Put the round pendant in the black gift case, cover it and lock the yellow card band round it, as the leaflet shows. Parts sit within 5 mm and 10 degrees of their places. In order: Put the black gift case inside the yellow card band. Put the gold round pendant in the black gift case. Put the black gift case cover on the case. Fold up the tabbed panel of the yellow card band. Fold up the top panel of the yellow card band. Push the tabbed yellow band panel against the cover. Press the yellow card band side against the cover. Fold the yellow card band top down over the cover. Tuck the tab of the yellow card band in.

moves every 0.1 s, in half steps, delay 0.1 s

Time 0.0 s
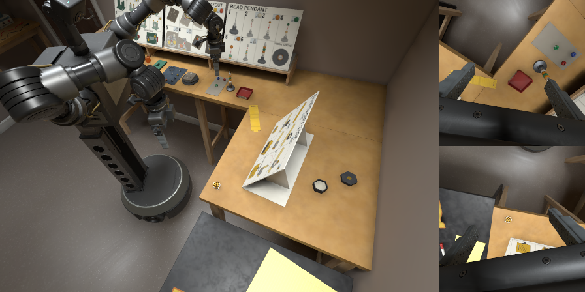C552 R444647385500600500501500600110e391571351 L485664505500600500500500600110e435587543

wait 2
R499498497
R498496493501500498500
R499492487500500496500
R497490481500500496500
R494488476500500494500e473494492
R494486472500502494500e466492489
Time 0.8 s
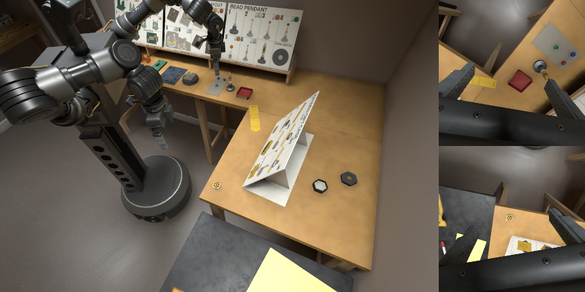C552 R444646382502600500500500600110e389571349 L485664505500600500500500600110e435587543

R492482467499500491500e461494485
R491480464500500489500e458498481
R488482461502500490500e452502479
R487482456502500490500e449502478
R484482453503500488500e445506476
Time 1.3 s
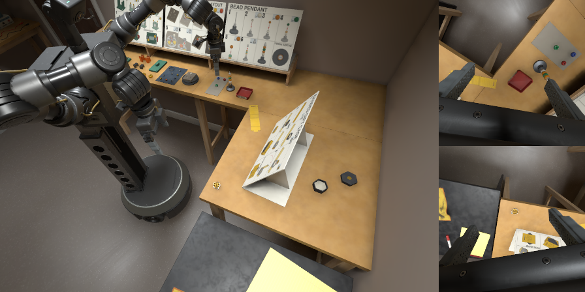C552 R442642374510600501501499600110e378570345 L485664505500600500500500600110e435587543

R482482452501500487500e442508473
R479484451501498486500e438514471
R479486451503498486500e436518471
R476490452503498486500e434526470
R475494454504496484500e436530471
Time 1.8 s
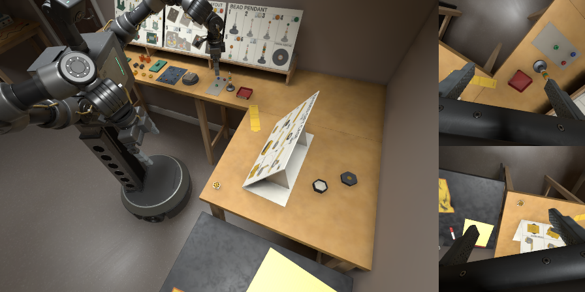C552 R437638361521598503499497600110e363573338 L485664505500600500500500600110e435587543

R476498456504494484500e435536468
R477502459504492484500e439540469
R478506463505492483500e442550468
R482510469507490483500e446556468
R486516475507488483500e452560468
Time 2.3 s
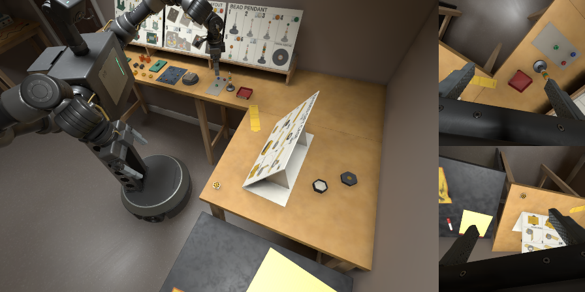C552 R431638350535593509493493600110e346584330 L485664505500600500500500600110e435587543

R491520479505486483500e460562471
R494522487505484481500e466570472
R500522496505480481500e474572473
R507522505504478480500e484572474
R512522513502476479500e498572478
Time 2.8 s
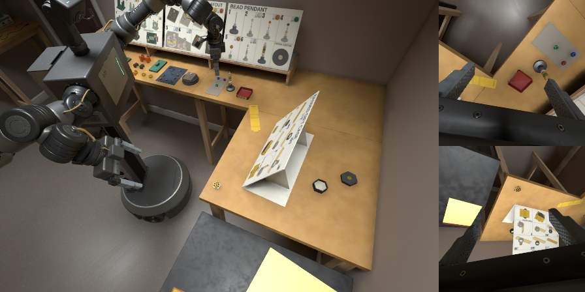C552 R429643346548585520478490597110e336601322 L485664505500600500500500600110e435587543

R520520521502476479500e504572478
R524516527500474478500e516570481
R527512534498472478500e526564484
R531508540496470477500e531558486
R534504546494468476500e537552489
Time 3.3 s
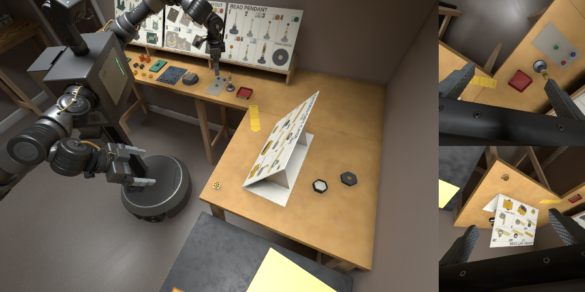C552 R434647352557575533455496589110e338619317 L485664505500600500500500600110e435587543

R536498551492468477500e543542489
R536492555490468477500e552532495
R535486559488468476500e554528493
R534480561486468475500e553518495
R532476562484468474500e554508500
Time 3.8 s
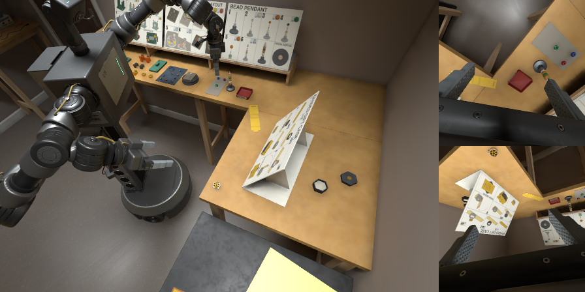C552 R443646365561566545432514572110e350630314 L485664505500600500500500600110e435587543

R530474561482468474500e553502502
R525478562480468475500e554496506
R520488568476464480500e562482507 Le500498500
R513514576469458490500e569470510
R505542581462452498500e583458520
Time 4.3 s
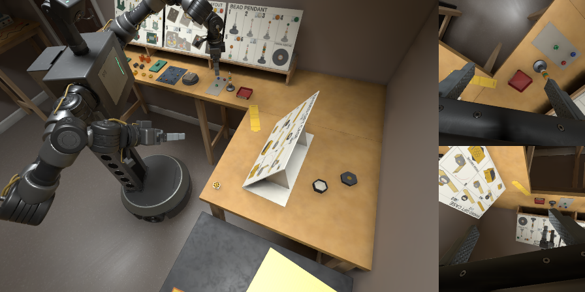C552 R451642380560561552420539546110e364630315 L485664505500600500500500600110e435587543

R495564573459452505500e581454523
R484574556461456512500e575456527
R477570542461456512500e569450532
R474562528463460513500e560448532
R473554515463462511500e553446536
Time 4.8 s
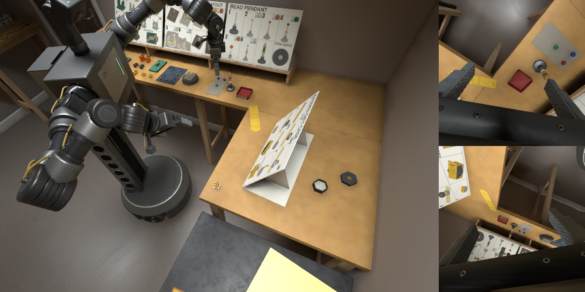C552 R449656397535581547409542495110e384618321 L485664505500600500500500600110e435587543

R473548504465466512500e544448535
R474542496465470512500e540448535
R477534489468472511500e534450535
R477528482470476510500e526452532
R478522479473478509500e521456530
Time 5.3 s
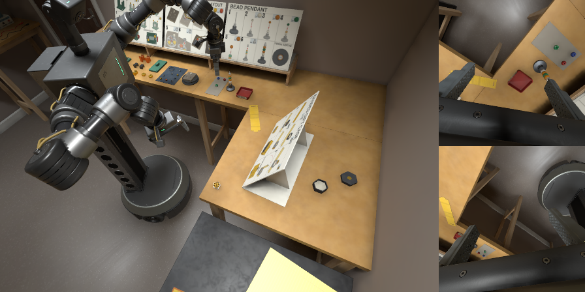C552 R442668398514595527413525457110e395605330 L485664505500600500500500600110e435587543

R479516477475482509500e517460528
R482512476477484508500e513464527
R485508477482488508500e510470523
R488506480484490507500e509474521
R490504483487492506500e508478518
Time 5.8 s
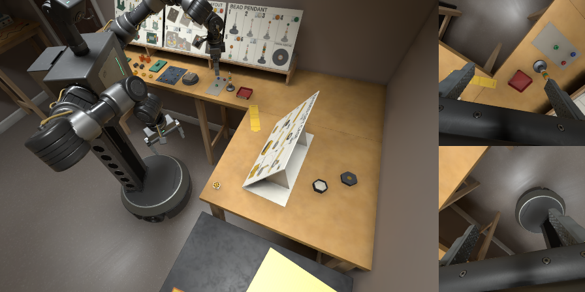C552 R437673392504600508420508440110e399596336 L485664505500600500500500600110e435587543

R492502486490494505500e506482513
R495500491493496502500e503488510
R498500495496498500500
hold
hold
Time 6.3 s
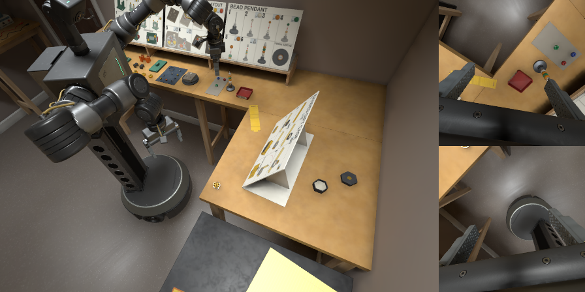C552 R436673389500600500423500436110e400592339 L485664505500600500500500600110e435587543

hold
R498496499 L500496500
R498488499e500488500 L500488500e500488500
R500474500e500474500 L499474502e501474503
R499462502e502460501 L497462501e501462503
R499452502e499454502 L497452501e500456500
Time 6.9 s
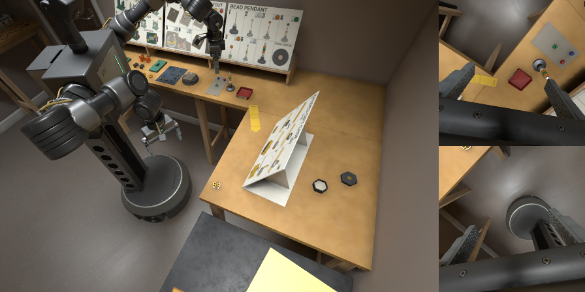C552 R436670388500600500423500436110e400589339 L485660505500600500500500600110e435584543

R499444502e497450501 L500444500e497450497
R500444500e497450501 L500444500e497450497
R500452500e500454500 L500450500e499452497
R500458500e500456500 L500456500e500456500
R500456500e500456500 L500458500e500456500
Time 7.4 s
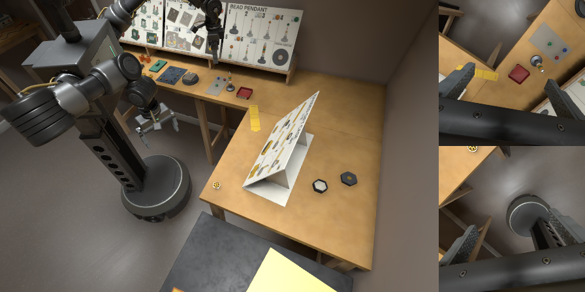C552 R436656389500600500423500436110e400577340 L485647505500600500501500600110e435572543

R500458500e500458500 L500460500e502458501
R500458500e500458500 L500458500e502458501
R498458499e500458500 L500456500e500456500
R500456500e500456500 L500456500e500456500
R500456500e500456500 L500456500e500456500
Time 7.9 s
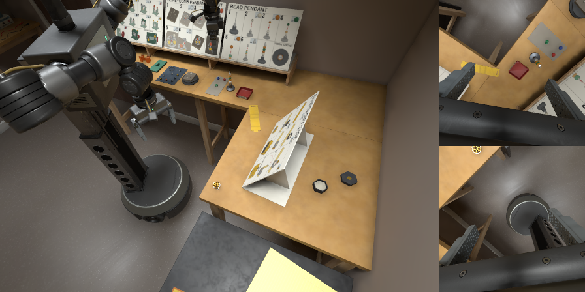C552 R436645388500600500423500436110e400566340 L485636505500600500500500600110e435561543

R500456500e500456500 L499456502e500456500
R499458502e500458500 L499458502e499458502
R499458502e500458500 L500458500e500458500
R500458500e502458501 L498460499e502458501
R500466500e504460500 L498466499e503462503
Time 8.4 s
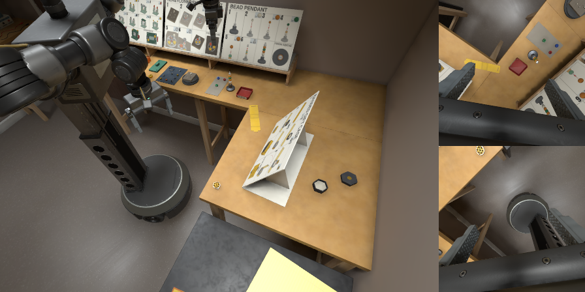C552 R436634389500600500423500436110e400555340 L485625505500600500500500600110e435550543

R500478500e504472500 L500478500e503472503
hold
R500498500
hold
hold
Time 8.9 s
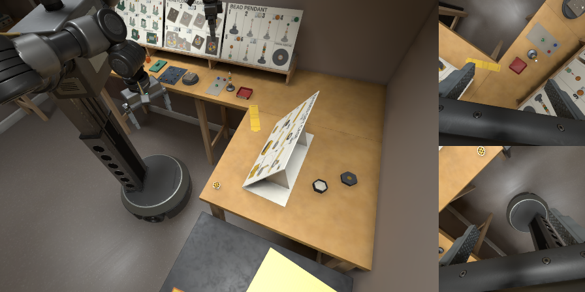C552 R436631388500600500423500436110e401549339 L485622505500600500500500600110e435544543

hold
B500500499
B503500495
B508500486
B513500476
R504502495 B518499467
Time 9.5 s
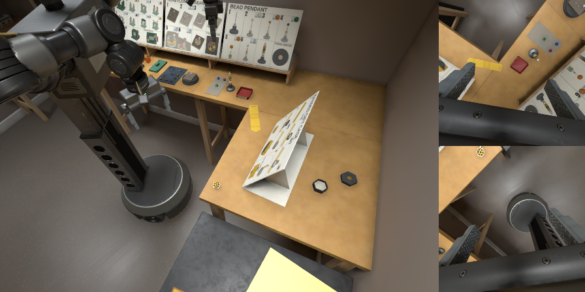C552 R435630387501600500422500438110e399549338 L486621503500600500502500600110e438544541

B523499459
L502500494 B527499452
B532498445
R498500499 L501500498 B535498438
L501500496 B538498432
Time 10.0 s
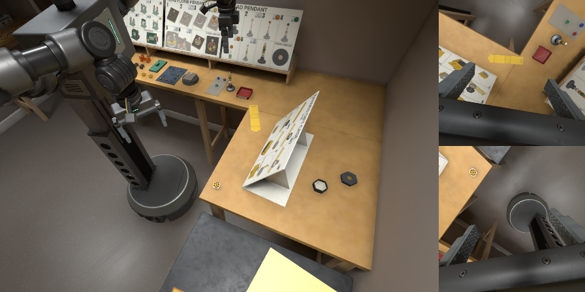C552 R433630370500600500413500452110e389549328 L503621476500600500519500598110e461544522

B541497428
B544497422
B544497422
B545497420
B545496420
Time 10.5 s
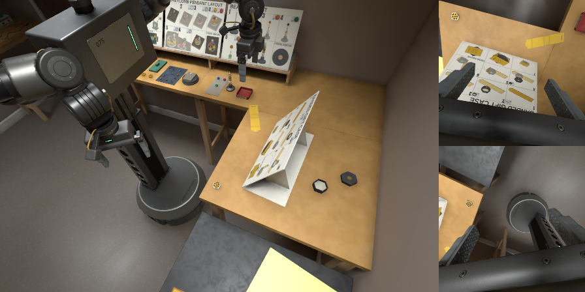C552 R422631344500600500402500478110e369549316 L519621426500600500545500589110e492544482

L496498500 B545496420
B544497423
B542497427
B539497430
B537497434
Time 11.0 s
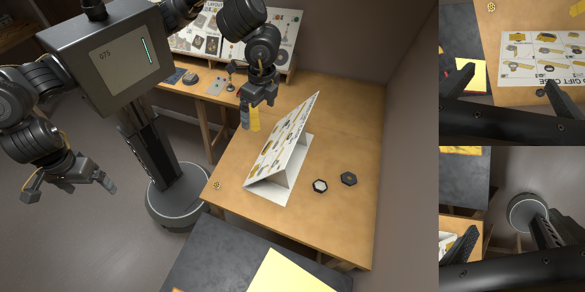C552 R404631320500600500400500508110e344549310 L520621370500600500570500572110e511544432

B534497440
L499498504 B529498448
B525498457
B521498464
L502498505 B517499472
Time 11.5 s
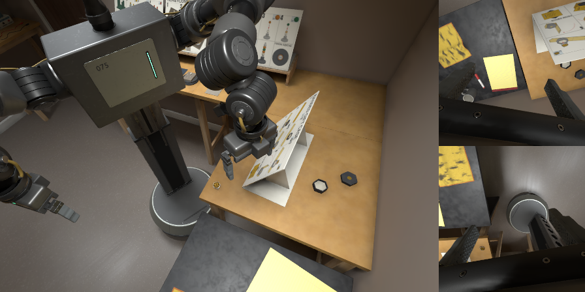C552 R386631307500600500404500529110e325549310 L510622330500600500584500555110e515544393

R503498503 L502498505 B511499482
B506499489
L502498507
hold
hold
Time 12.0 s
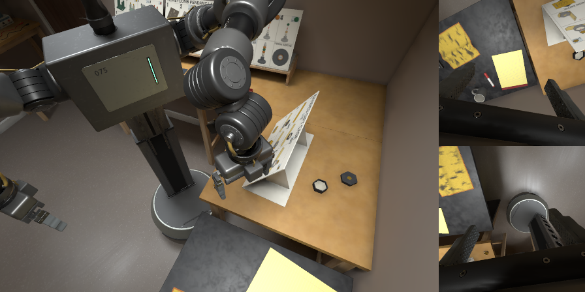C552 R381631304500600500406500535110e321549310 L507622319500600500587500550110e515544382

hold
hold
hold
hold
hold
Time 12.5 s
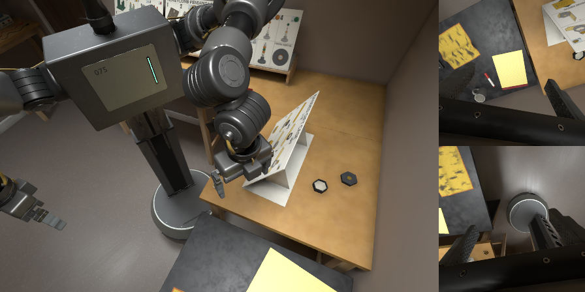C552 R381631304500600500406500535110e321549311 L507621319500600500587500549110e515544382

hold
L521514506500502500468
L544532509500506500500
L568552512500510500500
L584562516500512500500
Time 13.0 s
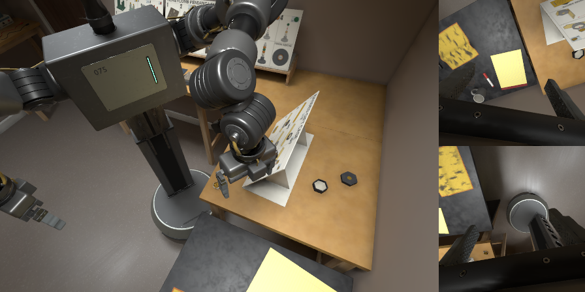C552 R380630304500600500406500535110e321549311 L510624321500600500588500548108e518546382

L601572522500516500500
L607578523500520500500
L611582524500522500500
L610582526498524499500
L610584531498526499500e553570519
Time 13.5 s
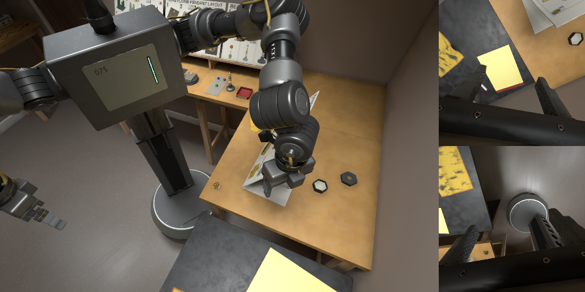C552 R381630304500600500406500535110e321549311 L535643325500600500594500534078e531557386

L607586534500526500500e548576519
L606588537500524500500e543582517
L602590542498524499500e539580520
L593592552499522497500e537580525
L588592560499518497500e533576530
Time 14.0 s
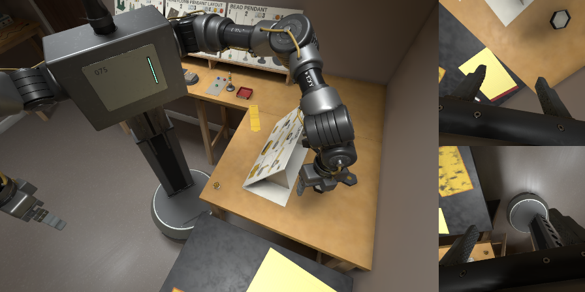C552 R381631304500600500406500535110e321549311 L563665334499600500599501512078e543576390

L577592571500512500500e538574539
L565592580500508500500e539566550
L554594588
L542594590
L533586580498500499500
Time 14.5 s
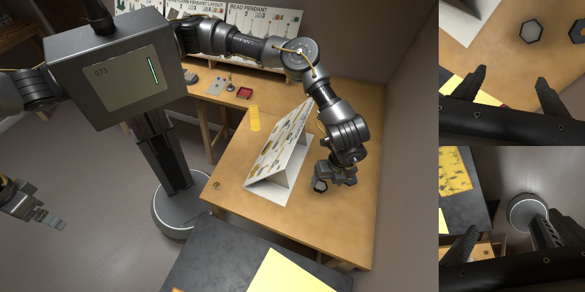C552 R381631304500600500406500535110e321549311 L582690353499600501600501501078e552595401

L524578563
L517568539
L508554518
L502532505
hold
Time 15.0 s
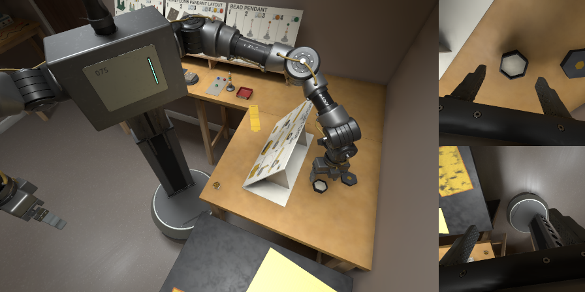C552 R381630305500600500406500535110e320549311 L588709367499600500600501501078e556607409

L499500502
hold
hold
L503516497
L505534493500498500500
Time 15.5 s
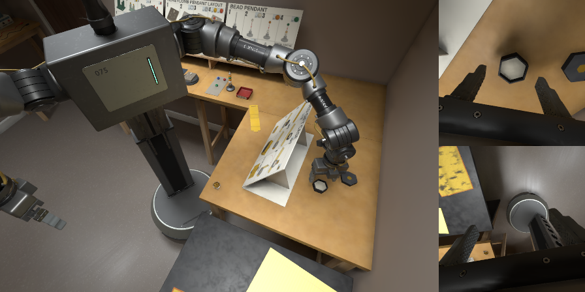C552 R381630305500600500406500535110e321549311 L588710367500600500600500501078e556608410

L502546494
L501546496501498498500
L501540498
L500530500
L501516503
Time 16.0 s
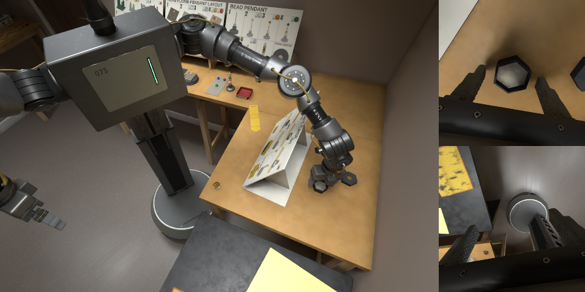C552 R381630304500600500406500535110e321549311 L589720366500600500600500503078e551617404

hold
hold
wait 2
L500498500500500500465
hold
L500500500
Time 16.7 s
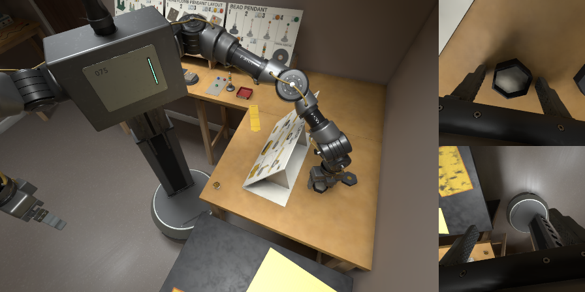C552 R381630304500600500406500535110e321549311 L589722366500600500600500503078e550619404

hold
hold
hold
L500496500
L499474502
L503450508500500500490
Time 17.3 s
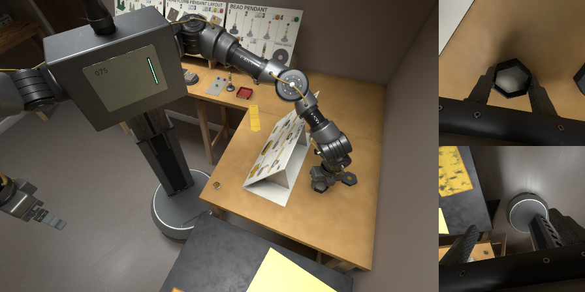C552 R381630304500600500406500535110e321549311 L589722366500600500600500502050e550619403

L514436536499504502500
L527438567499512502500
L545452599500518500500
L553470617500522500500
L557484628499526502500
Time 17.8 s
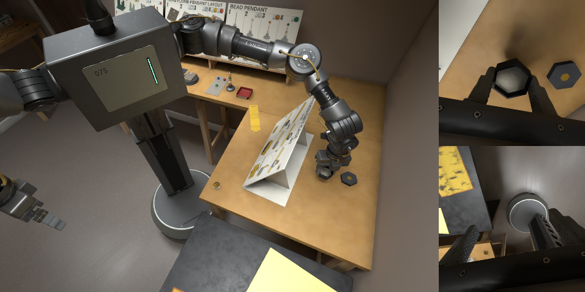C552 R381631304500600500406500535110e321549311 L594709378501600500600499495050e560606419

L557492628499528502500e519494589
L558498630502532501500e510508579
L558502632501534498500
L553504633501536498500
L546504634501536498500
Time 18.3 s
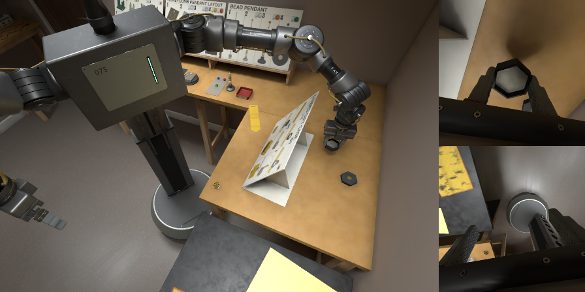C552 R381631304500600500406500535110e321549311 L609707411500600500595500469050e565604441

L535504636500538500500e498514570
L523504638500538500500e496510576
L504504641500540500500e492498591
L486504640500542500500e487486604
L458502634500542500500
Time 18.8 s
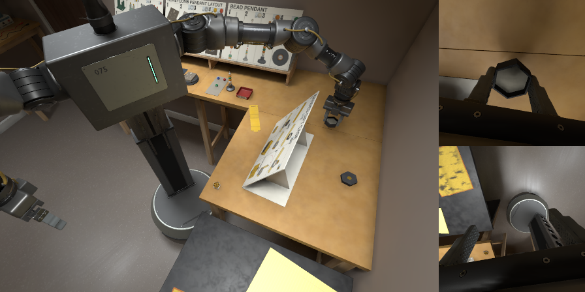C552 R381630304500600500406500535110e321549311 L617708446500600500579500439050e565606460

L435500623500540500500
L409500606500540500500
L390500588500540500500
L377500568500540500500
L367500549499538502500
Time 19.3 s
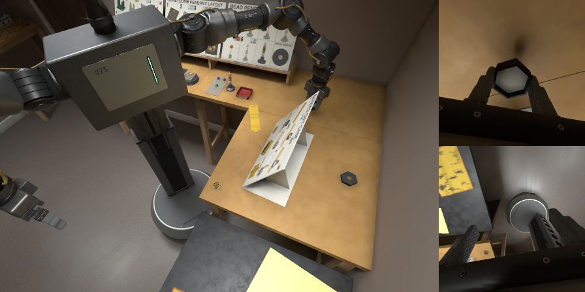C552 R381630305500600500406500535110e321549311 L600709476501600500552500415050e555598493

L363500521499536502500
L361500499499534502500e450480566
L362500474499534502500e464490542
L366502454499532502500e479494522
L370504442499528502500
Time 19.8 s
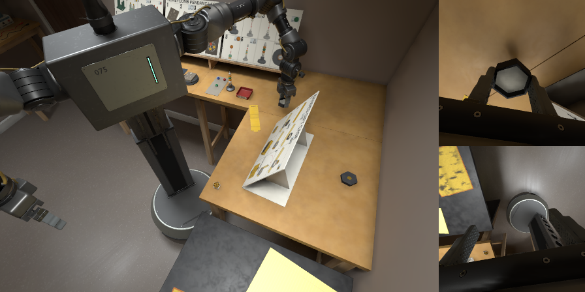C552 R381630305500600500406500535110e321549311 L565709480501600500522500403050e542592513

L378506439499526502500
L392512442499522502500e542506452
L409520453499516502500e553510437
L437530469499510502500e547518435
L462536481500506500500
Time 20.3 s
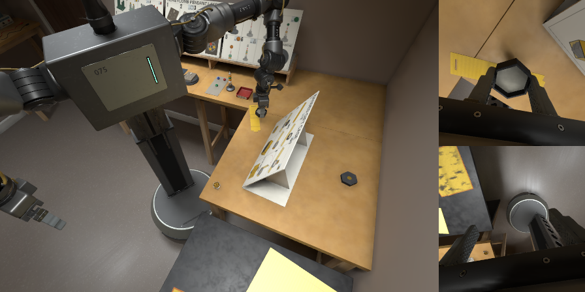C552 R381630304500600500406500535110e321549311 L536711467500600500501500400050e548593506

L486526492
L496510499
hold
hold
hold
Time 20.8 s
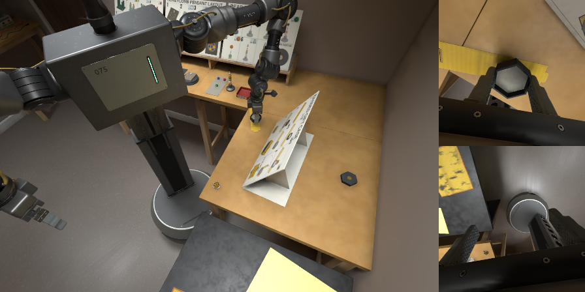C552 R381630305500600500406500535110e321549311 L531716464500600500499500400050e553597498

hold
hold
L501500498
L501500498
hold
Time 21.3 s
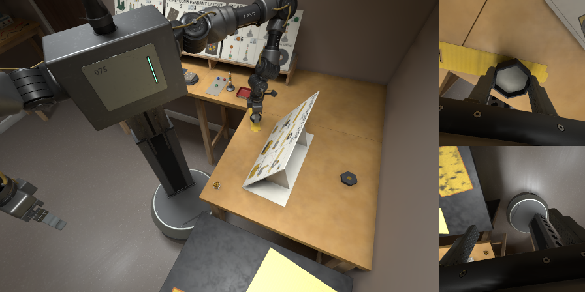C552 R381630304500600500406500535110e321549311 L531716464500600500499500400050e553597498

hold
L498514499
L496526499
L497530501
L500524500
L500512500499500502500
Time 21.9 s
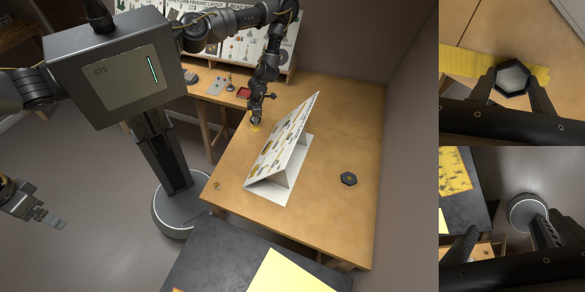C552 R381630304500600500406500535110e321549311 L531720464500600500499500400050e554600495

hold
L500502500500500500500
hold
hold
L500500500 B500500500
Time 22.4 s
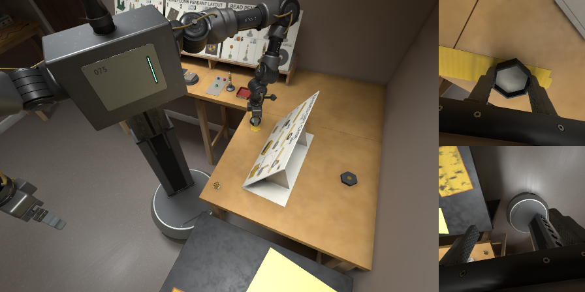C552 R381630305500600500406500535110e321549311 L531722464500600500498500400050e555601494

hold
hold
hold
L500500500500500500518
hold
hold
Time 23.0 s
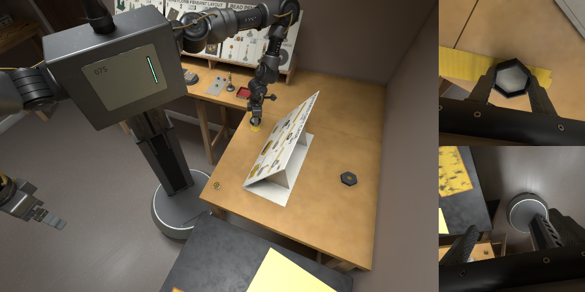C552 R381630305500600500406500535110e321549311 L531722464500600500498500400050e555601494

hold
hold
hold
L498492499
L496470494
L489454479500504504500
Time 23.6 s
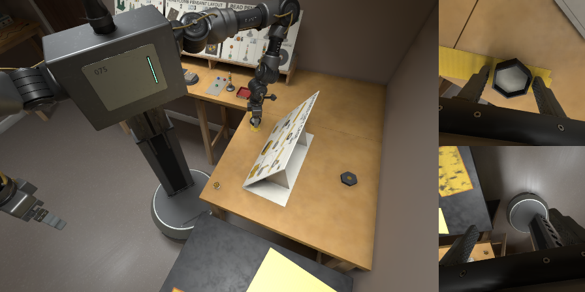C552 R381630304500600500406500535110e321549311 L531721464500600500498500400068e555600494

L470450452499512513500
L453456423501522520500
L440466401501534526500
L436474389500542528500
L432480383496548526500
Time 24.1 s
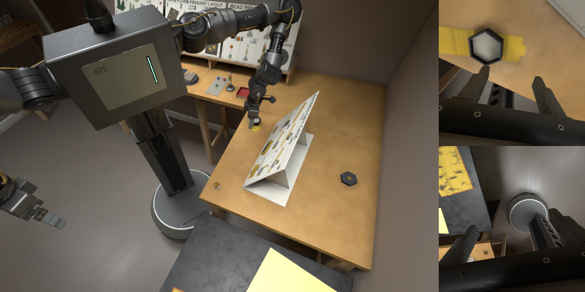C552 R381630305500600500406500535110e321549311 L522710450488599501484499401068e557601489

L430484382493552523500
L431486380491554518500
L433490381487554510500
L435492380484552502500
L437494381485550494500
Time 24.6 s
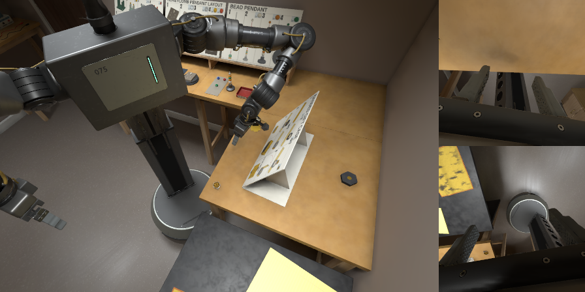C552 R381630305500600500406500535110e321549311 L504706420472596504443487419068e564613454

L439494377486548486500
L440498380487546480500e444504299
L442500380489540474500e424492300
L447504389491534473500e407490321
L451508401492526476500e400486349
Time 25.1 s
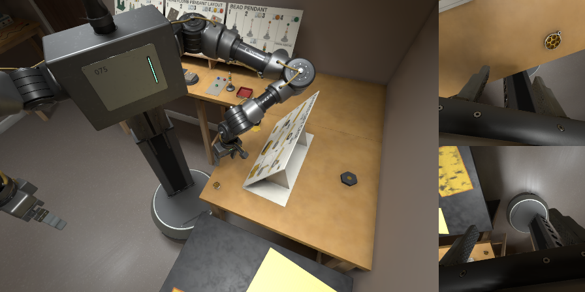C552 R381630304500600500406500535110e321549311 L489706389486599502414489451068e552617407

L464514423495516481500e412474384
L479524451498508488500e440484429
L489528474
L495520490
hold
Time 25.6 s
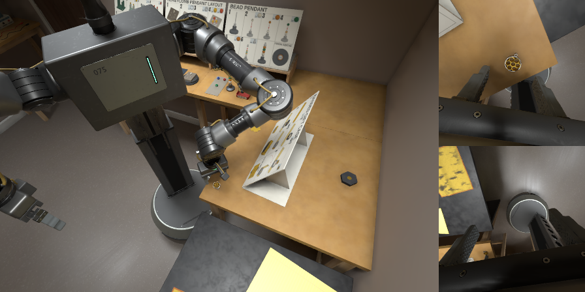C552 R380631304500600500406500535110e321549311 L480710372500600500407500463068e533614382

hold
hold
hold
hold
L501500503
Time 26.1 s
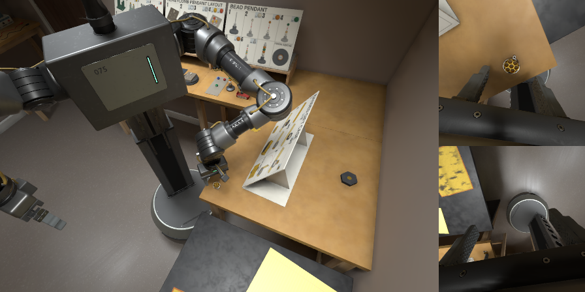C552 R381630304500600500406500535110e321549311 L480711371500600500407500463068e533615382

L500500504
hold
hold
hold
L498514499500502500490
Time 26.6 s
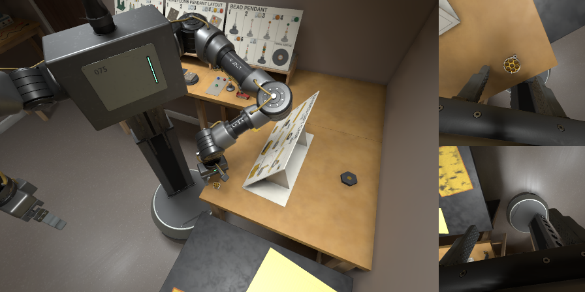C552 R381630304500600500406500535110e321549311 L480711372500600500407500463068e533615382

L500532500500506500500
L500542500500508500500
L500542500498508499500
L500536500
L500528500
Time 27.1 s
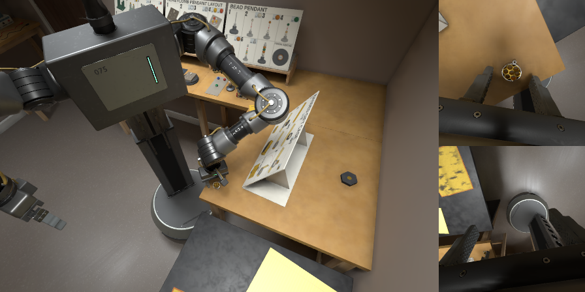C552 R381630304500600500406500535110e321549311 L480720372500600500405500468058e532621383

hold
L500504500
hold
hold
L499500502500500500466
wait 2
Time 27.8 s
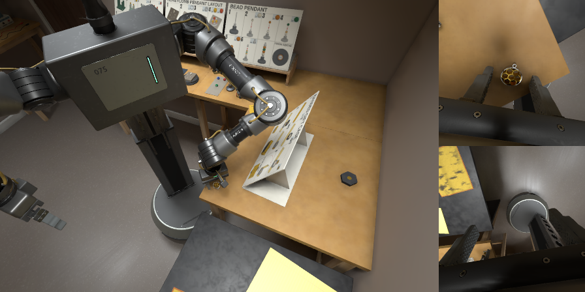C552 R381630304500600500406500535110e321549311 L480722372500600500405500468052e532623384

hold
hold
hold
L500486500
L500464500500500500490
L503438499
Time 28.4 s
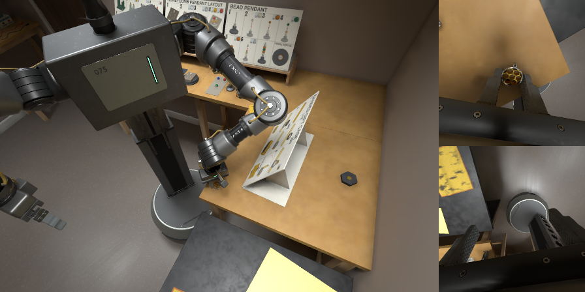C552 R381630304500600500406500535110e321549311 L480722372500600500405500468031e532623384

L500416500e509430482
L500398500
L500386500
L500388500e500388483
Re500500500 L500396500e496382488
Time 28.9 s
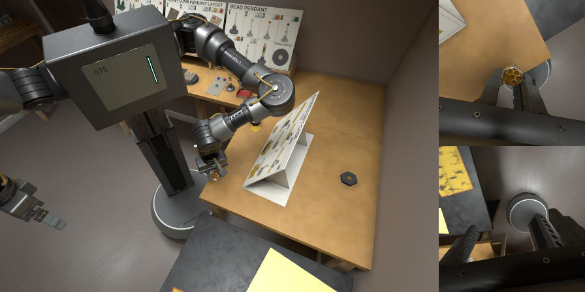C552 R381631304500600500406500535110e321549311 L480700372500600499405500468031e534606380

L499416502e498404495
L499432502
L500456500502500501500
L502480501
hold
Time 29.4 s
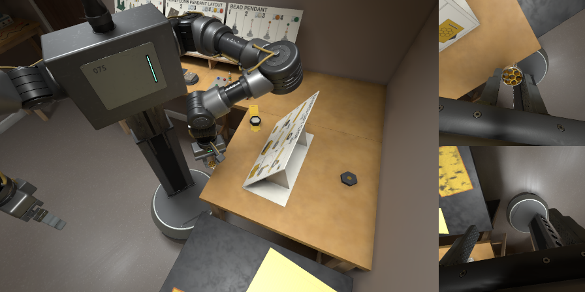C552 R381630304500600500406500535110e321548310 L480679372500600499405500468031e533584379

L500500500
hold
hold
hold
B500500502
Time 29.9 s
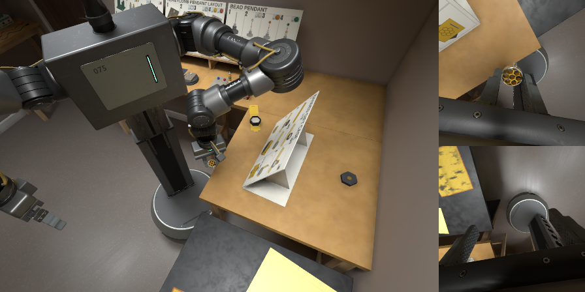C552 R381630304500600500406500535110e321548310 L480679372500600500405500468031e534584379

B500500507
B500500514
B500500522
B500500529
R504500501 B500500536
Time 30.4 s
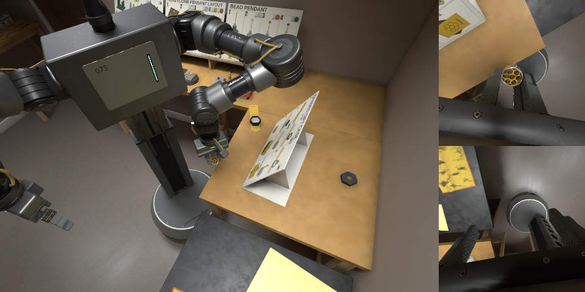C552 R387631303500600500405500531110e325548307 L483679376500600500407500464031e536584384

B500500542
L501500503 B500500549
R502498501 L501500503 B500500555
B500500560
B500500564
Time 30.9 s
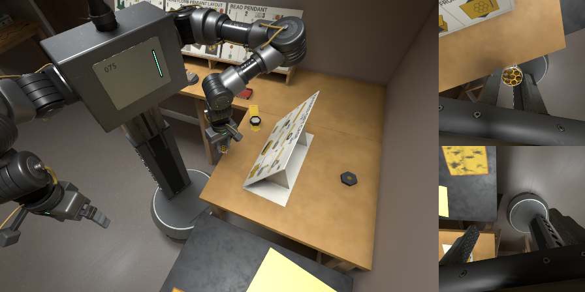C552 R411631302500600500401500513110e348548295 L492679391500600500415500447031e542584407

B500500569
B500500574
B500500576
B501500580
R501500503 L501500503 B501500582
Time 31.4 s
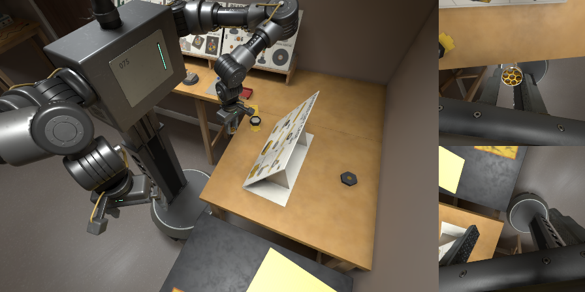C552 R447630309500600500401500485110e387548285 L500679416500600500433500426031e544584444

B500500583
B500500584
B500500583
B500500584
B500500582
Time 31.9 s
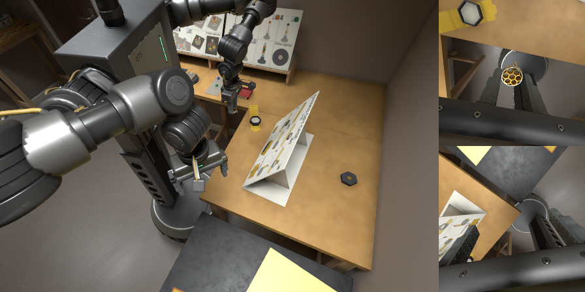C552 R484631328500600500411500455110e434548287 L501679446500600500459500409031e534584487

B500500579
B500500578
B500500574
B501500571
B501500565
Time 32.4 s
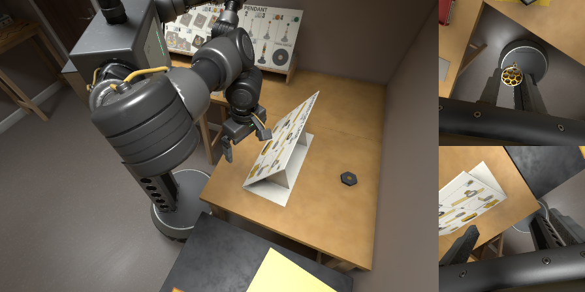C552 R511631355500600500428500431110e476548302 L493679474500600500487500401031e512584523

B500500560
R499500497 B500500555
L499498497 B500500549
B500500543
B500500537
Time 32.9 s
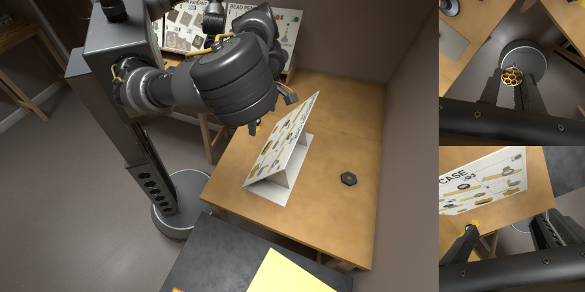C552 R525631379500600500444500417110e504548321 L483679491500600500509500400031e490584544

R499500497 B500500529
L501500498 B500500522
B500500515
R500500496 B500500508
B505500502
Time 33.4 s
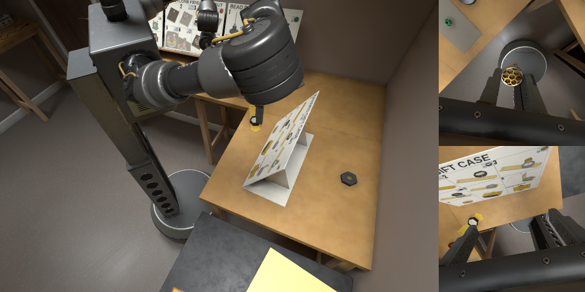C552 R529631390500600500451500413110e515548331 L477679498500600500518500402031e478584552

B517500500
B532500500
B544500500
L515506506 B552500500
R510504506 B556500500
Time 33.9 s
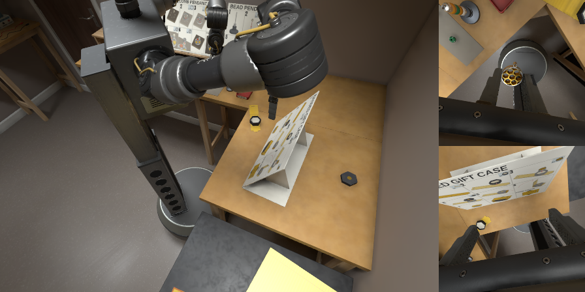C552 R543630394501600500451501413110e526548335 L491679503501600500517500402031e490584556

B553500500
B545500500
B533500500
B518500500
hold
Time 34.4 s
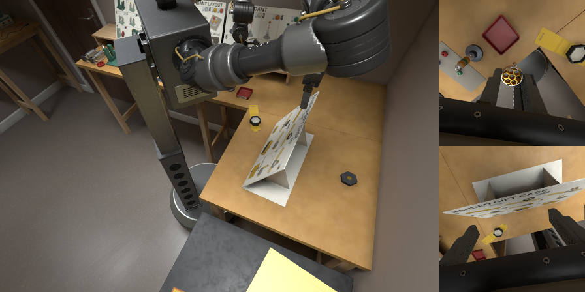C552 R567631404500600500451500413110e550548345 L515679512500600500517500402031e514584565

hold
hold
hold
hold
hold
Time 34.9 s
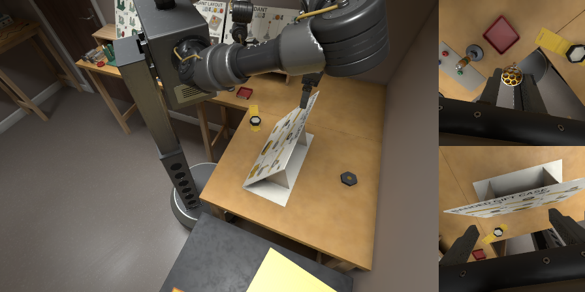C552 R566630403501600500451500413110e552548345 L514679511500600500517500402031e515584566

hold
hold
L498500495500502500500
L504512478500510500500
L515524456500520500500
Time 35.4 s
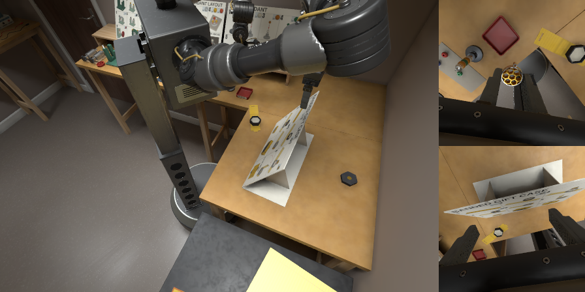C552 R566630404500600500451500413110e552548345 L514679511500600500516500401031e515584566

L525538432500524500500
L532548414500522500500
L534556397500514500500
L536562387
L536566387e530556385
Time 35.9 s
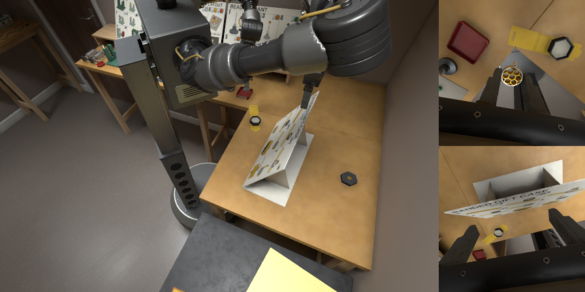C552 R566631404500600500451500413110e552548345 L521691491499600500500500400031e525594547

L537568390499500497500
L534566404
L527562420
L518556449
L509548471
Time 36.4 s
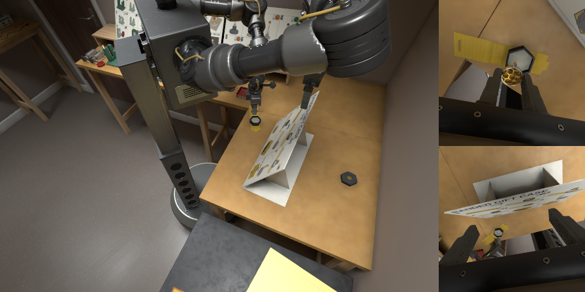C552 R566631403500600500451500413110e552548345 L529708466499600500500500400031e529608521

L504530491
hold
hold
hold
hold
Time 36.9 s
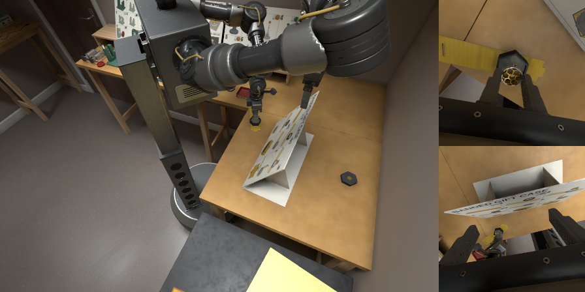C552 R566631404500600500451500413110e551549345 L530713464500600500500500400031e528614516

L499510502
L501520503
L501524503
L501520503
Le495516502
L500504500
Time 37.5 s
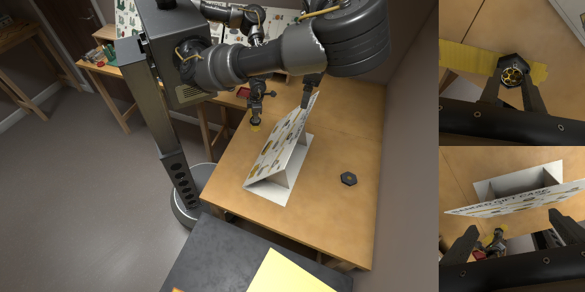C552 R566631404500600500451500413110e551549345 L530717464500600500500500400031e527616516

hold
hold
hold
R500500500500500500474 L500498500500500500513
hold
hold
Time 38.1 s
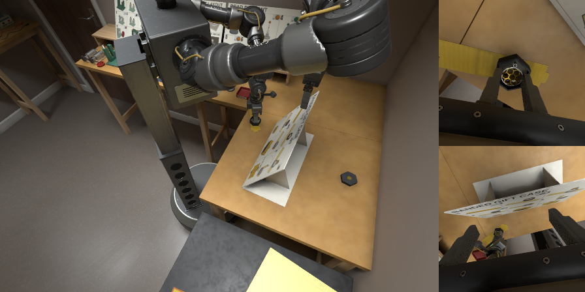C552 R566631403500600500451500413106e552548345 L530717464500600500500500400035e527618516

hold
hold
hold
R506510496 L499488502
R520528488 L499464502
R536550480 L501438509
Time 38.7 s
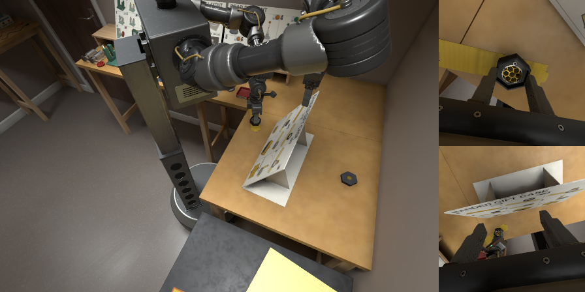C552 R567631403500600500451500413084e552549345 L530717464500600500500500400044e527617517

R551566473500502500500 L501418524
R562582468500504500500 L502412550
R570594463501504498500 L502410578
R573600462501506498500e520554499 L502418600e496410593
R576604459499508497500e521556502 L500426614e482402600
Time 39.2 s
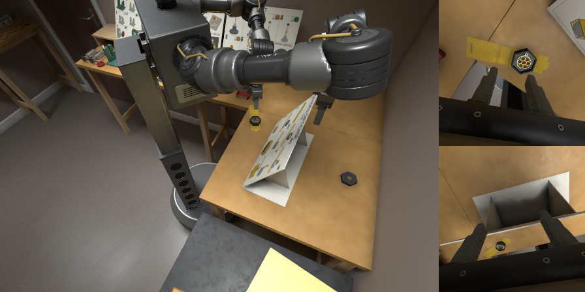C552 R580649396500600500450500414084e557561343 L530697473501600500500500400044e529603528

R577604457499508497500e524570505 L500430620e468414610
R577606457501508498500e523584502 L500434620e456432612
R577606457501510498500e520582508 L502436619
R577608457499510497500e524574522 L504436622
R576604461499508497500e525572529 L502436621
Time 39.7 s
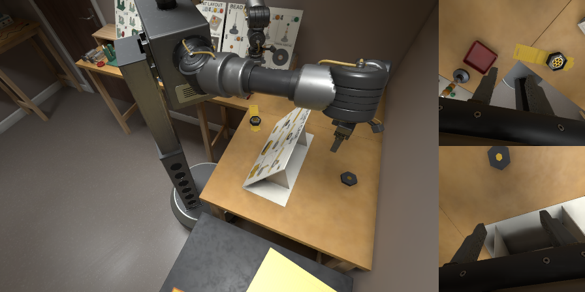C552 R599676385499600500443500418084e563579345 L531679503501600500500500400044e520582556

R573604462499508497500e525578540 L501436618
R565598465501506498500e520578542 L500444610
R555590470501504498500e516566547 L501450595
R540574479e512558541 L500458575
R526562489e508548535 L500466560
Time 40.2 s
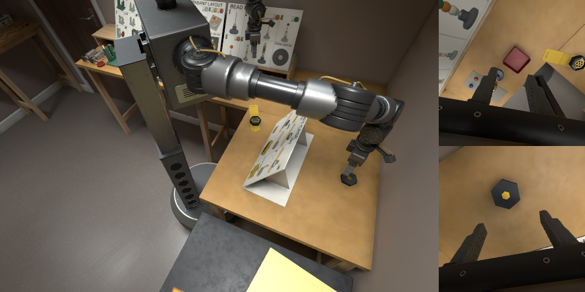C552 R616702376499600500438499421084e569598355 L532664532500600500500500400044e502570579

R513544494 L499480540
R506520500 L499490519
hold
hold
R501498498501502498500
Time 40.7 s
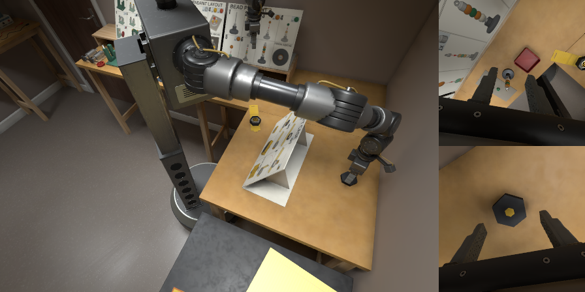C552 R619711374500600500438500421084e570606361 L532659541500600500500500400044e496567584

L500500500
R500500500
R499500502
hold
R501508503500498500500
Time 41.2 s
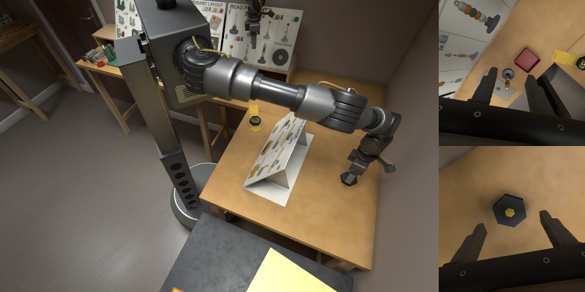C552 R619711374500600500438500422084e570606360 L532659541500600500500500400044e496567583

R503524503
R503538503500498500500
R504546501500498500500
R504542501
R500534500
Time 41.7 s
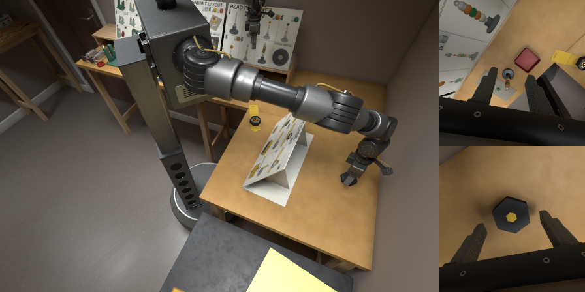C552 R620718375500600500439500421084e570611364 L532659541500600500500500400044e496567583

R499522502
R500510500
hold
hold
R500500500500500500465
hold
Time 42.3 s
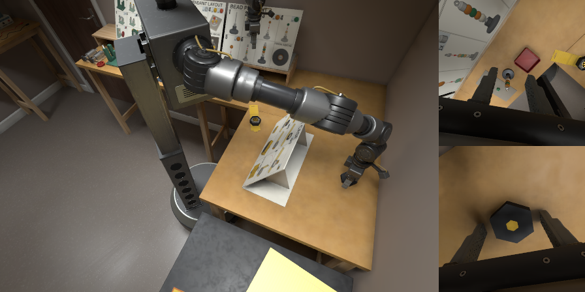C552 R620723375500600500439500421084e570616367 L532659541500600500500500400044e496567583

hold
hold
hold
hold
R499494502
R499474504500500500490
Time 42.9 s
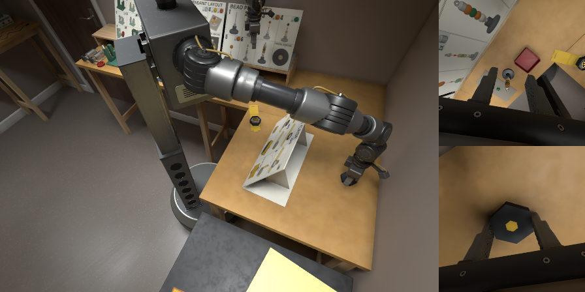C552 R620723375500600500439500421057e570616367 L532659541500600500500500400044e496567583

R498454510
R499444536500496500500
R496444569500492500500
R496452602500490500500
R498460620499488502500
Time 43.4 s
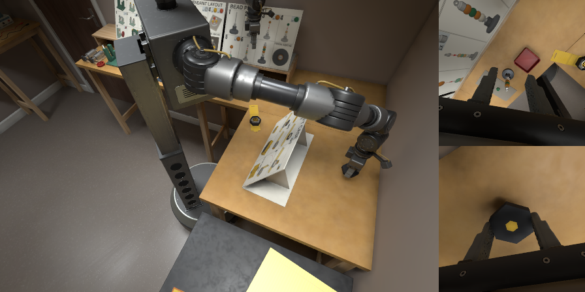C552 R620713382501600500441501419057e571607365 L532659540500600500500500400044e496567583

R498468630499484502500e520476581
R495474633500482500500
R495478633500480500500
R495482631500480500500
R493482633500480500500
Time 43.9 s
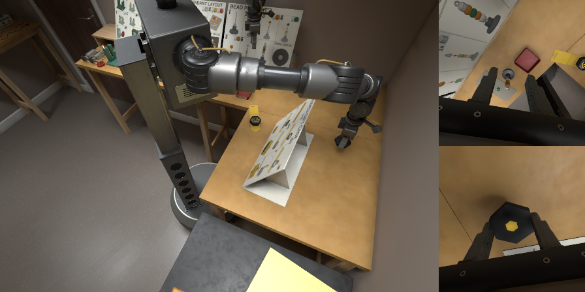C552 R619705414500600500453500412057e576602384 L532659541500600500500500400044e496567583

R490482634500478500500
R485478632500478500500
R478476631500478500500
R469474628501478498500
R458470623501478498500
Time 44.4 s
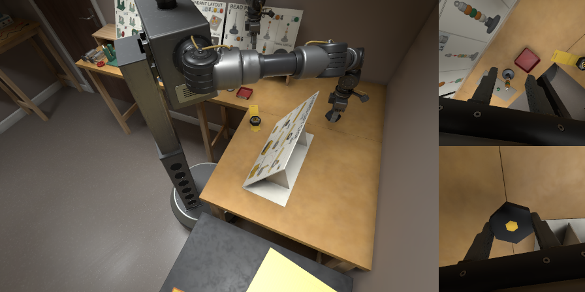C552 R617700448500600500471500404057e574602412 L532659541500600500500500400044e496567583

R440464610500478500500
R421462591500480500500
R398464567500480500500e499454508
R379474539499482502500e507464488
R370490513499486502500e509478478
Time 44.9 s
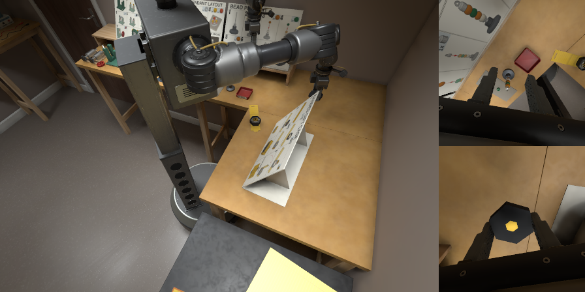C552 R600691475501600500489500401057e571595426 L532659541500600500500500400044e496567583

R368506497501488503500
R370522485501490503500
R372534475
R372542469499498502500
R376546466
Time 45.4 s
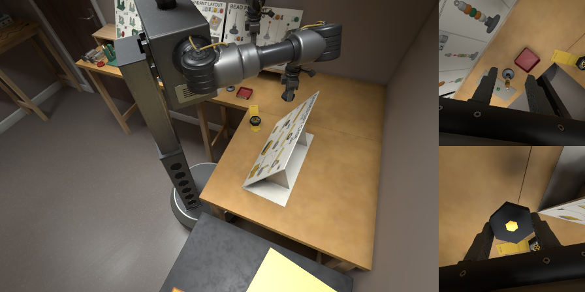C552 R567693474501600500499500400057e573595421 L532659541500600500500500400044e496567584

R381548464
R388548467e487546521
R402550470
R421550477
R448548484
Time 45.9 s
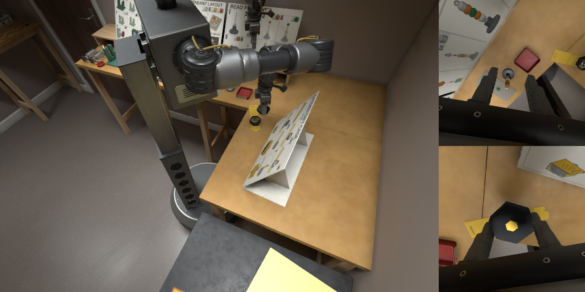C552 R537705466501600500500500400057e570607424 L532659541500600500500500400044e496567584

R471544491
R489528496
hold
hold
hold
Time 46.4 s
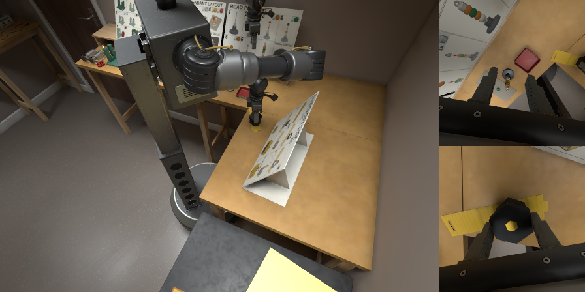C552 R530714464500600500499500400057e568616426 L532659541500600500500500400044e496567583

R500500500
R503502499499500508500
R503504497500502515500
R506506496501502520500
R506506496501502520500
R504506500501500520500
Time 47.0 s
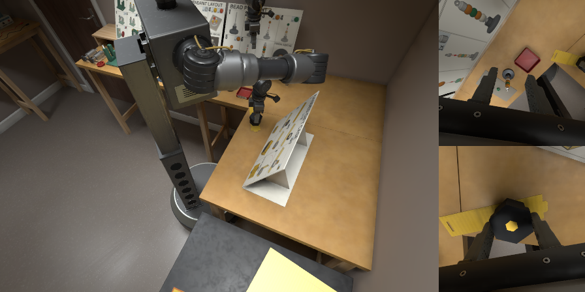C552 R530715464492600500499500400057e569617421 L532659541500600500500500400044e496567583

R500508500502500518500
R497506503502500512500
R494502504500500504500
R492500503
R492500503499500497500
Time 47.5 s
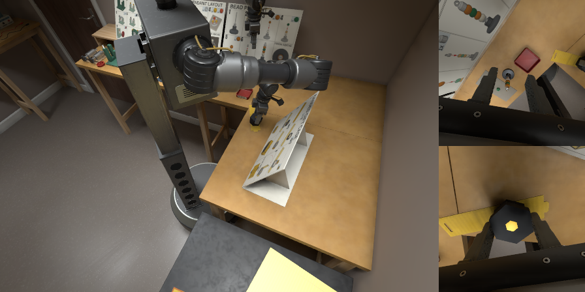C552 R530716464480598501499501400057e570618416 L532659541500600500500500400044e496567583

R495502502500500489500
R497506501500500478500
R498508499498500471500
R498508499498500471500
R500508500499500480500
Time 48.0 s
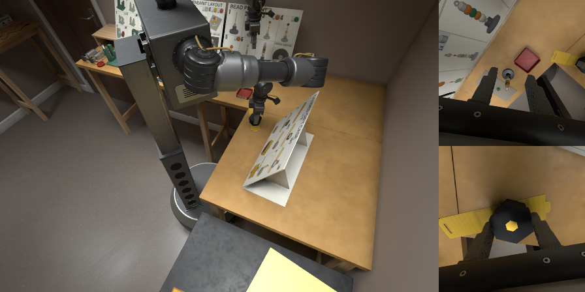C552 R529717464492600500498500400057e568619422 L532659541500600500500500400044e496567583

R503508499
R505510498
R505508498
R503506499
R500502500
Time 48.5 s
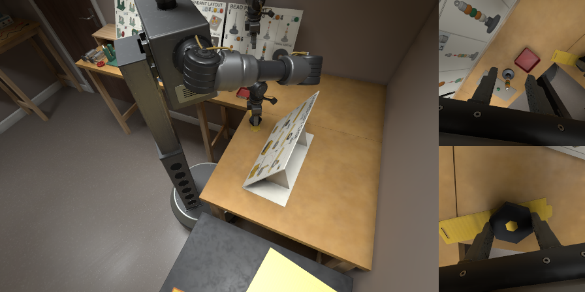C552 R530720464500600500499500400057e566621425 L532659541500600500500500400044e496567583

R500500500
hold
hold
hold
hold
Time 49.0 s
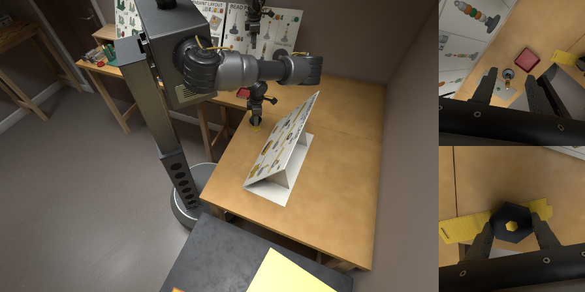C552 R530720464500600500499500400057e566621425 L532659541500600500500500400044e496567583

hold
R500500500500500500516
hold
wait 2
R498498499
R498480499
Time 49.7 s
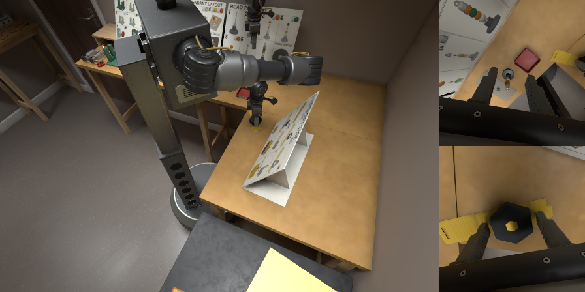C552 R530720464500600500498500400073e566621425 L532659541500600500500500400044e496567583

R500456500
R502432501
R500420500
R498426499
R498440499
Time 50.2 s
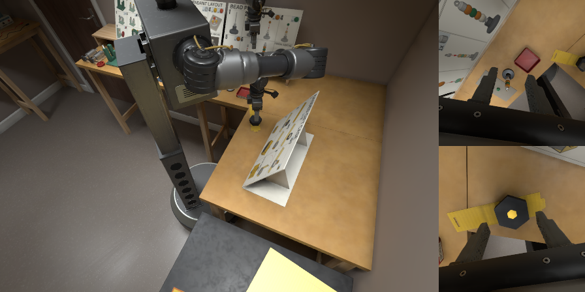C552 R530707464501600500499500400073e569612426 L532659541500600500500500400044e496567583

R500464500
R500486500
R501498498
hold
hold
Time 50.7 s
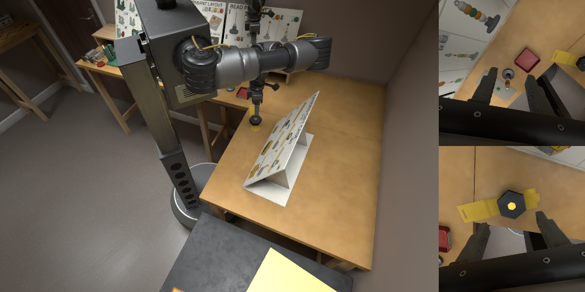C552 R530699464500600500499500400073e570605426 L532659541500600500500500400044e496567583

B499500502
B496500511
B491500524
B486500539
R492498503 L490498503 B481499551
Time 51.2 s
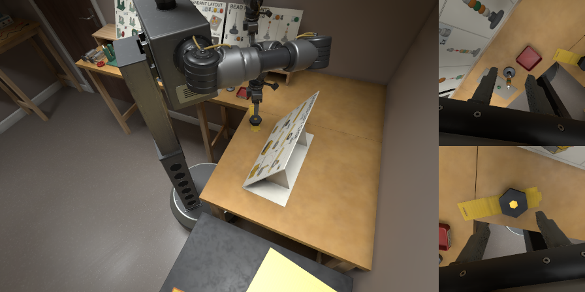C552 R528699466500600500502500400073e569605430 L528659543500600500503500400044e489567584

B477499561
L493498502 B474498568
B472498573
B472498574
R501500498 B473498571
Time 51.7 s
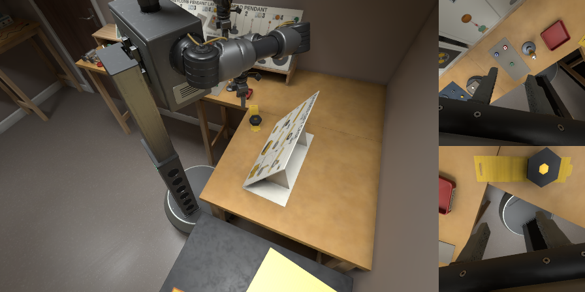C552 R509699480500600500525500403073e558605454 L491659555500600500526500404044e445567586

B475498567
B477499559
B480499550
B485499539
B491499525
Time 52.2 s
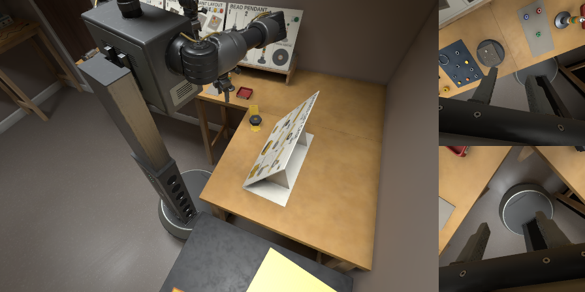C552 R488699489501600500547500412073e541605475 L452659557500600500549500413044e400567576

R504500500 L506500500 B495500510
R506502500 L508502501 B491500501
B478500497
L500498496 B463500494
B453500492
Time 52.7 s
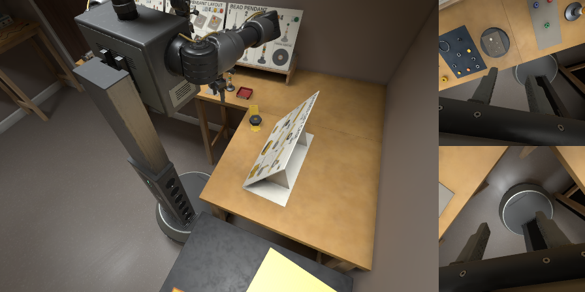C552 R483700488500600499551500414073e535605475 L445660554500600499553500415044e390567570

B449500492
B453500492
B463500493
B479500496
hold
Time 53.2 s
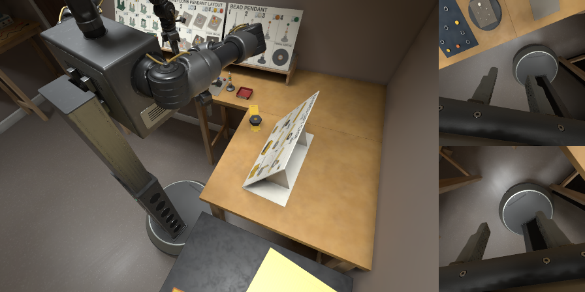C552 R466698463501600501549500413073e522605453 L429657530501600501550501414044e378567551

hold
R504502506
hold
hold
hold
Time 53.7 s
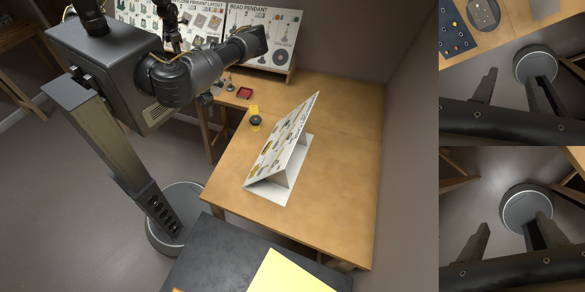C552 R468699465500600500549500413073e521605451 L432659533500600500550500413044e378567551

hold
hold
hold
hold
R519502490500494500491 L514508480500502496460
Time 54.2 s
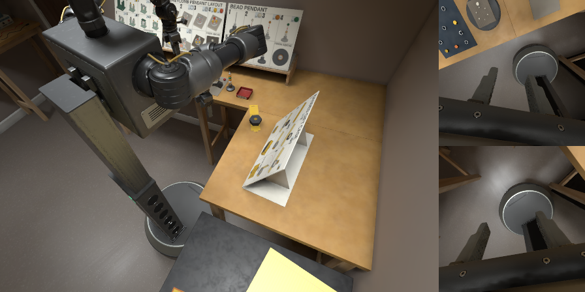C552 R468699465500600500549500413073e521605451 L431659532500600500550500413044e378567550

R544506485500486500500 L535520466498506488460
R571514483500474500500 L559534454496508483460
R587518481500464500500 L574540448495510479500
R602520476500450500500 L587548438495514470500
R612522471500440500500 L594552430496516462500e537564499
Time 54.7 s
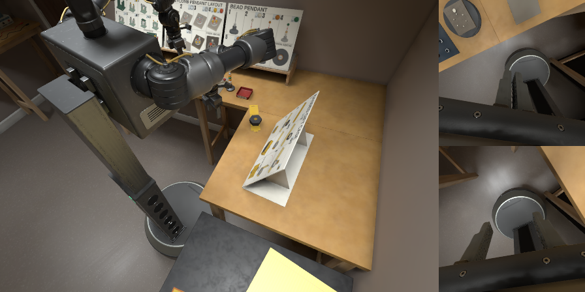C552 R480701461501600500563500422064e531606442 L441665523510599497545493411000e384573551

R618522469500432500500 L597554422498518456500
R617524471500430500500e559486411 L600552421499518454500
R617524471500432500500e548486416 L604552423500518451500
R614526474500438500500e539490423 L605554425503516449500
R599526477500450500500e530494434 L603552424507514449500
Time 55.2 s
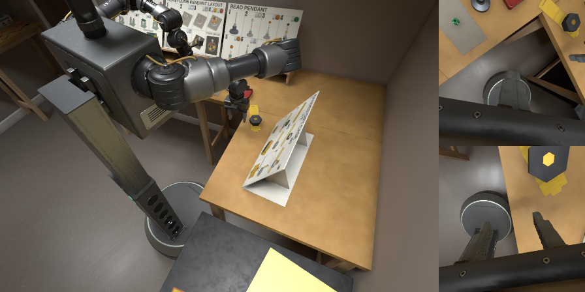C552 R509708454500600500595500468064e546603420 L466678504544589491525478406000e393594550

R581526480500462500500 L600550426511512451500
R558526484500476500500 L598548427515510452500
R537526489500486500500e506518474 L598550427516508455500e527630442
R517516494e502518484 L596550430517506457500e539616429
R507506498 L596552430520506461500e551602415
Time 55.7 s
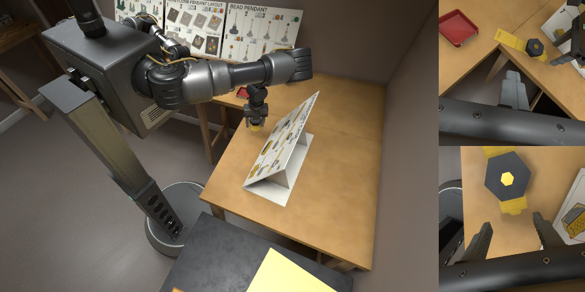C552 R528715449500600500600500498064e551605408 L492692485575566492506481402000e400626540

L595552432520504465500e560590403
L591550437519502469500e563574396
L582546444517502474500
L570540454514502482500
L556534473511500489500
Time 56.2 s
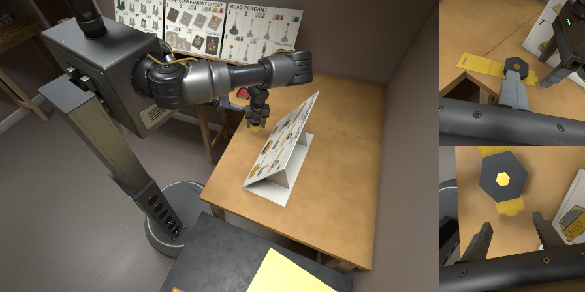C552 R529715448500600500600500499064e551606407 L515705468590544497499495400000e415647516

L542528486507500494500
L524518494503500497500
hold
hold
hold
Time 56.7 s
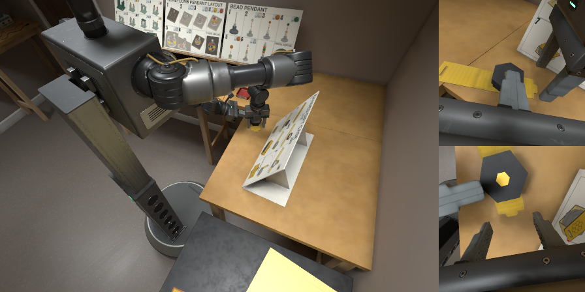C552 R529715448500600500600500499064e551606407 L525711464592539499499500400000e420651504

R499514502 L501508503
R499526504 L504516506
R499534504 L503518503
R500530504 L501514503
R500524500 L500512500
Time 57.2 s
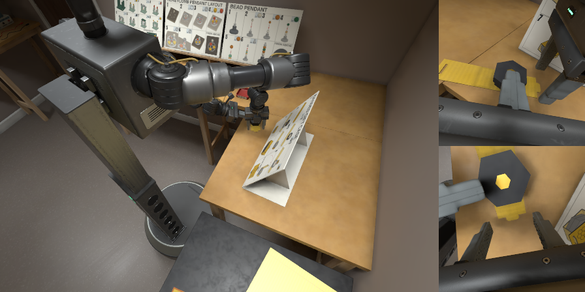C552 R529720449500600500600500499064e550609408 L525713464592539499498500400000e420653502

R500516500 L500508500
R498510499 L500506500
R498508499 L498506499
R500504500
hold
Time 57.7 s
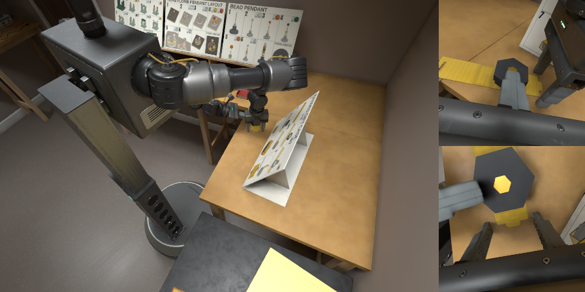C552 R529724449500600500600500499064e549612409 L525715464592539499499500400000e420654501

hold
R502502501500500500480
hold
hold
hold
hold
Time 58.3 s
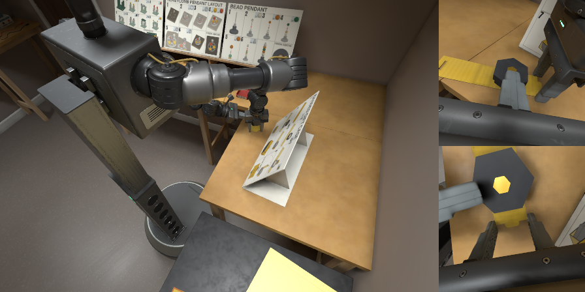C552 R529724449500600500600500499047e549612409 L525715464592538499499500400000e420654501

R502496501
R502490501500500500496
R500482504
R501480509
R500478515
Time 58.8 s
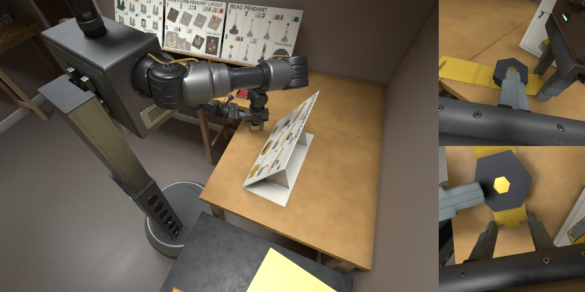C552 R529722449500600500600500499047e549611409 L525715464592538499499500400000e420654501

R501480520 L499506502
R499484523
R499490523
R500496522
R500500517
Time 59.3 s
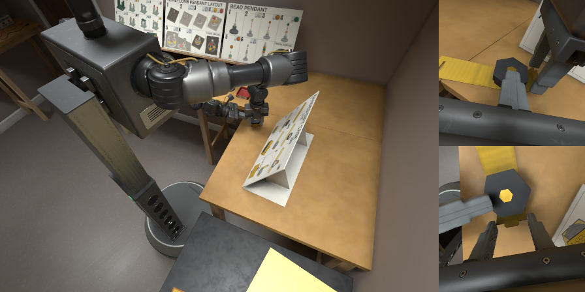C552 R529717454500600500600500498047e549608412 L525715464592538499499500400000e420654501

R500502511
hold
hold
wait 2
R500502500500500500515
hold
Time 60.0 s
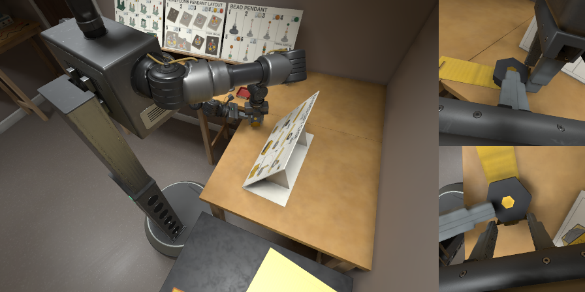C552 R529717456500600500600500498047e548608413 L525715464592538499499500400000e420654501

hold
hold
hold
hold
R503490499
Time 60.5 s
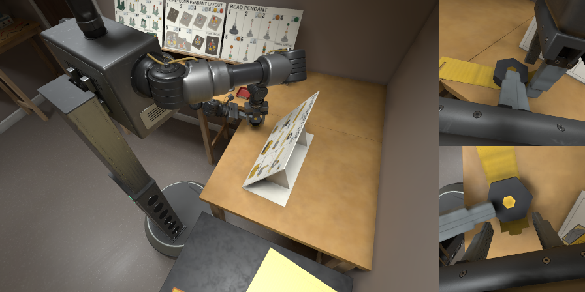C552 R529717456500600500600500499062e548608413 L525715465592538499499500400000e420654501

R508472497
R517456505
R528452522
R530464548
R528484577
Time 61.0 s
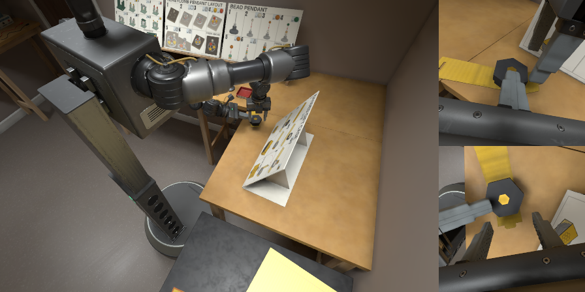C552 R532710457500600500600500498062e550603412 L525715464592538499499500400000e420654501

R517502599e461504583
R503512613e446512595
R489518616
R476522604
R473530586
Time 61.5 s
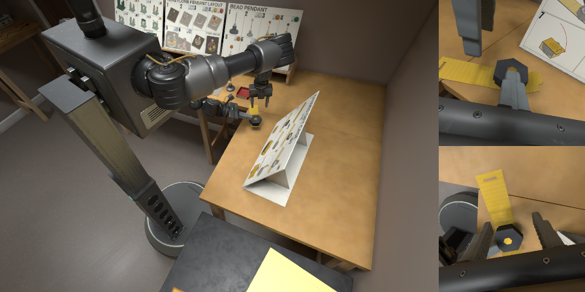C552 R535710482499600500600501498062e539604432 L525715465592538499499500400000e420654501

R475536570
R481544548503498499500
R488546530
R495542513
R499532504
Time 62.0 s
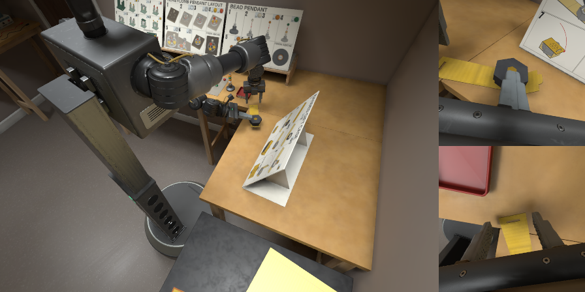C552 R530719498500600500600500499062e523614447 L525715465592538499499500400000e420654501

R502520501
hold
hold
hold
hold
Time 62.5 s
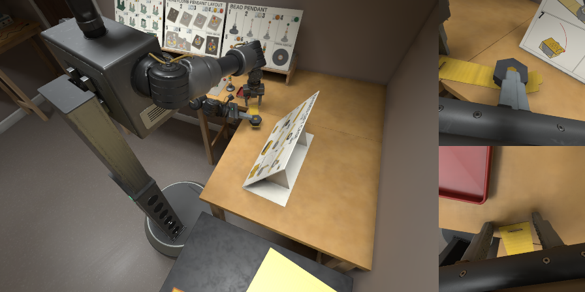C552 R529724498500600501600500499062e520618448 L525715465592538499499500400000e420654501

hold
hold
R500502500
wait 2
R500502500500500500482
hold
R502502501
hold
R502500501
R502490501500500500496 L500506500
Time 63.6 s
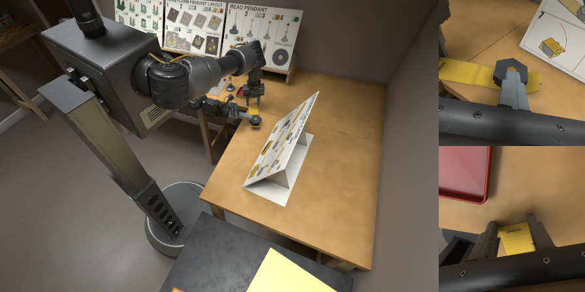C552 R529724498500600501600500499047e520618448 L525715465592538499499500400000e420654501

R501478498
R501466496
R501458492
R501450486
R501446477
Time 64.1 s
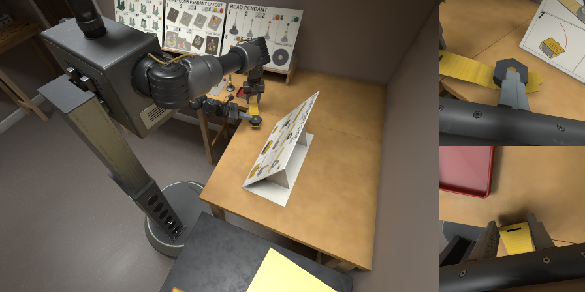C552 R529718498500600501600500499048e525613446 L525715465592538499499500400000e420654500

R499448470
R500450461
R501456455
R500462451
R500470446
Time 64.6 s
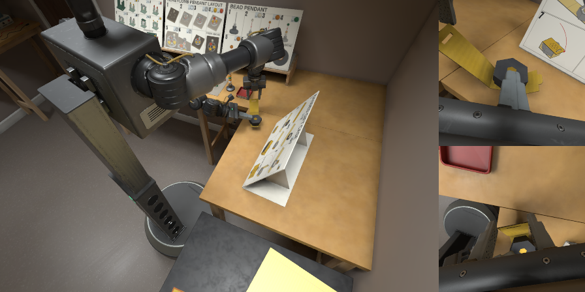C552 R529705489500600501600500499048e536602437 L525715465592538499499500400000e420654500

R500476446
R501484449
R501492455
R500496461
R499500465
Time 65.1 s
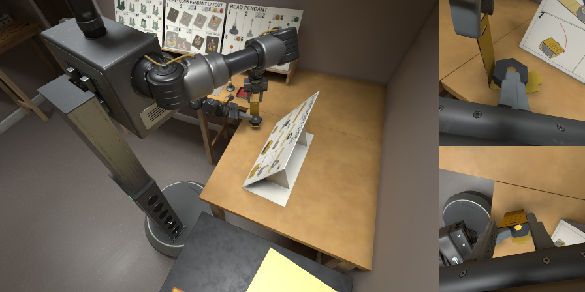C552 R529699476500600501600500499048e544597426 L525715464592538499499500400000e420654500

R501504466
R499508465e511494477
R499512463e511498478
R501516466e510506480
R500516472
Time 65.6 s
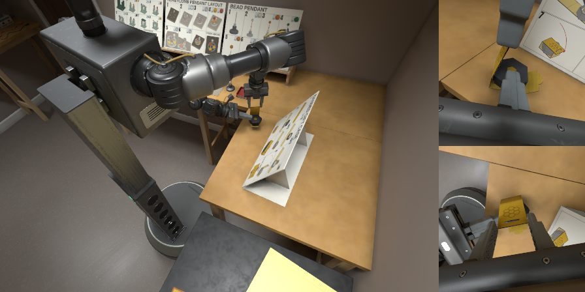C552 R529700468500600501600500499048e547596419 L525715464592538499499500400000e420653500

R499514480
R499508491
hold
hold
L498498499
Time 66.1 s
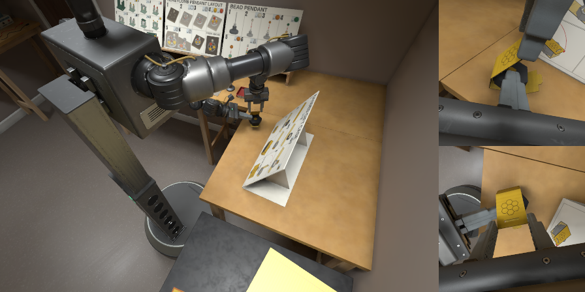C552 R529702463500600501600500499047e549598416 L525715464592538499499500400000e420654501

L497490501
L488486502501500503500
L474488501500500504500
L465498501500500504500
L468504500500500504500
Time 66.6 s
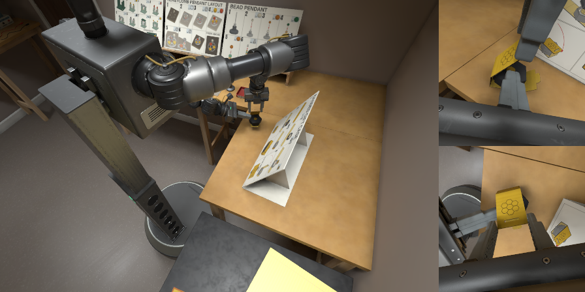C552 R529702463500600501600500499047e549598416 L523713464591540499499500400000e419652504

L478506500
hold
hold
hold
hold
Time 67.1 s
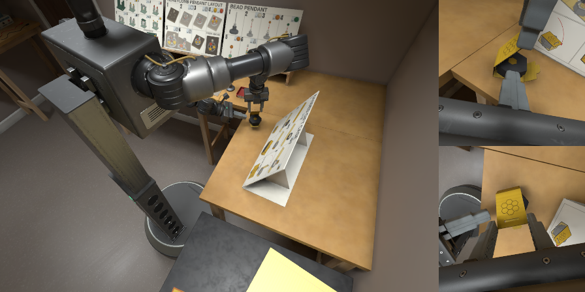C552 R529702463500600501600500499047e549598416 L518713465591542499499501400000e417652507

hold
L497504497499500502540
L495510496499500502540
L495516496499500502540
L496518499501500503540
L498518499501500503540
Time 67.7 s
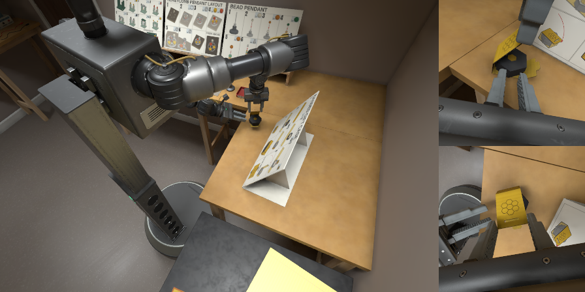C552 R529702463500600501600500499047e549598416 L517715464590543499499500400026e417653506

L500518500499500502540
L500518500499500502540
L503516499499500502540
L504512500
L508508501
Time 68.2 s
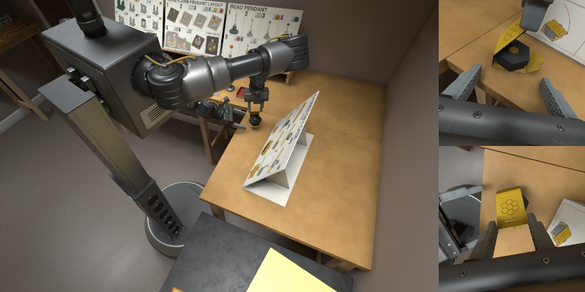C552 R529702463500600501600500499047e549598416 L517720464589545499499500400098e417655504

L513506501
L520504499
L526502499
L530500499
L530500501
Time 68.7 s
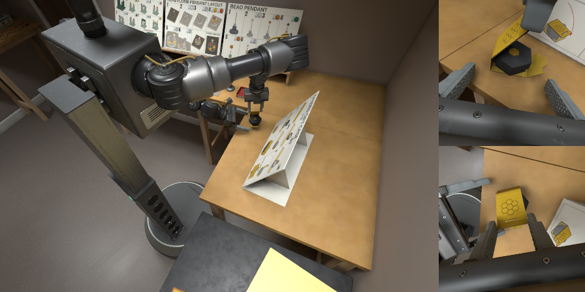C552 R529702463500600501600500499047e549598416 L522721464589545499498500400110e419655500

L524500499
hold
hold
hold
hold
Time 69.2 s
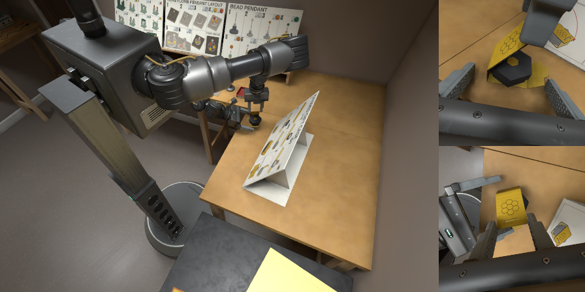C552 R529702463500600501600500499047e549598416 L526722464589545499499500400110e421655497

hold
L501498503500500500460
L502498505
hold
hold
hold
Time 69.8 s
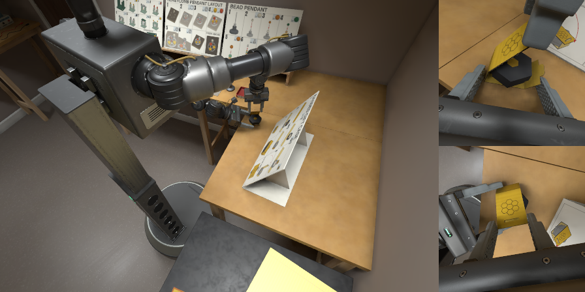C552 R529702463500600501600500499047e549598416 L527721464589545499499500400074e421655497

R500500500
L498500499500500500497
hold
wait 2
R500500500498502499515 L500500500
hold
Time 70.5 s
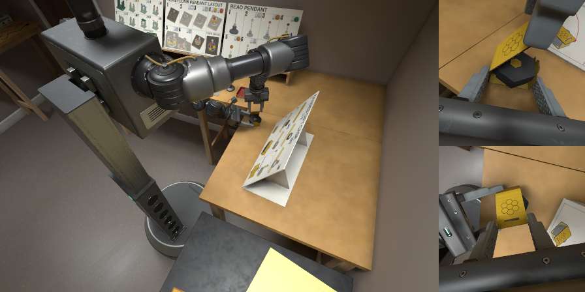C552 R529702463500600501600500499047e549598416 L526721464589545499499500400067e421655497

L500500500500500500503
hold
R500500515501500503500
R499502540502498505500
R500504560501500509500 L500500500500500500497
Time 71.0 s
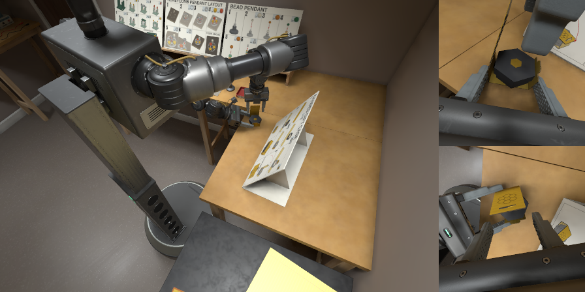C552 R529702464499600500600501499062e548598417 L526721464589545499499500400070e421655497

R499508568500500515500
R500508554500500515500 L499500502500500500509
R501504526 L500500500
hold
hold
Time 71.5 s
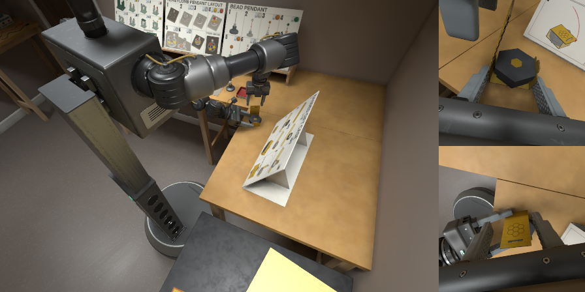C552 R529704477489599500599511499062e544601425 L526721465589545499499500400069e421655497

hold
R499500502
hold
hold
hold
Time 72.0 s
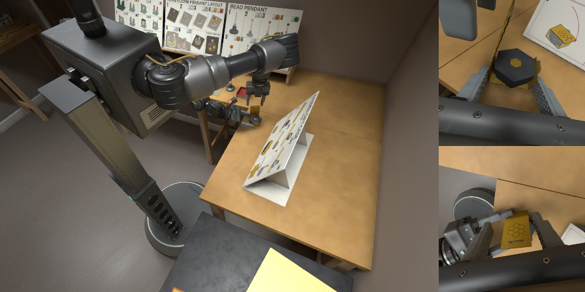C552 R529704477489599501599511499062e544601425 L527721464589545499499500400069e421655497

hold
R500500500500500500460
R500500500500500500460
R500500500500500500460
R500500500500500500460
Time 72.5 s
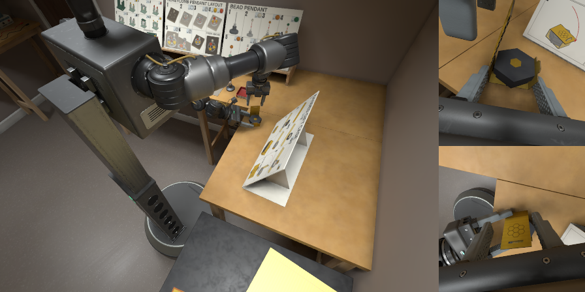C552 R529704477489599501599511499055e544601425 L527721464589545499499500400069e421655497

R500498500500500500460
hold
hold
R498500499
R498502488499500504500
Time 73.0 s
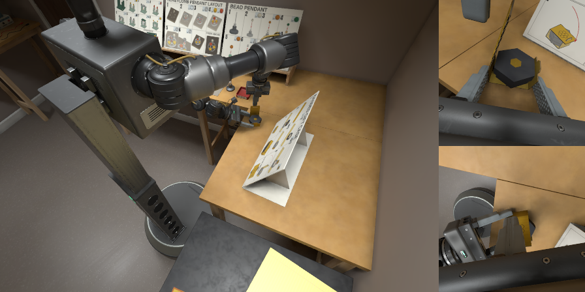C552 R529704477489599501599511499000e544601425 L527721464589545499499500400069e421655497

R499504470500500511500
R501508455499500513500
R502516451
R501524460
R499530470
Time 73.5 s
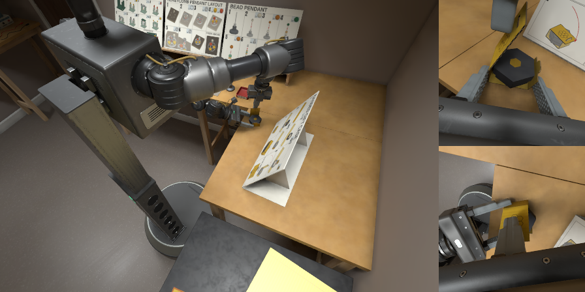C552 R529706469483599500599517499000e547602418 L527721464589545499499500400069e421655497

R497530480
R500528485
R499526491
R500522496
R500516500
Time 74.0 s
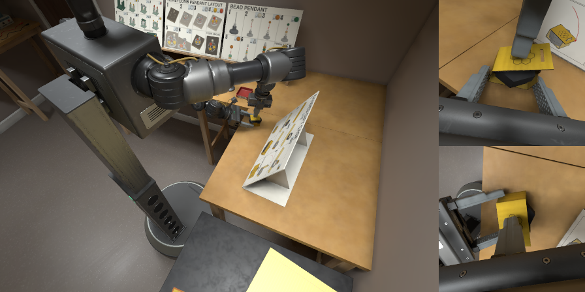C552 R529713464483599500599517499000e548607415 L527721464589545499499500400069e421655497

R499510502
R499506502
R500504500
hold
hold
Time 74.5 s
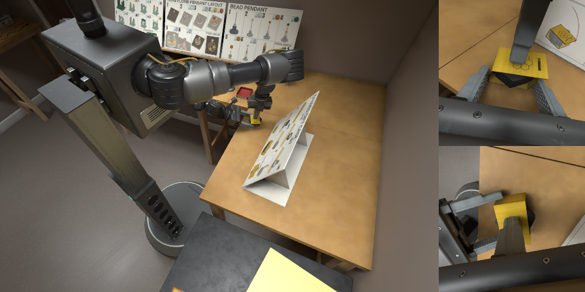C552 R529715464483599500599517499000e547608416 L527721464589545499499500400069e421655497

hold
L500500500500500500497
L500500500500500500496
hold
L500500500499500502497
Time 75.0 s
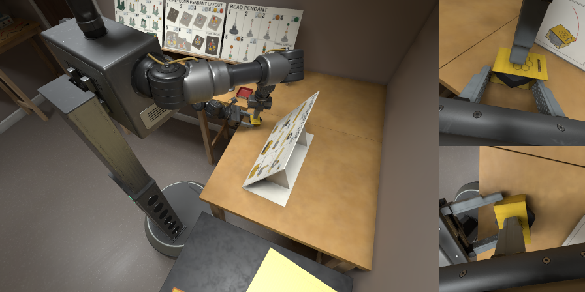C552 R529715464483599500599517499000e547609416 L527721464589545499499500400065e421655497

hold
hold
hold
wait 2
R499504497
R499506497
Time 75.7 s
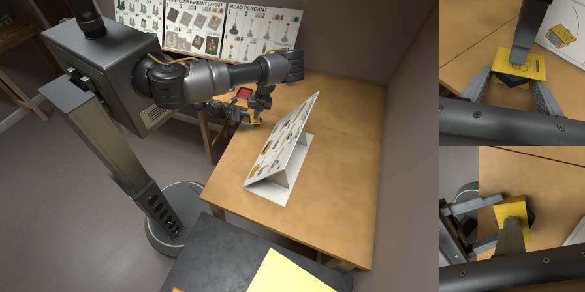C552 R529716464483599500599517499000e547609415 L527721464589546499498500400064e421654497

R500508496
hold
hold
R501484496499500502540 L499500502500500500516
R505462498499500502540
R514440501500500500540 L500500500
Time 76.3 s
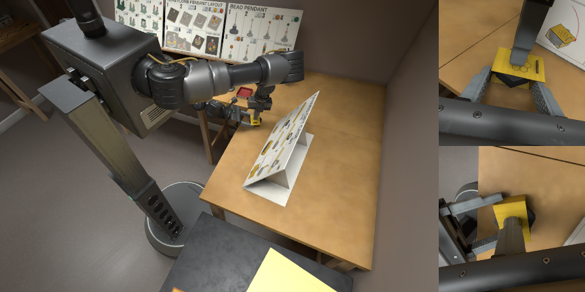C552 R529715463483599500599517499000e548609415 L527721464589546499498500400064e422654497

R522430500500500500540 L497498497
R530428499500500500540 L477494498
R534434501500500500540 L455488499
R532446502500500500539e506456491 L439474502
R525460501 L435458502
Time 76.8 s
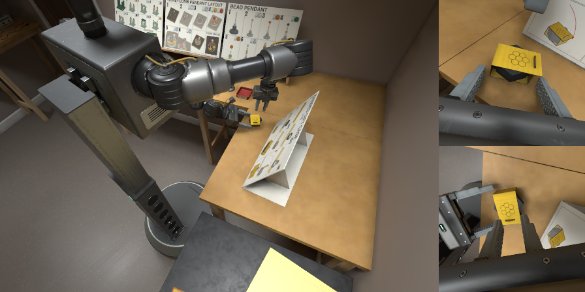C552 R536699463483599501599517499035e551598410 L522720464589546499499500400080e419654501

R514476501 L439446502
L448440501e481472553
L464446499e490472541
L477456499
L487476499
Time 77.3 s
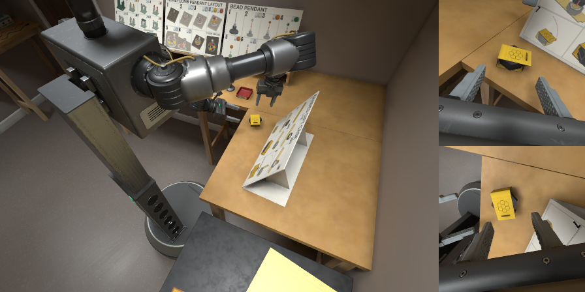C552 R539693463483599501599517499060e551593410 L508707465589546499499500400080e413649515

R500500500 L496490500
hold
hold
hold
hold
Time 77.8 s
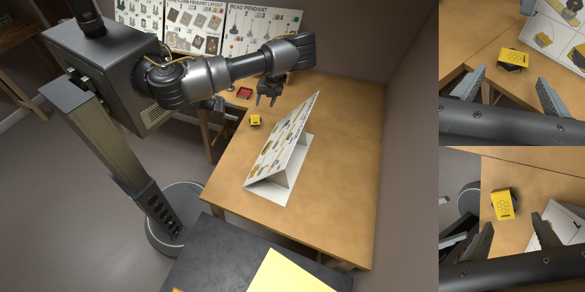C552 R539693463483599501599517499060e551593410 L506704465589546499498500400080e412647518

hold
hold
hold
hold
hold
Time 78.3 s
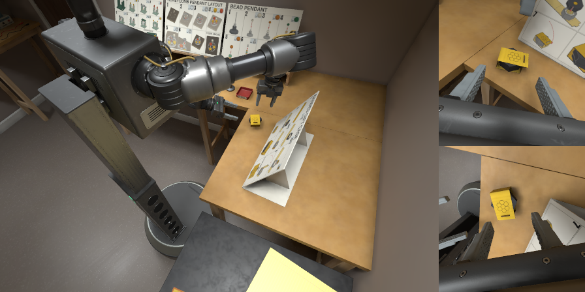C552 R539693463483599501599517499060e551593410 L507704465589546499498500400080e412647518

done
